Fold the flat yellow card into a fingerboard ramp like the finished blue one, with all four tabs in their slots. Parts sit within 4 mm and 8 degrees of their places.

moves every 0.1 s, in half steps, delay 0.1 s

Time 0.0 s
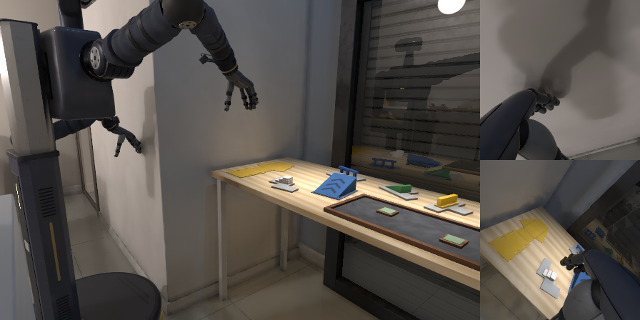C513 R497510536500600500566500575096t515488623i521606624m504606625r487607622l472604602e469449439 L364568609500600500434500425096t515512623i521394624m504394625r487393622l472396602e278543557

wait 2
R507502497
R516504494501502498500e503524492
R526506491504506498500e504542488
R534512489504506498500e505552486
R540518488504506498500e507566490
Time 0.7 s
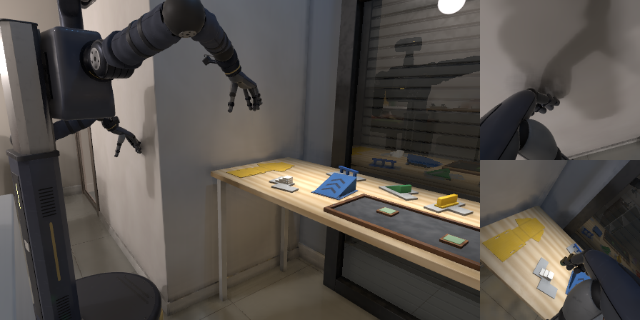C513 R502511535501600502568498573096t515488623i521606624m504606625r487607622l472604602e469453437 L364568609500600500434500425096t515512623i521394624m504394625r487393622l472396602e278543557

R543526491503508499500e508580491
R542534495503508499500e512590504
R538542502502506501500e511602512
R534550511501504503500e512602525
R526554523498502503500e511604537
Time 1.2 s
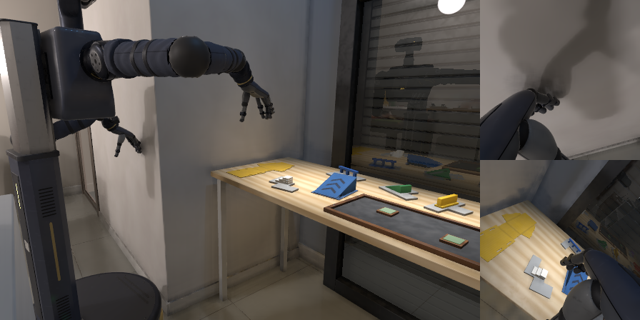C513 R513520534501600504572497569096t515488623i521606624m504606625r487607622l472604602e472476437 L364568609500600500434500425096t515512623i521394624m504394625r487393622l472396602e278543557

R517558536498500503500e511602551
R506556551497496505500e510594563
R497552561495492504500e508586573
R488546567493490503500e506574579
R481540570493490503500e503562580
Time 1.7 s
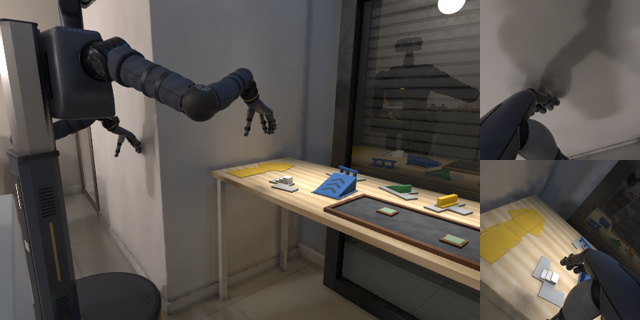C513 R515536546496600501570503571096t515488623i521606624m504606625r487607622l472604602e475503452 L364568609500600500434500425096t515512623i521394624m504394625r487393622l472396602e278543557

R478530570493490503500e503550577
R476522566494488501500e502538572
R476514559496490499500e498528562
R480508547496492499500e498520549
R484504533497494501500e498514535
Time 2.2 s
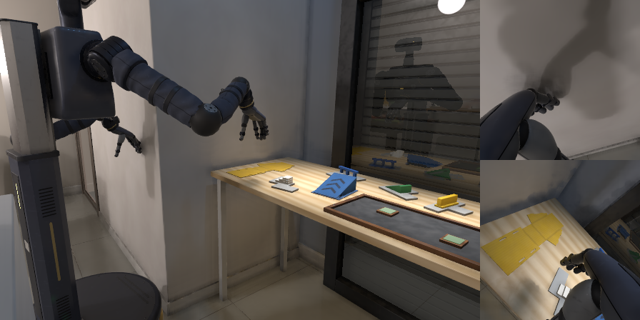C513 R509542565494600494562508578096t515488623i521606624m504606625r487607622l472604602e475517475 L364568609500600500434500425096t515512623i521394624m504394625r487393622l472396602e278543557

R490504518498496499500
hold
hold
hold
hold
B499500499
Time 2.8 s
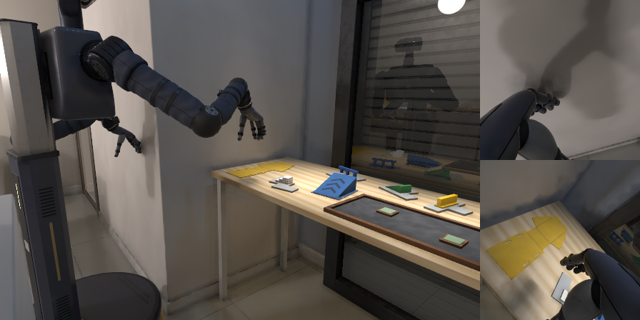C513 R508543567495600493561509579096t515488623i521606624m504606625r487607622l472604602e475518478 L364568609500600500434500425096t515512623i521394624m504394625r487393622l472396602e278543557

B495500493
B486500481
B476501467
R497496491 B467501454
L499496494 B460502445
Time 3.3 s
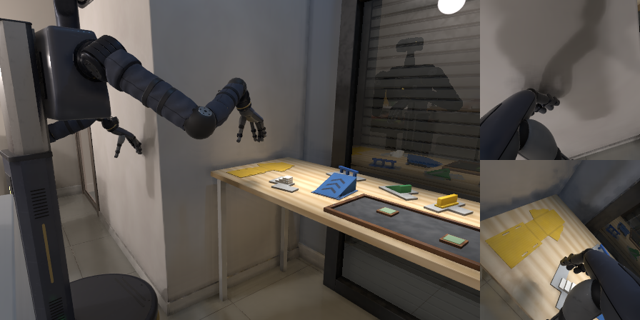C513 R507543555494600493565509576096t515488623i521606624m504606625r487607622l472604602e469518467 L365568605500600500430500429096t515512623i521394624m504394625r487393622l472396602e277543557

B453503436
R498498499 L500500500 B449503431
B447503429
B446504427
B447504428
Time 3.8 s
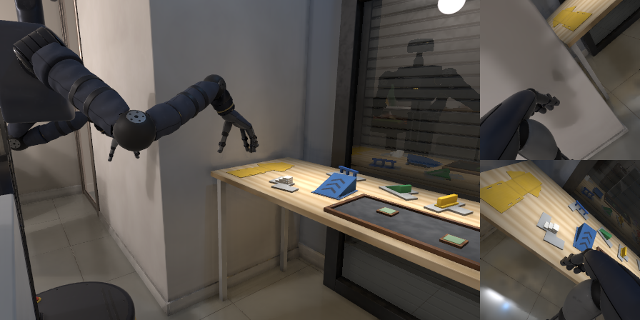C513 R493543498493600495581509558096t515488623i521606624m504606625r487607622l472604602e435517422 L368568581500600500415500448096t515512623i521394624m504394625r487393622l472396602e271543556

B451503435
B457503443
B463502451
B471501463
R504502505 B481501476
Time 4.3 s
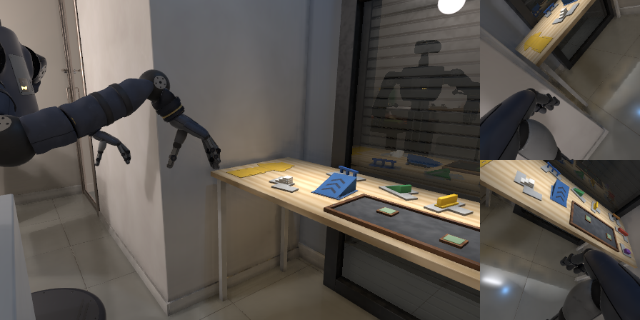C513 R464543444492600497593508535096t515488623i521606624m504606625r487607622l472604602e387517384 L365568556500600500404500471096t515512623i521394624m504394625r487393622l472396602e265543557

L501502503 B491501487
R507502505 L502502504 B501501492
R505502503 B512500485
B522500471
B530499458
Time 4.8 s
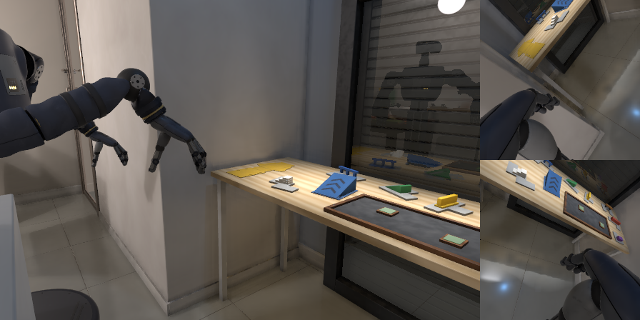C513 R461542437492600497595508531096t515488623i521606624m504606625r487607622l472604602e384518382 L367568553500600500403500476096t515512623i521394624m504394625r487393622l472396602e267543559

R503504495 B538499446
R501502496 L504500498 B546498437
B551497430
B555496425
B557496424
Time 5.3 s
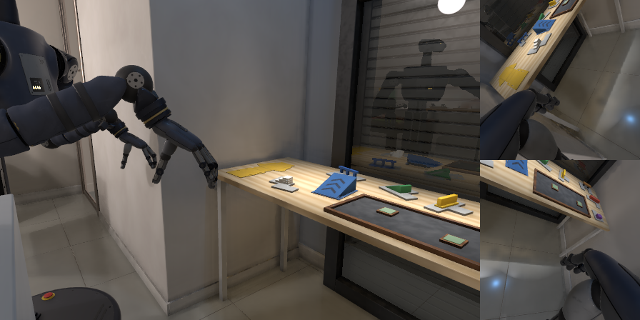C513 R471543408492600499599508511096t515488623i521606624m504606625r487607622l472604602e384517370 L403568542500600500400500496096t515512623i521394624m504394625r487393622l472396602e306543567

R499500497 L499500497 B556496425
B554496427
B551496432
B546497440
B539498450
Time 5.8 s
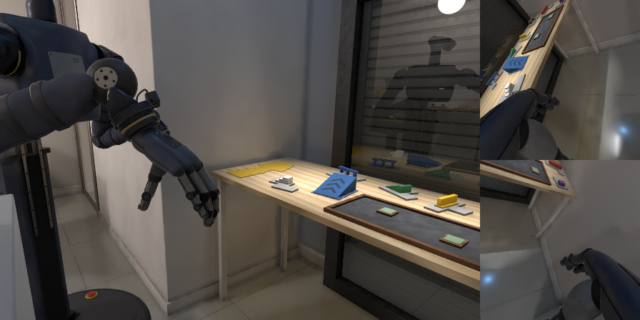C513 R475543364492600501598509480096t515488623i521606624m504606625r487607622l472604602e380517353 L449568512500600500403500526096t515512623i521394624m504394625r487393622l472396602e369543564

B530498461
R498498503 B521499472
R498496503 L495498504 B511499486
R499496504 L497498505 B505499498
R499496504500500500500 B508499507
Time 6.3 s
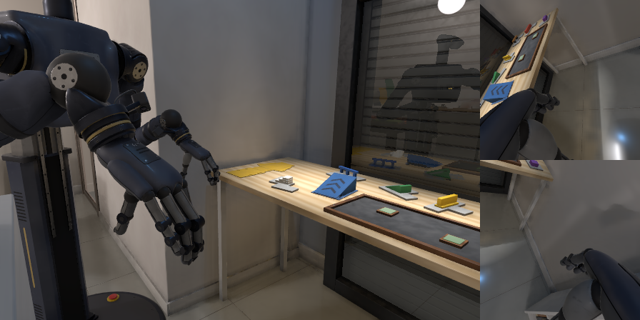C513 R473543347492600503595509470096t515488623i521606624m504606625r487607622l472604602e378517348 L464568497500600500407500537096t515512623i521394624m504394625r487393622l472396602e386543560

B516499514
B524500521
R507506497 B533500528
B541500533
R503500502 B547501539
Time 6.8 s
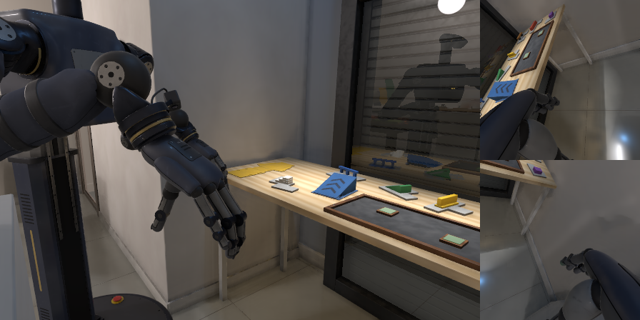C513 R493543350492600502597509476096t515488623i521606624m504606625r487607622l472604602e402517344 L474568499500600500405500531096t515512623i521394624m504394625r487393622l472396602e394543556

L502502501 B552502545
B558502548
B563503550
L502500501 B566503554
B568503554
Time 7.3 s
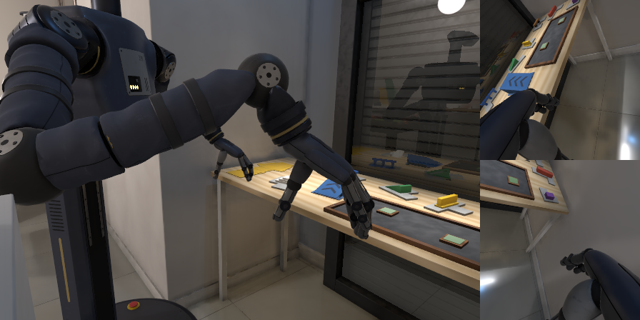C513 R543543365491600501599509493096t515488623i521606624m504606625r487607622l472604602e457518343 L498568508500600500401500514096t515512623i521394624m504394625r487393622l472396602e410543550

R501500503 B569504555
B569504556
B568504553
B567504551
B563503548
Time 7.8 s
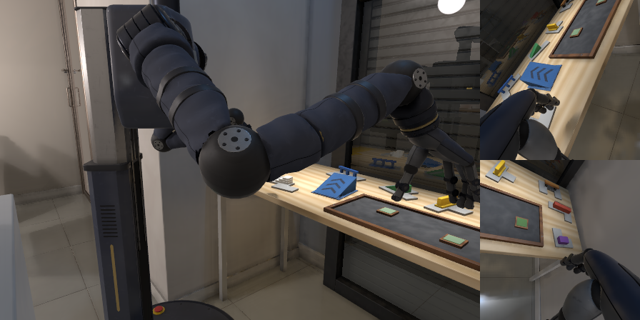C513 R598543393491600499599509514096t515488623i521606624m504606625r487607622l472604602e518518354 L525568524500600500400500493096t515512623i521394624m504394625r487393622l472396602e430543547

B559503544
B554503541
B548502536
R498498499 B540502529
B533502525
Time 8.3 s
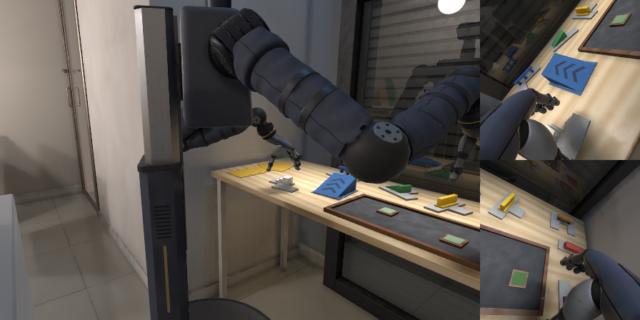C513 R635543420491600497596509528096t515488623i521606624m504606625r487607622l472604602e555518367 L543568539500600500402500478096t515512623i521394624m504394625r487393622l472396602e443543547

B526501518
R495498497 L498498499 B517501510
B508501505
B502501504
B500501509
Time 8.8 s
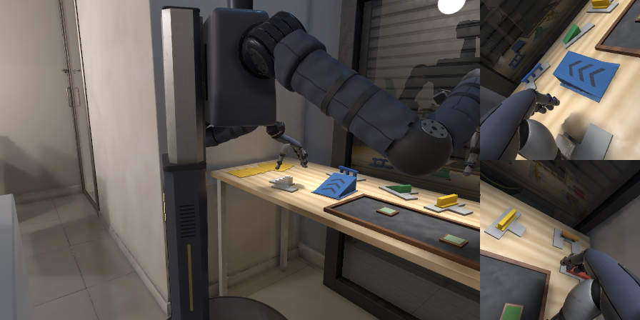C513 R649543433491600497594509534096t515488623i521606624m504606625r487607622l472604602e573518375 L550568546500600500404500472096t515512623i521394624m504394625r487393622l472396602e450543548

L498500499 B500501518
B500501526
R502500504 L501502503 B500501533
B500501540
R499498502 B500501547
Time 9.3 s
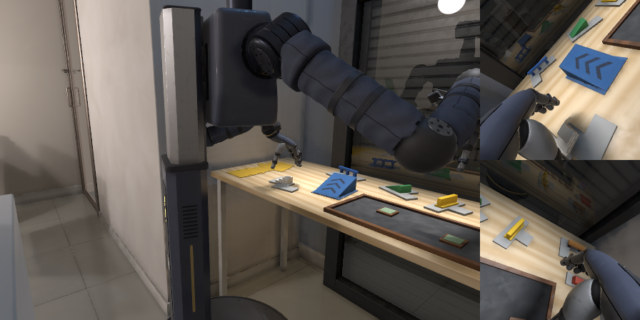C513 R652543448492600496590509542096t515488623i521606624m504606625r487607622l472604602e583518385 L543568551500600500407500464096t515512623i521394624m504394625r487393622l472396602e442543543

B499501553
B499501559
R499500502 B500501565
L497500501 B500501569
B500501572
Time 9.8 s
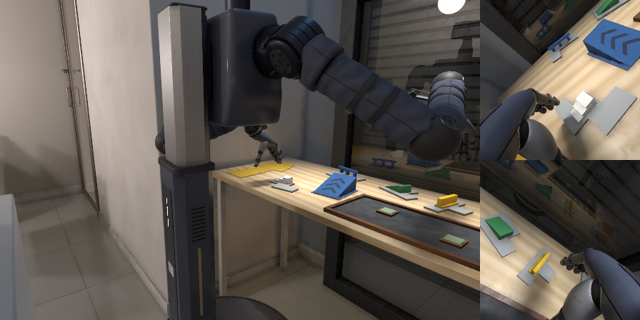C513 R652543485493600495579509561096t515488623i521606624m504606625r487607622l472604602e600518410 L523568561500600500417500444096t515512623i521394624m504394625r487393622l472396602e426543531

B500501576
B499501579
B499501580
B499501582
R499500502 B499501582
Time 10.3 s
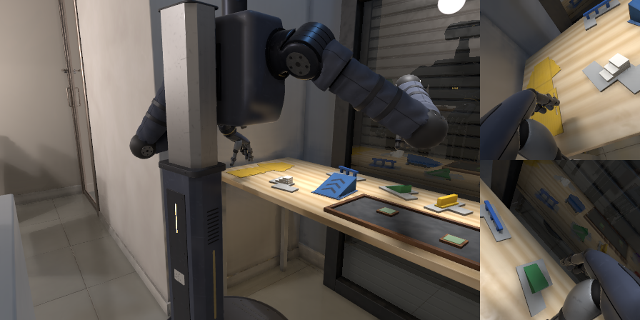C513 R642543528495600493560509580096t515488623i521606624m504606625r487607622l472604602e611518438 L497568567500600500435500424096t515512623i521394624m504394625r487393622l472396602e413543514

B499501582
B500501580
B499501578
B499501574
B499501571
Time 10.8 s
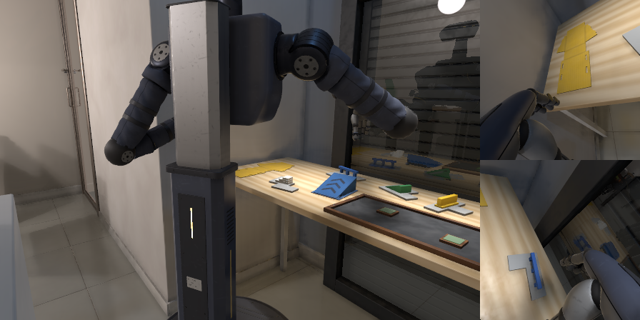C513 R617543573497600492532509594096t515488623i521606624m504606625r487607622l472604602e614518477 L467568566500600500461500408096t515512623i521394624m504394625r487393622l472396602e403542489

R501498498 B499501566
B499501561
B499501556
B499501549
R501500498 B499501542
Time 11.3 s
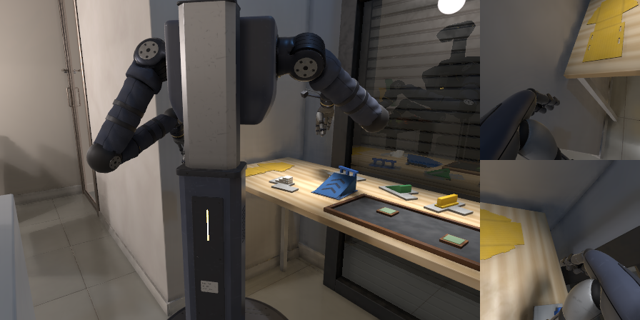C513 R585543603499600491506509599096t515488623i521606624m504606625r487607622l472604602e607518513 L442568557500600500487500401096t515512623i521394624m504394625r487393622l472396602e401543464

L502500501 B499502536
B499502528
R501500498 B500502520
B500502512
R503500499 L502498501
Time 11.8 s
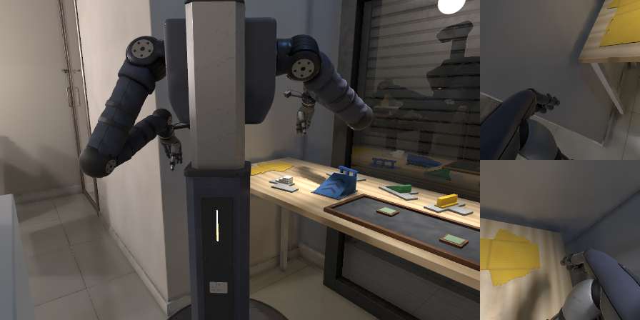C513 R570543612500600491496509600096t515488623i521606624m504606625r487607622l472604602e603518523 L433568552500600500498500400096t515512623i521394624m504394625r487393622l472396602e402543457

hold
hold
hold
hold
Lt501500500i500499500 B500500500
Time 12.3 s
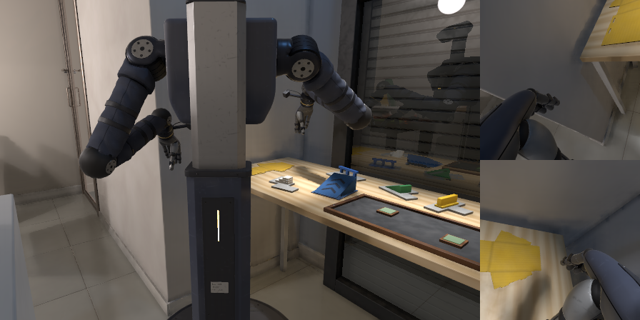C513 R570543613500600491495509599096t515488623i521606624m504606625r487607622l472604602e603517524 L433568552500600500499500400096t515512623i521394624m504394625r487393622l472396602e402543457

Lt520488503i501493497m500496500r500499500
Lt550458495i502483492m500486497r499491497l499498499
Lt559428477i504468479m500466488r498484494l495492495
Lt536411458i505470478m500466485r496470483l491486489
Lt496420455m500471482l490485486
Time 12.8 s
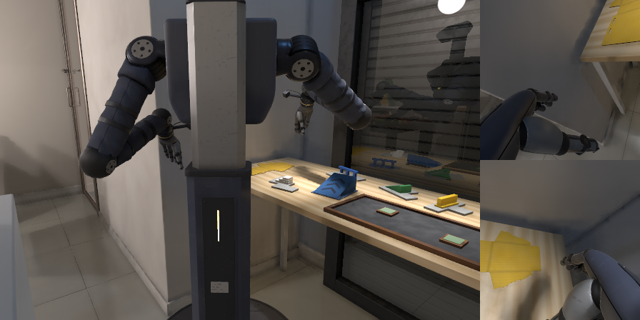C513 R570543613500600491495509599096t515488623i521606624m504606625r487607622l472604602e603517524 L433568552500600500498500400076t572462613i524373613m504370619r486381618l469391600e402543457

Lt479450470r497484488l493490490
Lt479478488i501495494m500492492r499493493l497495494
Lt489493498i500495495m501496495r499495494l498497496
Rt501500500i500501500 Lr499495495
Rt520512503i501507497m500504500r500501500 Lr500497496
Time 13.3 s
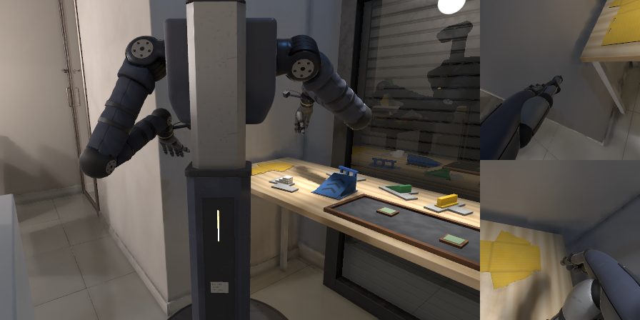C513 R570543613500600491495509599096t515488623i521606624m504606625r487607622l472604602e603517524 L433568552500600500499500400028t557397575i526360602m504348603r483358600l461380589e402543457

Rt550542495i502517492m500514497r499509497l499502499 Li500497496m500499500l499497497
Rt559572477i504532479m500534488r498516493l495508495 Lt500500499i501497496
Rt536589458i505530478m500534485r496530483l491514489
Rt496580455m500529482l490515486 Li501496495l500498497
Rt479550470r497520484l493510490 Li500498497
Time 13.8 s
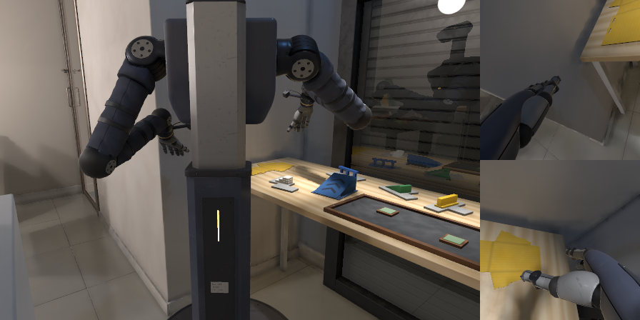C513 R570543613500600491495509599066t579553605i525632609m504637616r485624615l467611598e603517524 L433568552500600500499500400029t555396574i527358599m505346602r483356597l460378586e402543457

Rt481521489i500504496m501508492l496506493 Li500498497l500500499
Ri499494503m501499501r499504495l498503497 Li500498497
Rt500499501i498471511m501478513r501490507l500498501
Rt504495503i497451506m500453514r503464515l503480512
Rt503496504i498454498m500445504r503449509l506460510 Li500498497
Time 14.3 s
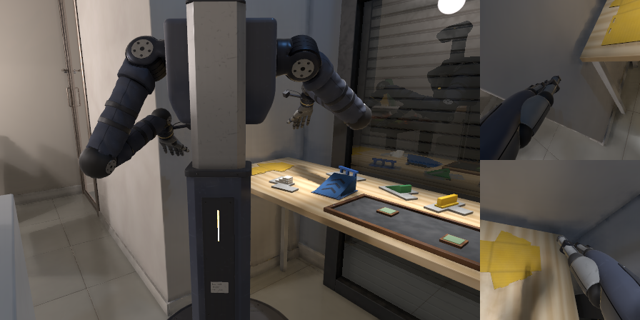C513 R570543613500600491495509599012t559601576i525620613m505638614r483637604l461619589e603517524 L433568552500600500499500400029t556396574i527358599m505347602r483356597l460377585e402543457

Rt504496502m500459496r503452498l506457502
Rt503498500m500480495r501470493l505468493
Rt502498501i500496497m500491496 Li500497496
Rr500494498l501494496
R500502507i500498498m500497498 L508500503500504500500
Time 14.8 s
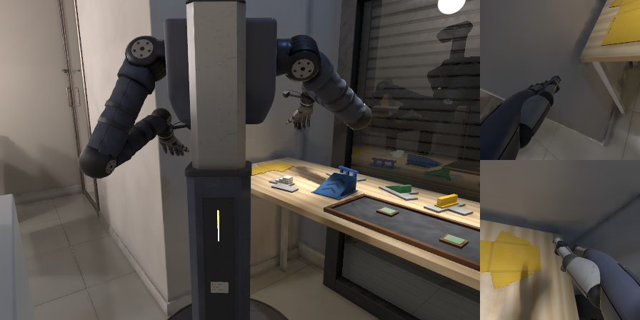C513 R570543613500600491495509599000t564596579i523582606m505586612r486580607l468570592e603517524 L433568552500600500499500400029t556396574i526358599m505347602r483356597l460377585e402543457

R496506534 L531500514500516500500i500498497
R492514558 L557502527497528501500i501497496
R491528566 L569502533497534501500i501498497
R492542560 L572504533497534501500i501497496
R493550549 L573504531497534501500
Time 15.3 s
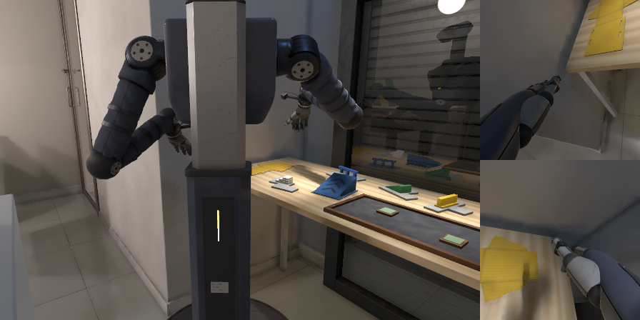C513 R568548625500600491495509599000t564596580i523580605m505584611r486578606l469569591e595518533 L445568557499600499477498403029t556396574i527358599m505347602r483355597l460377585e403548472

R494556540 L573506531497536501500i500497496
R496564534 L574510534498534499500
R496570527501502498500 L575516535498534499500i500498498
R498570520 L580522536498534499500
R499572516 L581532537498532499500i500498497
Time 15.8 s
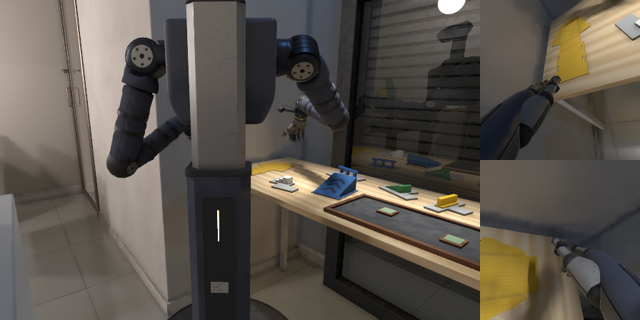C513 R567565635501600491496509599000t564596580i523580605m505584611r486578606l469569591e586522538 L466572567497600497446496416030t556396574i527357597m505347602r483355597l460377585e409552492

R496572512 L577546533498524499500i500498498
R497566508 L564550527500516500500i500500499
R499538504 L536532515501510498500i500501501
hold
hold
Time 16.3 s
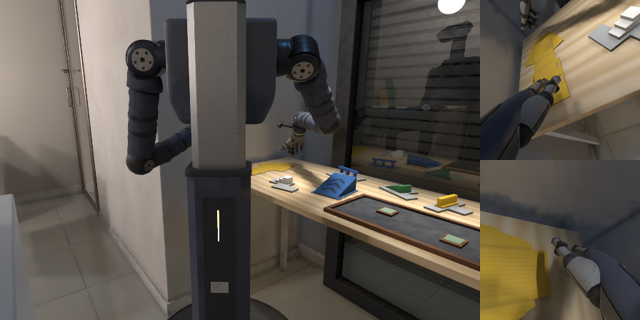C513 R567580638501600491496509599000t564596580i523580605m505584611r486578606l469569591e581524539 L482581574496600496432494427030t556396574i527356596m505347602r483355597l460377585e416553501

hold
hold
R502504501 L500504500
R498518499 L497522501
R494534498 L496540499
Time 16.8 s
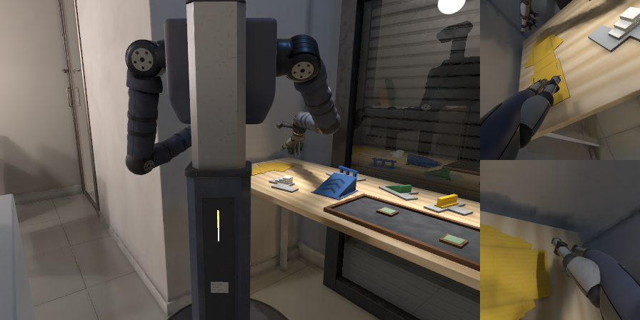C513 R567580638501600491496509600000t564596580i523580605m505584611r486578606l469569591e581525539 L482582574497600496432495427030t556396574i527356597m505347602r483355597l460377585e416553500

R492538497 L496542499
R494534498 L497536501
R497528498 L498530499
R499520497 L498524496
R498514496 L497518498
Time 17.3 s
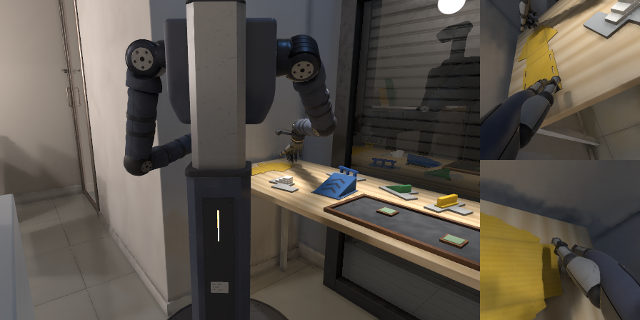C513 R565589637501600491496509600000t564596580i523580605m505584611r486578606l469569591e578527539 L481592573497600496432495427030t556396574i527356597m505346602r483355597l460377585e415553497

R495510497 L497516498m500501501
R497508498 L497516498
R497504498 L497514498r500501501
R495502497 Lm500504505
R493502495 Li500501501m499505506
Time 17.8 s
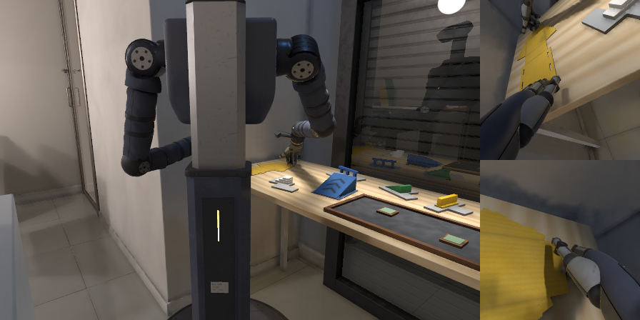C513 R564591636501600491496509600000t564596580i523580605m505584611r486578606l469569591e577528538 L480594573498600499432498426032t556396574i527356596m505343597r483355596l460377585e414553496

R493502495 Lm499506507
R493502495 Lm499506508r499502503
R492502497 Li500501501m499507508
R492502497 Lm500508509
Rm501498500 Li500501501m500509509r500501501
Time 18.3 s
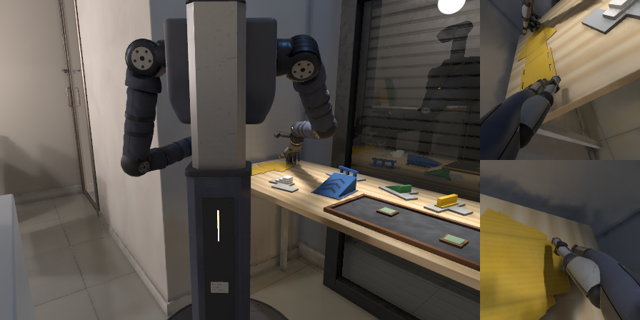C513 R564591635501600492496508600000t564596580i523580605m504586611r486578606l469569591e578528537 L481594573499600499432499427031t556396574i527357597m504344598r482355598l460377585e414553496

Rm502497500 Lm500509509
Lm500508509
hold
Rm501496500 Li500499500m500507508
Lm500508509
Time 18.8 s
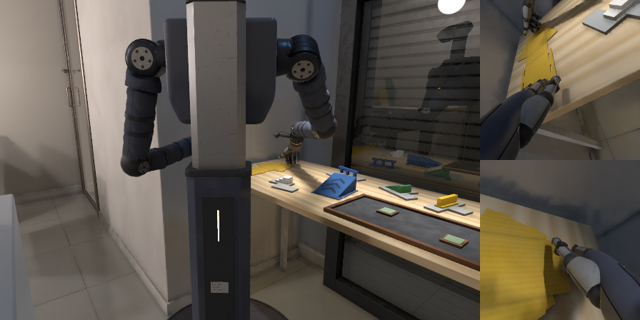C513 R563591635501600492496509600000t564596580i523580605m505586611r486578606l469569591e578528537 L480594573499600500432499426031t556396574i527357597m504345599r482356598l460377585e414553495

R497500501 Lm500509510r500499500
R497496501m501496500 Li500500499
R497488501m501496500 Li500499498
R497482501m501496499 Lm500510511
R496474499m501496499 Li500499499
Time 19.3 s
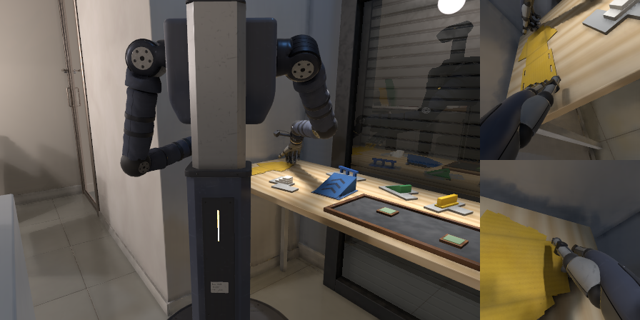C513 R563589635501600491496509600000t564596580i523580605m505585612r486578606l469569591e578528537 L480594573499600500432499426030t556396574i527357598m504345600r482355598l460377585e414553495

R492466497 Li500499498m500511511
R489456495m501496499 Li500498497m500511511
R484446491 Li500497497
R476436486 Lm501510511
R469432478m501496499e522490493 Li501498497m501510511
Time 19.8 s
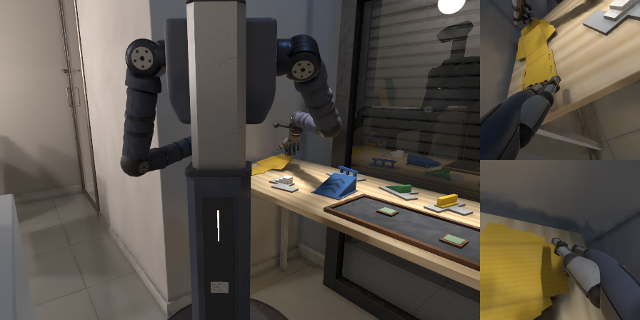C513 R562577634501600492496508600000t564596580i523580605m505584611r486578606l469569591e581527536 L481594573499600500432500426030t556396574i526356597m504347602r482355598l460377585e414553495

R459434472 Li500501500
R452440467 Li500502502
R447448461 Li500501501
R442452457m501497500 Lm502510510
R439462455
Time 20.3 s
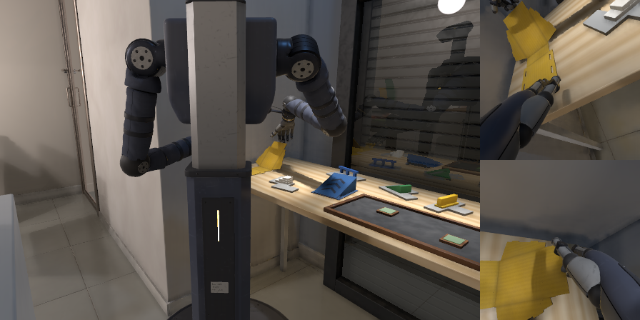C513 R550559625501600493496507600000t564596580i523580605m505583610r486578606l469569591e586526534 L480594573500600500432500426030t556396574i527357597m504346602r482355598l460377585e414553495

R436472451m500498501 Lm501510509
R433482449m500499501 Lm501509509
R433494449
R435506450m500501502
R436516451
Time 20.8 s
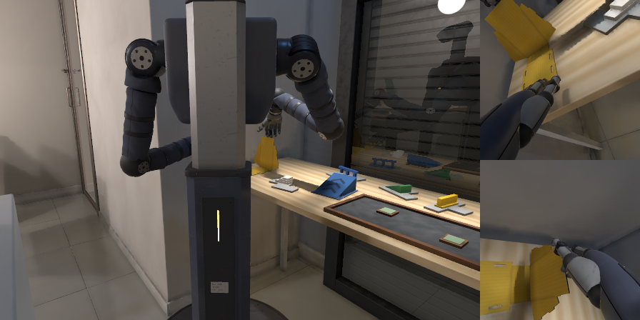C513 R531552611501600493496507600000t564596580i523580605m506581609r486578606l469569591e581530533 L480594573499600500433500426030t556396574i527357597m504346601r482355598l460377585e414553495

R440528454m500502503 Lm501510510
R445536457m499503503
R454540461m499504504 Lm501511511
R467534474m499504502
R497508498
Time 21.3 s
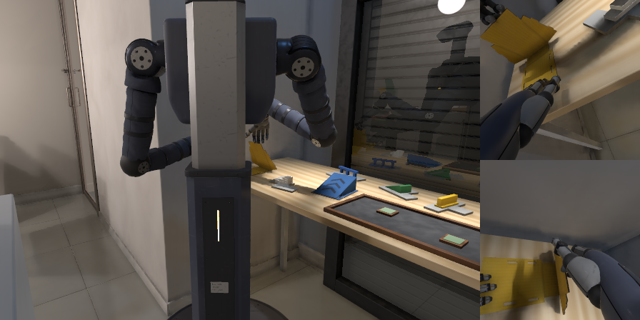C513 R517559600501600492495508600000t564596580i524580604m505584612r486578606l469569591e575536530 L480594573499600500432500426030t556396574i527357597m504346601r482355598l460377585e414553495

R530486523
R557474544m500500499e530472516
R570474553m500499499
R577484561
R581494563i500501501
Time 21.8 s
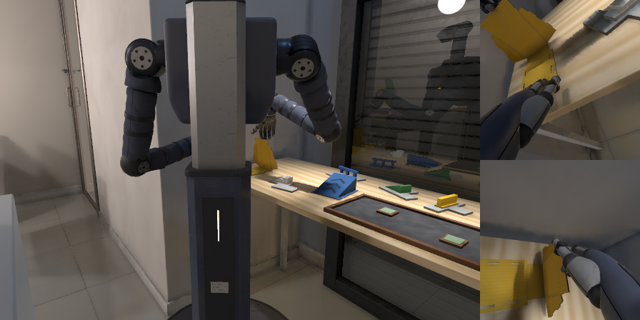C513 R529553609501600491496509600000t564596580i523580604m505585612r486578606l469569591e580531532 L480594573499600500432500426030t556396574i527357597m504346601r482355598l460377585e414553495

R581500563
R577504561
R577506561 Lm502511511
R571506556
R544504535
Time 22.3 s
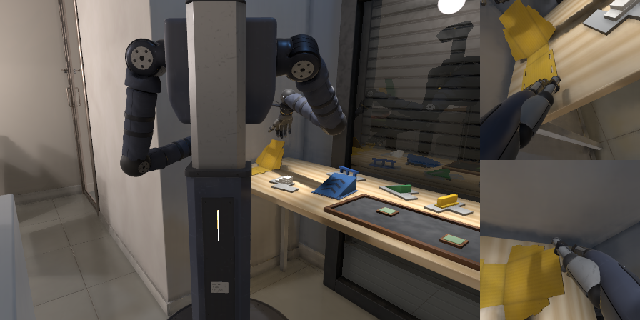C513 R552554627501600491495509599000t564596580i523581605m505585612r486578606l469569591e586523537 L480594573499600500433500426030t556396574i527357597m504346601r482355598l460377585e414553495

R516502511
R502500501 Lm501511511
hold
hold
hold
R499502502
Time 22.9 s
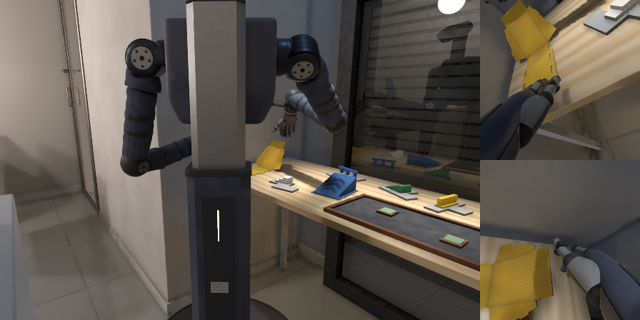C513 R554554628501600491496509600000t564596580i523581605m505585612r486578606l468569591e586523537 L480594573499600500433500426030t556396574i527357597m505347602r482355598l460377585e414553495

R498504503
hold
R501502503
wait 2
Rt500500499i500502501
Rt498502498i501517507m500509505r500504503l500501501 Lm501511512
Rt495505497i502537508m500532509r499521508l499509505
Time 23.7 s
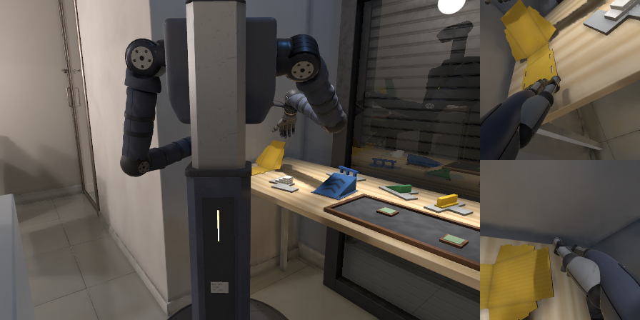C513 R554554629501600491496509600000t564596579i523585608m505586613r486579606l468569591e586523537 L480594573499600500433500426030t556396574i527357597m505346602r482355598l460377585e414553495

Rt496505496i503550497m500551503r498543506l496526508
Rt494505497i502540489m500552490r497556493l493543501 Lm501511511
Rt494504498i501523487m500534485r497544485l493543490 Lm500510510
Ri500510492m500517488l496524490
Ri501506494m500509492r499508492l499509492
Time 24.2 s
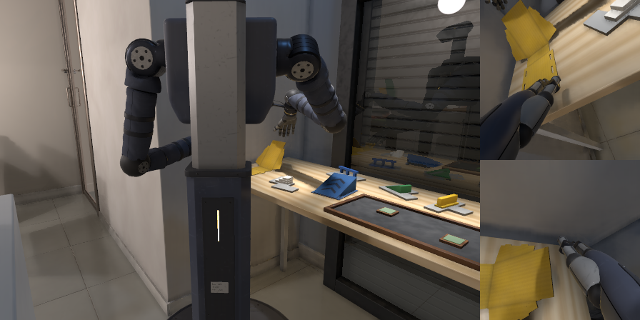C513 R554554628501600491496509600025t557603576i526638602m504647608r483640603l461616592e586523537 L480594573500600500433500426030t556396574i527357597m504347603r482355598l460377585e414553495

Ri501504496l499504495
R517516497499492497500 Lm501510509
R547540489501480491500t500500499m500501499r500501499l500502498
R566558485505470486500l500501499
R567562483503466485500 Lm501511511
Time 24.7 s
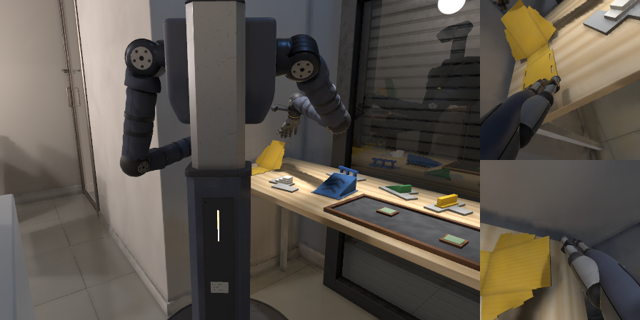C513 R563561626508599493483508598030t555604575i527643597m504654602r482645597l460622585e591523532 L480594573499600500432500426030t556396574i527357597m504347601r482355598l460377585e414553495

R555558484504468483500m500499500
R538554487507468483500t501500500 Lm501511511
R520548489507468483500
R502544489510470482500
R491540492513470482500
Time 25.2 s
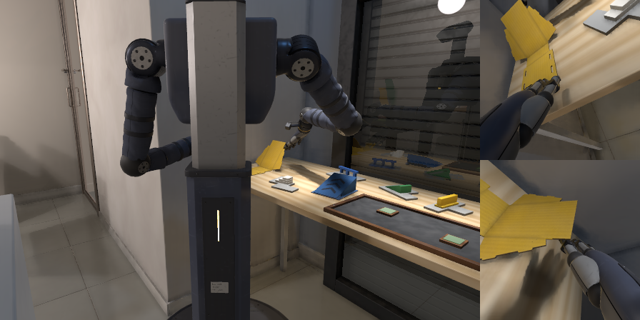C513 R572575623525597505455507589029t556604575i527643597m504653602r482645597l460623585e596524525 L480594573499600500432500426030t556396574i527357597m504347602r482355598l460377585e414553495

R487538494513470482500
R486536495514470483500
R485536497514470483500
R484534499516470487500
R480534501518470488500
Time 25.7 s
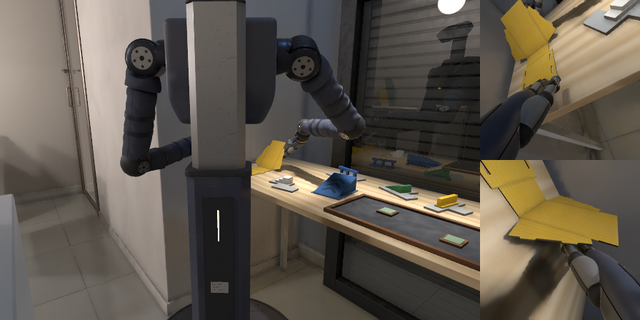C513 R569584622535590524434506575029t556604575i527643597m504653602r482645597l460623585e597526521 L480594573499600500432500426030t556396574i527357597m504347602r482355598l460377585e414553495

R480532501520472489500
R479532502521472490500
R480526498516478491500
R478516490507488497500
R477510484
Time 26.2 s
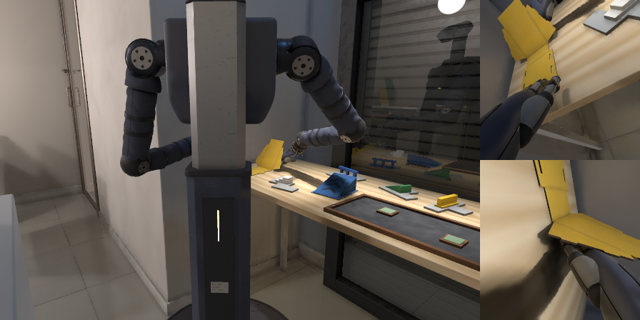C513 R563591622534581547418502557029t556604575i527643597m504653602r482645597l460623585e596529517 L480594573499600500432500426030t556396574i527357597m504347602r482355598l460377585e414553495

R482504487500500500500
R485502490 Lm501511512
R487502491
R490502493 Lm501512512
R491502496
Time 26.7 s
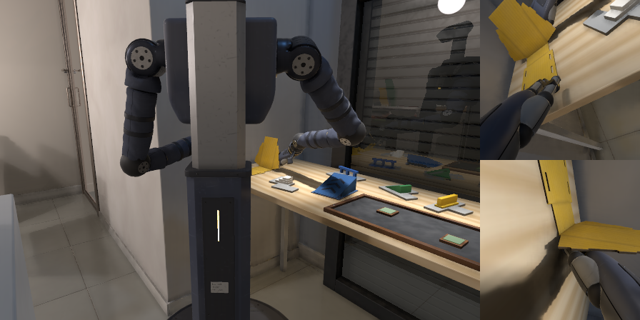C513 R559592619535581547418502558029t555604575i527643597m504653602r482645597l460623585e596530515 L480594573500600500432500426030t556396574i527357597m504347602r482355598l460377585e414553495

R492500497 Lm501513512
R492494497 Lm501510510
R491490496t503500498 Lm502510510
R489488495497502501500t504500497
R490486493496502499500 Lm502510509
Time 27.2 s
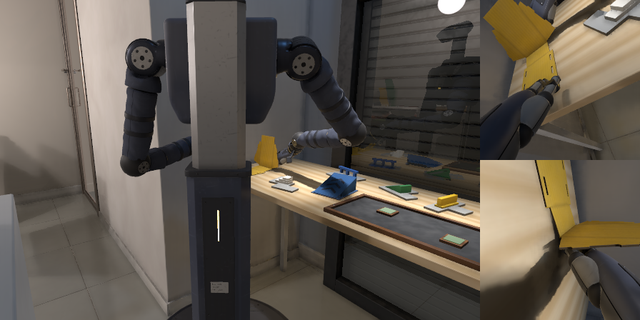C513 R558590618535582546419502558029t551604576i527643597m504653602r482645597l460623585e596531514 L481594573500600500433500426030t556396574i527357597m504347603r482355598l460377585e414553495

R488484492498502499500t506500496
R485482490498506499500t507500496
R484480484496512499500t507500496
R482482480493516503500t508500496 Lm501511510
R483484479491520503500
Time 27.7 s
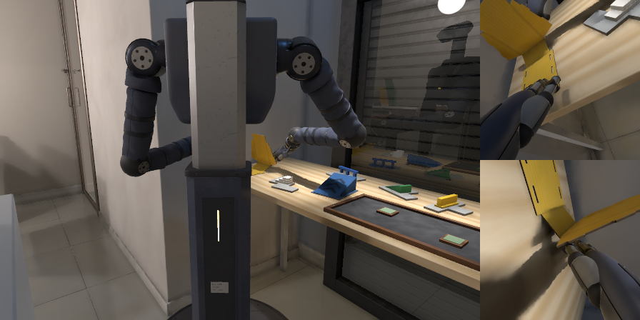C513 R557585615539582541424504564028t552605574i527643597m504653602r482645597l460623585e595532513 L480594573500600500433500426029t556396574i527357597m504347602r482355598l460377585e414553495

R486488481492518502500
Rt508498498 Lm502512511
Rt508497499
R496502499t508497499
Rt509497499
R491500492498506499500t509497500
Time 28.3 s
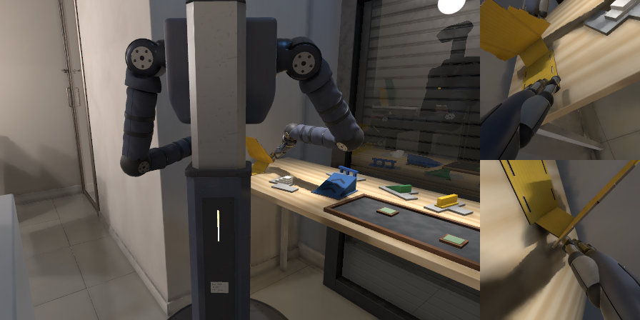C513 R555583612541585533431506572028t554605573i527643597m504653602r482645597l460623585e593534512 L480594574500600500433500426029t556396574i527357597m504348603r482355598l460377585e414553495

R484494477497522501500t508496500 Lm501511512
R477492467494532501500t508497499
R475490466494534501500t509497499 Lm501511511
R473492465496534502500t509497500 Lm502509509
R471496465496534502500t507497500
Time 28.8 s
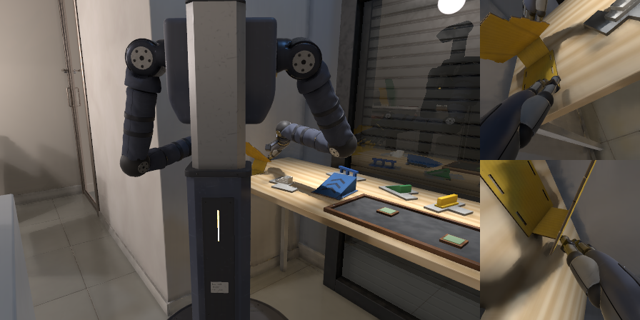C513 R550581603546587519453506588029t557604573i527643597m504653602r482645597l460623585e584541508 L480594573500600501433500426029t556396574i527357597m504348603r482355598l460377585e414553495

R469498464496536502500t506497501
R466502464496536502500
R465504466497536501500 Lm502508509
R466504469496536499500e447520502
R466502472497536498500t504498500 Lm502508508
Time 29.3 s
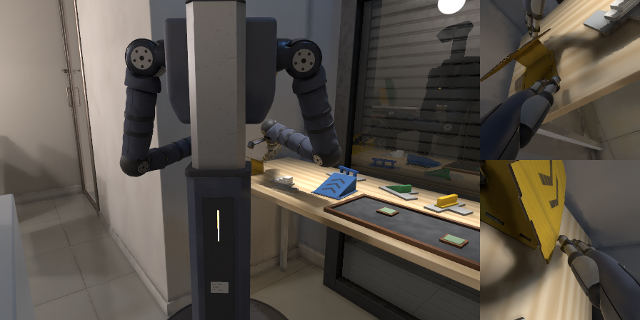C513 R542580593547588500486507599030t558603574i527643597m504653602r482645597l460623585e570548506 L480594573500600500433500426030t556396574i527357597m504346602r482355598l460377585e414553495

R465496476499536497500t503498500 Lm502509509
R463496477500532500500t502499500 Lm502508508
R462498478501526503500t503498500 Lm501508508
R463502479501520503500 Lm501508508
R466502482502518504500t502499500
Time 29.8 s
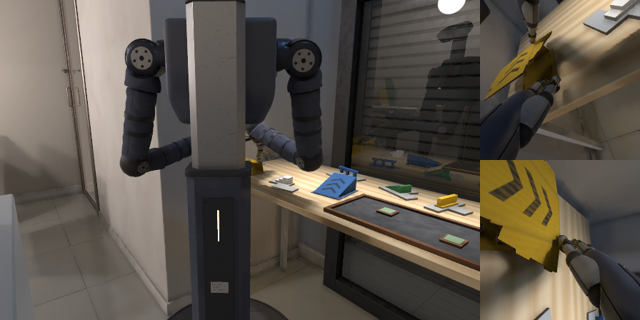C513 R533579587544589489512506599031t559602574i527643597m504653602r482645597l460623585e559551506 L480594573500600500433500426030t556396574i527357597m505346601r482355598l460377585e414553495

R466502482503520507500t500500501 Lm501509509
R465502481502520508500
R466504482503518509500t499500500 Lm501510509
R466504482506518512500
R466504482507518515500t499500500
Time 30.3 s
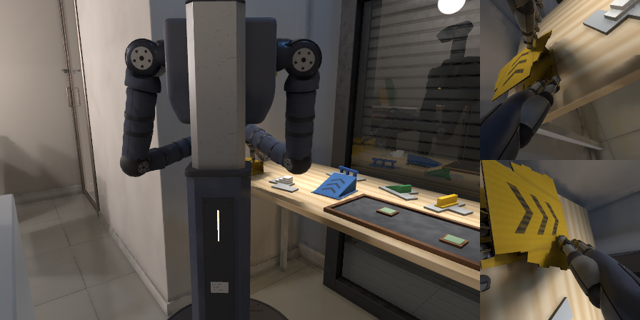C513 R522580581533593486531503595031t558602574i527644597m504653602r482645597l460623585e547553503 L480594573499600500433500426030t556396574i527357597m504347601r482355598l460377585e414553495

R466506482506516516500t497502500 Lm501509509
R475506487504512515500i500499500 Lm501508509
Ri500499501
hold
Rt501500500 Lm501510511
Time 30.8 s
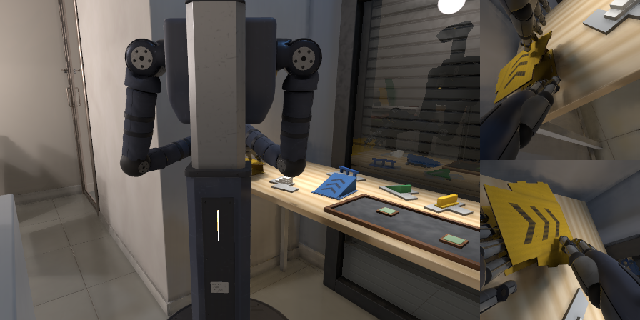C513 R517580578522597487539503592030t556604574i526645595m504653602r482645597l460623585e542554499 L480594573499600500433499426030t556396574i527357597m504346601r482355598l460377585e414553495

Ri501498503
Ri501497503
R499502502 Lm501510511
Rt499500500i502498502 L503506499
Ri502498503 L504498501m501510510
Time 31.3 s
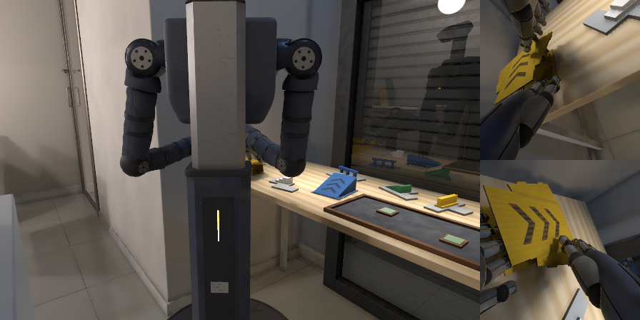C513 R516580578523597487539503592030t557604574i526644596m504653602r482645597l460623585e542554499 L480594573499600500433500426030t556396574i527357597m504346602r482355598l460377585e414553495

Ri501497503 L505492503m501511511
L498488499m502511510
R500502500i502497503 L468488480m502509508
Ri502497504 L433490463m501506505
L417484465m500503502e436484463
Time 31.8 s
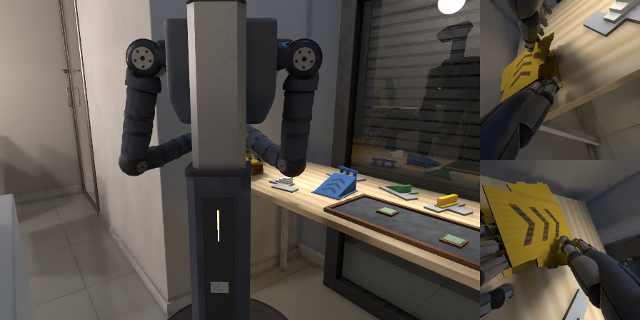C513 R517580578523597487539503592029t556604574i527643597m504653602r482645597l460623585e542554499 L474590570497600497432496426025t556396574i527357597m506357612r482355598l460377585e408552493

L420470481498504503500m499496496e439480480
L436452512499508502500m499492492
Ri501498502 L453438540497510501500m499491491
L472440558499510502500m499493493
L488450570499508504500
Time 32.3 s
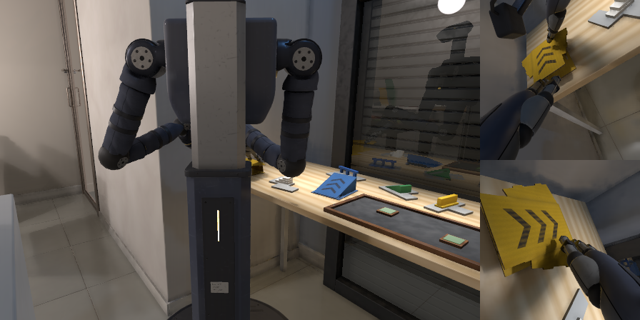C513 R516580578523597487539503592029t556604574i527643598m504653602r482645597l460623585e542554499 L458577575496600497427495431029t556396574i527357597m505349604r482355598l460377585e396546499

L513466577499508504500
Ri500499501 L534482582499508504500
L544492584501508506500
L548496582501506506500
L551500581501506506500
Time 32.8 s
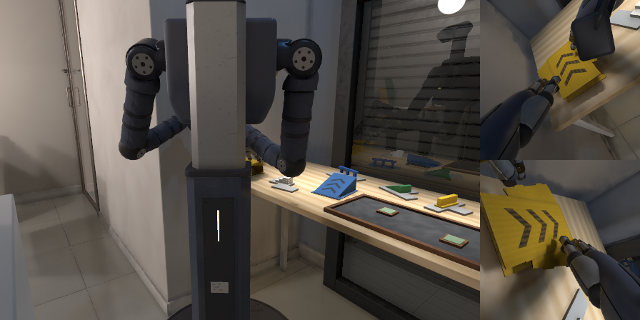C513 R517580578523597487539503592029t556604574i527643597m504653602r482645597l460623585e542554499 L465572595491600497423491437030t556396574i527357597m504347602r482355598l460377585e404544518

L553506578502506504500
L559518570
L560526558502502501500e547476552
L538520533e521480534
hold
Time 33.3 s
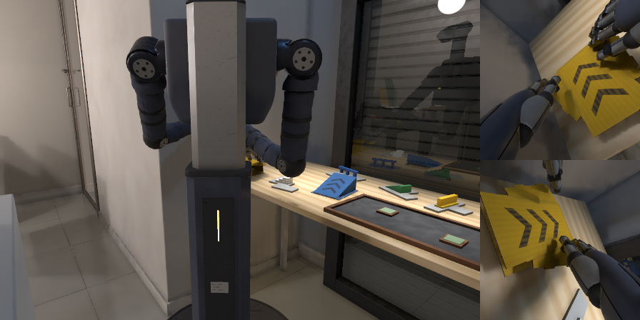C513 R517580578523597487539503592029t556604574i527643597m504653602r482645597l460623585e542554499 L480576613488599497421488440030t556396574i527357597m504347602r482355598l460377585e419538537

hold
L498500499
hold
L500502500
R501502503 L494510501
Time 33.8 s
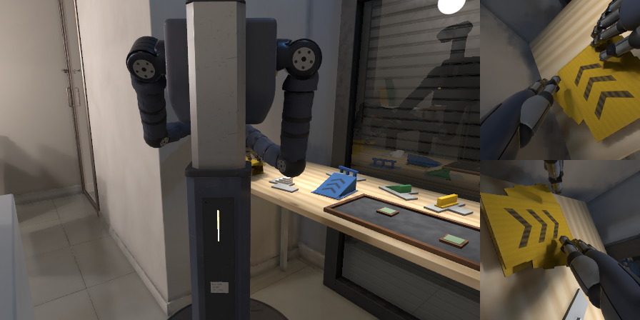C513 R517580578523597487539503592029t556604574i527643597m504653602r482645597l460623585e542554499 L480576614488599498421489439030t556396574i527357597m504347602r482355598l460377585e420537538

R499502504500502500500 L491520503
R501502506 L494522505
R504504505 L501518506
R505504503 L507516505
R506504499i502499501 L507514505
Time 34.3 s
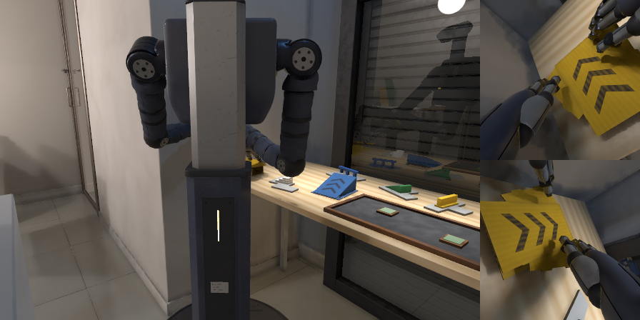C513 R517581579523597487540503592029t556604574i526643597m504653602r482645597l460623585e542554500 L479581615488599498421489439030t556396574i527356596m504347602r482355598l460377585e420537538

R501504491498504503500 L505510503
R499504484499508509500 L503508502i500501501
R498504479498510513500e501502481
R499504477497510515500
R501506477499508516500i499499502 Li500501502
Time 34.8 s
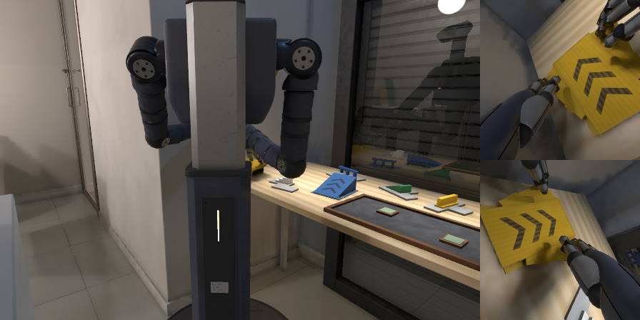C513 R517582575513598485545507589030t556604574i529644596m504653602r482645597l460623585e542555496 L480583615489599498421490439030t556396574i527356596m504347602r482355598l460377585e421537538

R501508477500506514500
R502506487499504509500i498497503
Rm500499502 Li499502503
R501502498i498497503
Ri498498502m500499501 Li500503503
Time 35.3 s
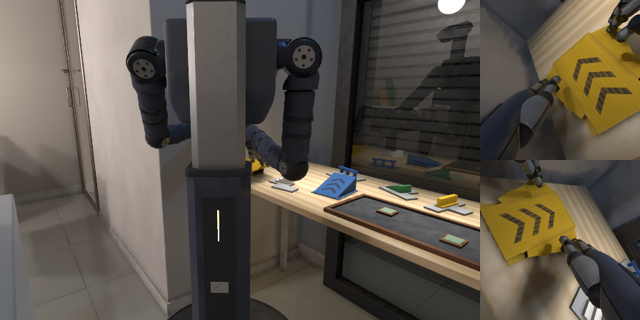C513 R516582572506599486547510588030t556604574i528644596m504654602r482645597l460623585e543555491 L480583615489599498421490439030t556396574i527356596m504347602r482355598l460377585e421537538

Li499504505
R500502500i498498502e505500506 Li500504504
Ri498498502e536498525 Li500502502
Ri498498503m500499501e565492547 Li500501500
Rm501500500e575486557 Li500499498
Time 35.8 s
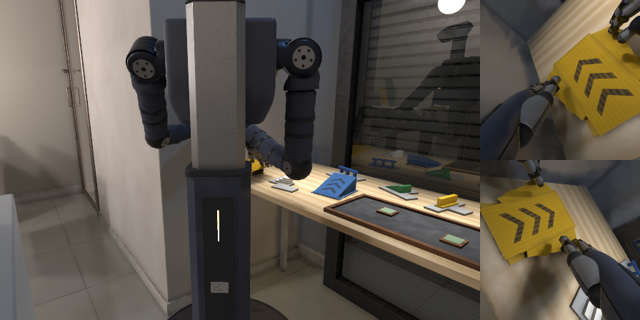C513 R516582572506599486547510588029t556604574i526643597m504653602r482645597l460623585e551554496 L480582615489599498421490439029t556396574i526359600m504347602r482355598l460377585e421537538

Rm500501500e570480561 Li500499497
Ri499499501e566476563 Li500498497
Re561470564 Li500498496
Re555464565 Li501499496
Rm500501498e549460563 Li501499496
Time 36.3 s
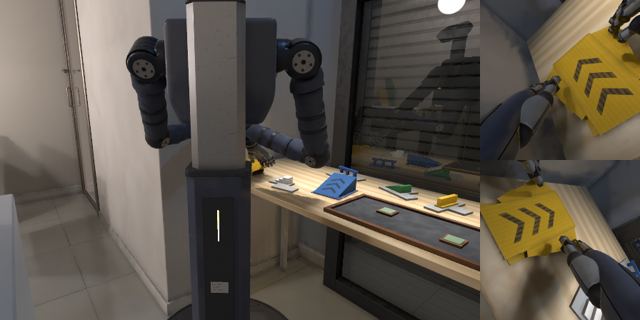C513 R516583572507599486547509588030t556604574i526643597m504654602r482645597l460623585e568547513 L480583615489599498421490439030t556396574i527357598m504347602r482355598l460377585e421537538

Ri500499501e543458564 Li501499496
Rm500500499e537454562 Li500499496
Rm500499501e533450562 Li500500499
Re527448560 Li500501501
Re520446560 Li500501502
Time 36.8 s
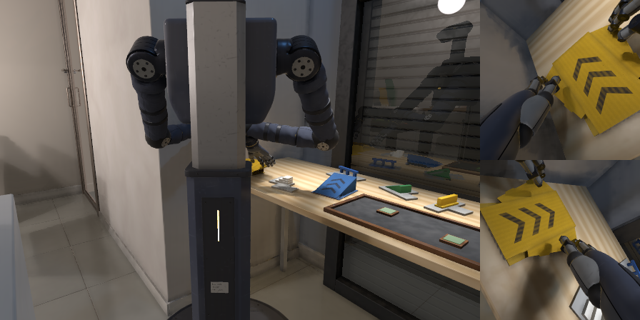C513 R517583572506599486548510587030t556604574i526643597m504654601r482645597l460623585e578534530 L480583615489599498421490439030t556396574i527356593m504347602r482355598l460377585e421537538

Re515442559 Li500501503
Re510442556
R496500502492506504500i501499501e503456541 L502502501498502503500i500501503
R488498504485514511500 L502504504493504510500
R485496507479518517500 L502504504491504513500i501502503
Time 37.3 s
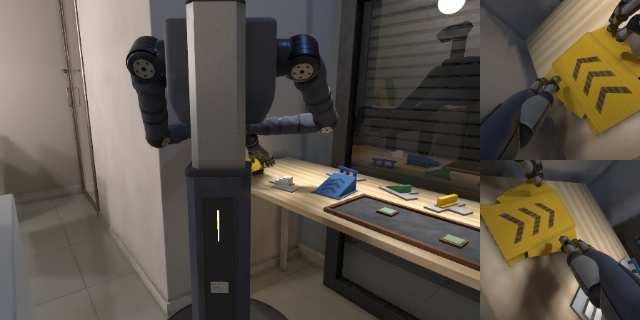C513 R515582572502598481552515584030t556604574i526645595m504654601r482645597l460623585e580522542 L480583616486599496421486441031t556396574i526355594m504347602r482355598l460377585e422536540

R488494511474518521500 L503504502490502515500i501502502
R489494516474518523500i500497504 L503506499489502516500
R489494519476518525500i500496505 L504506498486502517500i501502503
R491492520477518526500i500495506 L508504496486502517500i501505507
R492492522477518526500i500494507 L509500494486504517500
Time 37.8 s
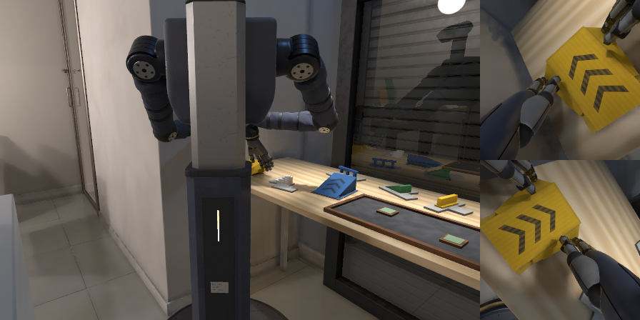C513 R511579576478591464559542569031t556604574i527646593m504654602r482645597l460623585e580523541 L481583615473596487422471444031t556396574i526354593m504347602r482355598l460377585e428531546

R494490523479516527500 L510494492485504514500
R495482525482516529500i502496505 L512488494484502513500i503503504
R494480523489510524500e510494500 L510488492486502510500
R491486516495504514500 L511490491i504503503
R491490513i505498502 L510492490i505505504
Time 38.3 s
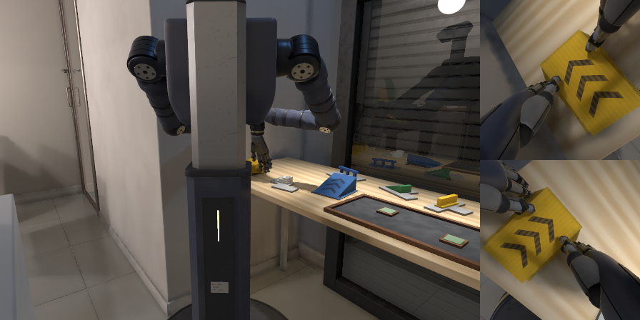C513 R509575581456579457557561555028t556604574i523640602m504654602r482645597l460623585e582522541 L483580613465591477425458449029t556396574i524359600m504347602r482355598l460377585e434527550

R490492510502498504500i506500500 L508492488498502499500i506500499
R493494510 L507496490497502498500
R493498510503498502500i506501498e502490508 L508500491i505498498
R494500508i506502497e502488508 L507502493i505498497
R497502505 L505502493498504499500i506498497
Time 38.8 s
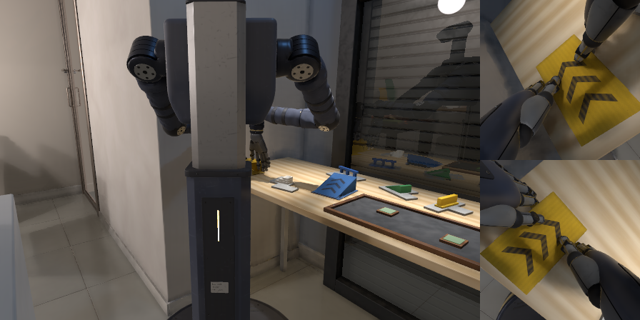C513 R507574583454579458556562555027t556604574i525639602m504654602r482645597l460623585e581521542 L484579611465591476425458449029t556396574i525359599m504347602r482355598l460377585e434527550

R497502505i507503496 L503504495i507497497
R495504504i507504495 L505504496t502501501i507499498
R495504504i508504494 L505504496501504498500t500500501i508499498
R497504505500494500500 L505506496503504499500i508499498
R497506505i508502497 L503506495i508500499
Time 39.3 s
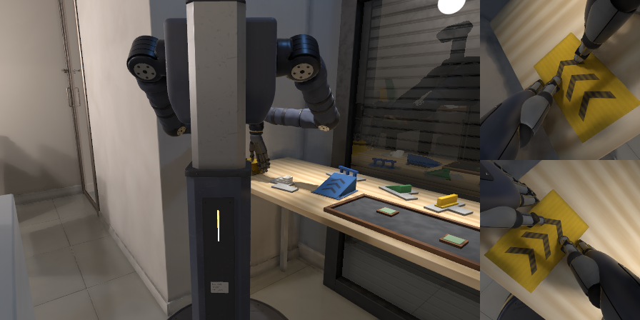C513 R507575583454579458557562554029t556604574i525643597m504654602r482645597l460623585e581521542 L484580611465591475426458448030t557397574i525357596m504347602r482355598l460377585e435528549

R497506505501496498500i508501498 L503506495502506501500t498499500i508500500
R496506502i509501498 L505508496502506501500t499500500i509501500
R495504504500494500500 L506508495502506501500t501500500i509501501
R495504504i508499501 Lt501500500
Ri508498502 Lt500500499i509501501
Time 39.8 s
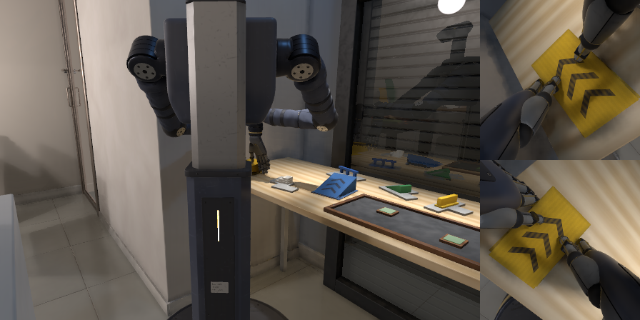C513 R507577583456579457558561553030t556604574i526645594m504654602r482645597l460623585e580521543 L484582611464591477426458447030t556396575i525355595m504347602r482355598l460377585e434528549

R497500505 Lt499500500i509502502
Ri509500500 Lt497499500i510502502
Ri509500500 Lt493497500i510503502
R495496504499494502500 L503500495500506500500t496498500i510503502
R493494503i509499501 L505496493502506501500t501500500
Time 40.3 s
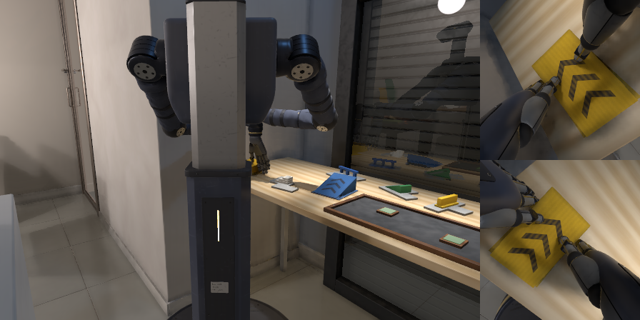C513 R507577583456579457558561553030t556604574i526645595m504654602r482645597l460623585e580521543 L484582611464591477426458447028t553395574i526357597m504347602r482355598l460377585e434528549

R493494503500494500500 L503496492t501500500
R492494502500494500500 L504496491502506501500i509502501
R492496502500494500500i509498501 L504498491i508501501
R492500502i509498501 Lt498500500i508501501
R492502502 L505504493t501501500
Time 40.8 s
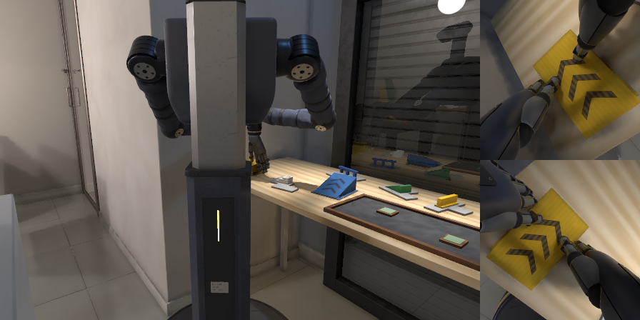C513 R506576582457579456559561552029t556604574i527643598m504654602r482645597l460623585e578521544 L483581610463591478427458446028t553395574i527358598m504347602r482355598l460377585e433529548

R493502503i509500499 L506506495500508500500t502501500i508500499
R495502504
R495502504 L506504495
Li508500499
Li507500499
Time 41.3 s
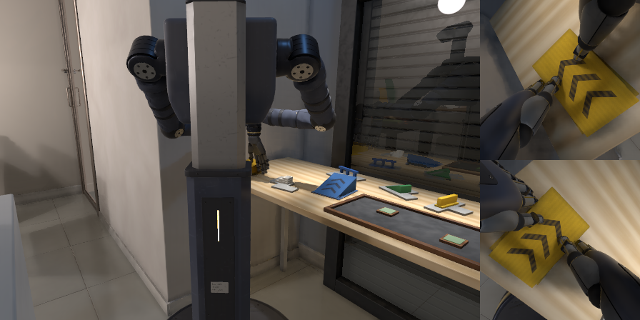C513 R506577582457579456560561552030t556604574i527644597m504654602r482645597l460623585e578521544 L483582610463591479427458446029t555396574i527357597m504347602r482355598l460377585e433529548

hold
Li507500499
hold
R497500505i508499500 Li507500500
R497498508 L509500497
R499496509 L511498498
R500496507 L511498498
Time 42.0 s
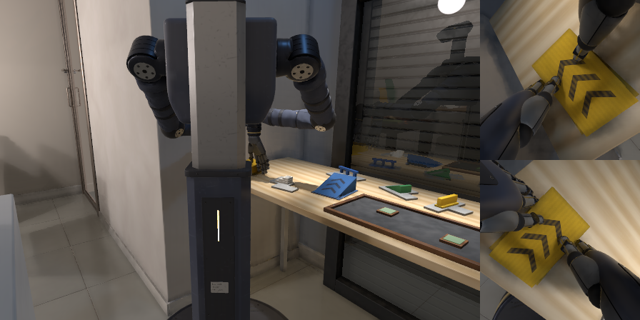C513 R506576582457579456560561552029t556604574i527643597m504654602r482645597l460623585e578521544 L483582611463590479427458447030t555396574i527356597m504347602r482355598l460377585e433529548

R500498507 L511502498i507500500
R500500507 L511502498
L509502497i507500499
R497500505 Li507501500
Ri508501499
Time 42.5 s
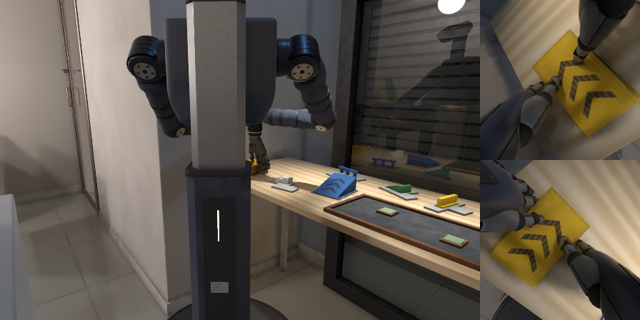C513 R507577583457579456559561552029t556604574i527643597m504654602r482645597l460623585e579521544 L484582611463591479427458447030t555396574i527356597m504347602r482355598l460377585e434529548

Li508500499
Ri508500499
Ri508499501 Li508499497
Ri508497502
Ri508501498 Li508498496
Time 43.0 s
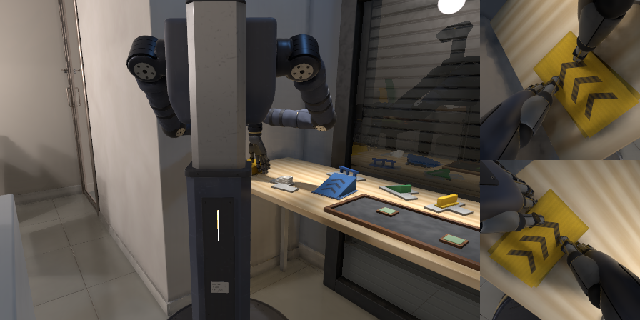C513 R507577583457579456559561552029t556604574i527642599m504654602r482645597l460623585e579521544 L484582611463591479427458447029t555396574i526358599m504347602r482355598l460377585e434529548

R497498505i508501497 L503508495502506494500i508498496
R499498504505494503500 L502514494505506486500i508498495
L502518494508506481500i508498495
R499498504i508501497 L503520495511506484500i508498494
R499498504500494500500i508500499 L502520497514506490500i508497493
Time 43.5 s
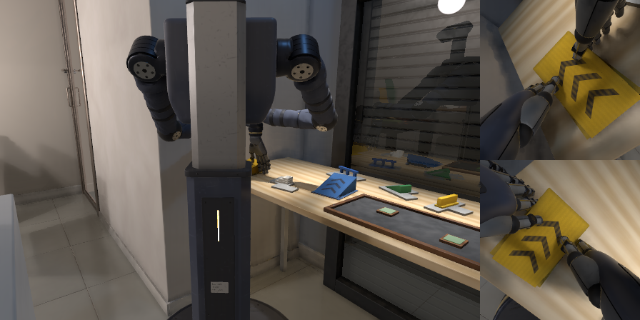C513 R507577583456579457559561553030t556604574i527643596m504654602r482645597l460623585e579521543 L484585611473595484423469445029t555396574i527358599m504347602r482355598l460377585e431532545

R499496502498494499500 L503516499516506494500i508497492
R501494498498494499500i508500499 L501510503517506500500t499500501i507498494
R502494494499494497500i507500500 L498506503518506505500i506497494
R502494497499496497500 L498502503518504510500
R501494498i504500500 L499502502515504510500t497501503i503498497
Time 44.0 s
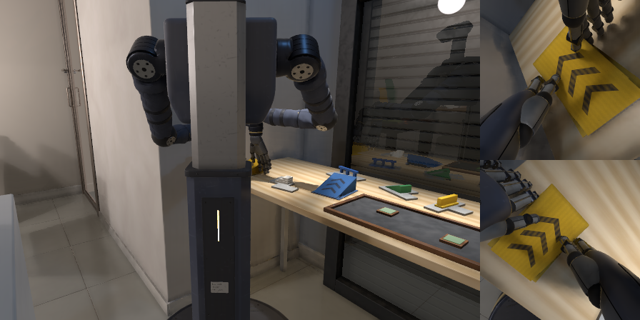C513 R508576582458579454559562552030t556604574i531644596m504654602r482645597l460623585e579521543 L484587613474597499421478442029t557396572i531356593m504347602r482355598l460377585e426536540

R501496498 L499504502509504508500t497501504i503498498
Lt496501504i502498499
L498506499502502504500i502499500
Ri501500500 Lt495501505i501499500
R499500502500498500500i500500501 Li500500501
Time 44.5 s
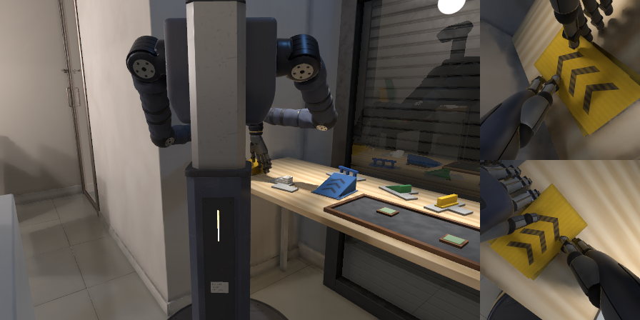C513 R509576581459579454559561552030t556604574i533644596m504654602r482645597l460623585e579521543 L484586614472596504421479442031t557396573i531354592m504347602r482355598l460377585e426537539

Ri499500501 Li500500501
Ri498499501 Lt495501504i499500501
Ri498498502 Li499500501
R502496497501498498500i496500500 L494504498t495500504i499500501
R507474483505496496500i496501499 L484482499499498502500t495500504i499501502
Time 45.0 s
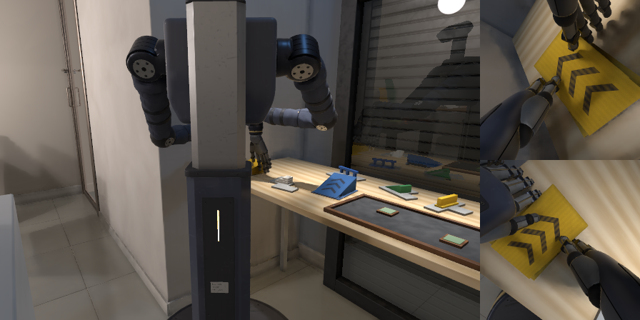C513 R509575581460579454559561553029t556604574i530643598m504654602r482645597l460623585e580521543 L484586613472596505421480443031t555397575i528354593m504347602r482355598l460377585e425537539

R507452468507492493500 L474456499497498498500t495500503i499503504
R505446457512488486500 L471440492497498493500t501500499
R504448449517482483500e512476511 L468440483498496492500t502499497i499502502
R506452446520480482500e516460519 L466446479498496492500t504500497
R510458444520480482500e516448526 L466446479497498491500
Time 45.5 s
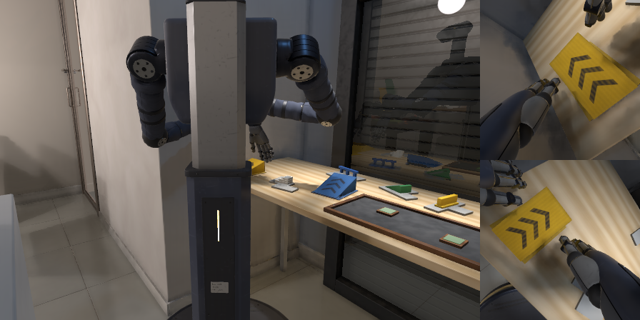C513 R511562570476589462558545568030t556604574i527644597m504654602r482645597l460623585e584514545 L476572610478598502421484441029t554396576i527357597m504347602r482355598l460377585e416537538

R513462443519478484500e512444528 L467450474494498491500t502500499
R512468447516480487500e507450525 L468456476493498493500
R507480468508488491500e501470516 L480472486
R502494489e501490506
L502500501500500500500
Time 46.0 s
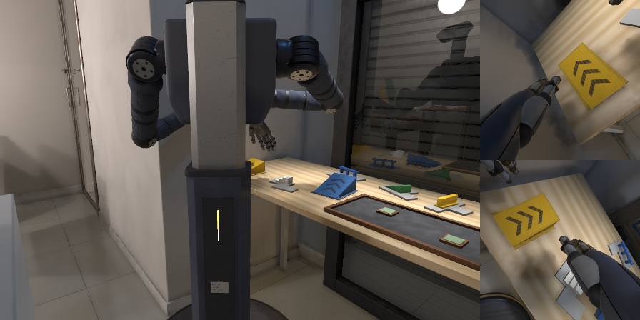C513 R514556559490595471552530580030t556604574i527644597m504654602r482645597l460623585e586504550 L470563605483599499421486440030t556396575i527357597m504347602r482355598l460377585e410536536

hold
hold
hold
hold
hold
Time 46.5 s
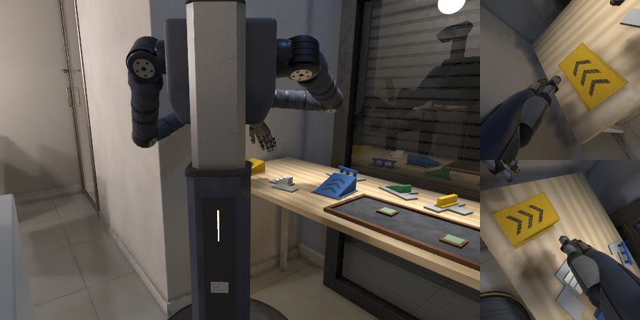C513 R514556559490595470552531580030t556604574i527644597m504654602r482645597l460623585e586504550 L470563605483599499421486440030t556396575i527357597m504347602r482355598l460377585e410536536

hold
hold
hold
hold
hold
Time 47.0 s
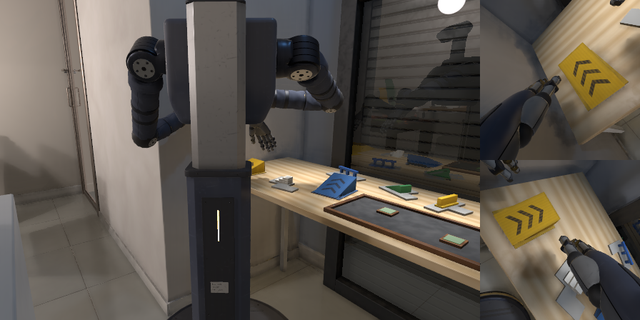C513 R514556559490595470552531580030t556604574i527644597m504654602r482645597l460623585e586504550 L470563605483599499421486440030t556396575i527357597m504347602r482355598l460377585e410536536

hold
hold
hold
hold
hold
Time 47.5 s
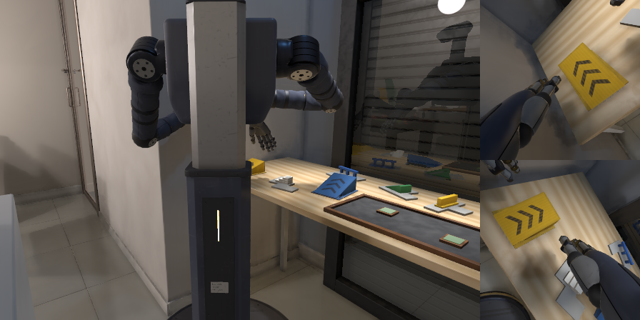C513 R514556559490595470552531580030t556604574i527644597m504654602r482645597l460623585e586504550 L470563605483599499421486440030t556396575i527357597m504347602r482355598l460377585e410536536

done
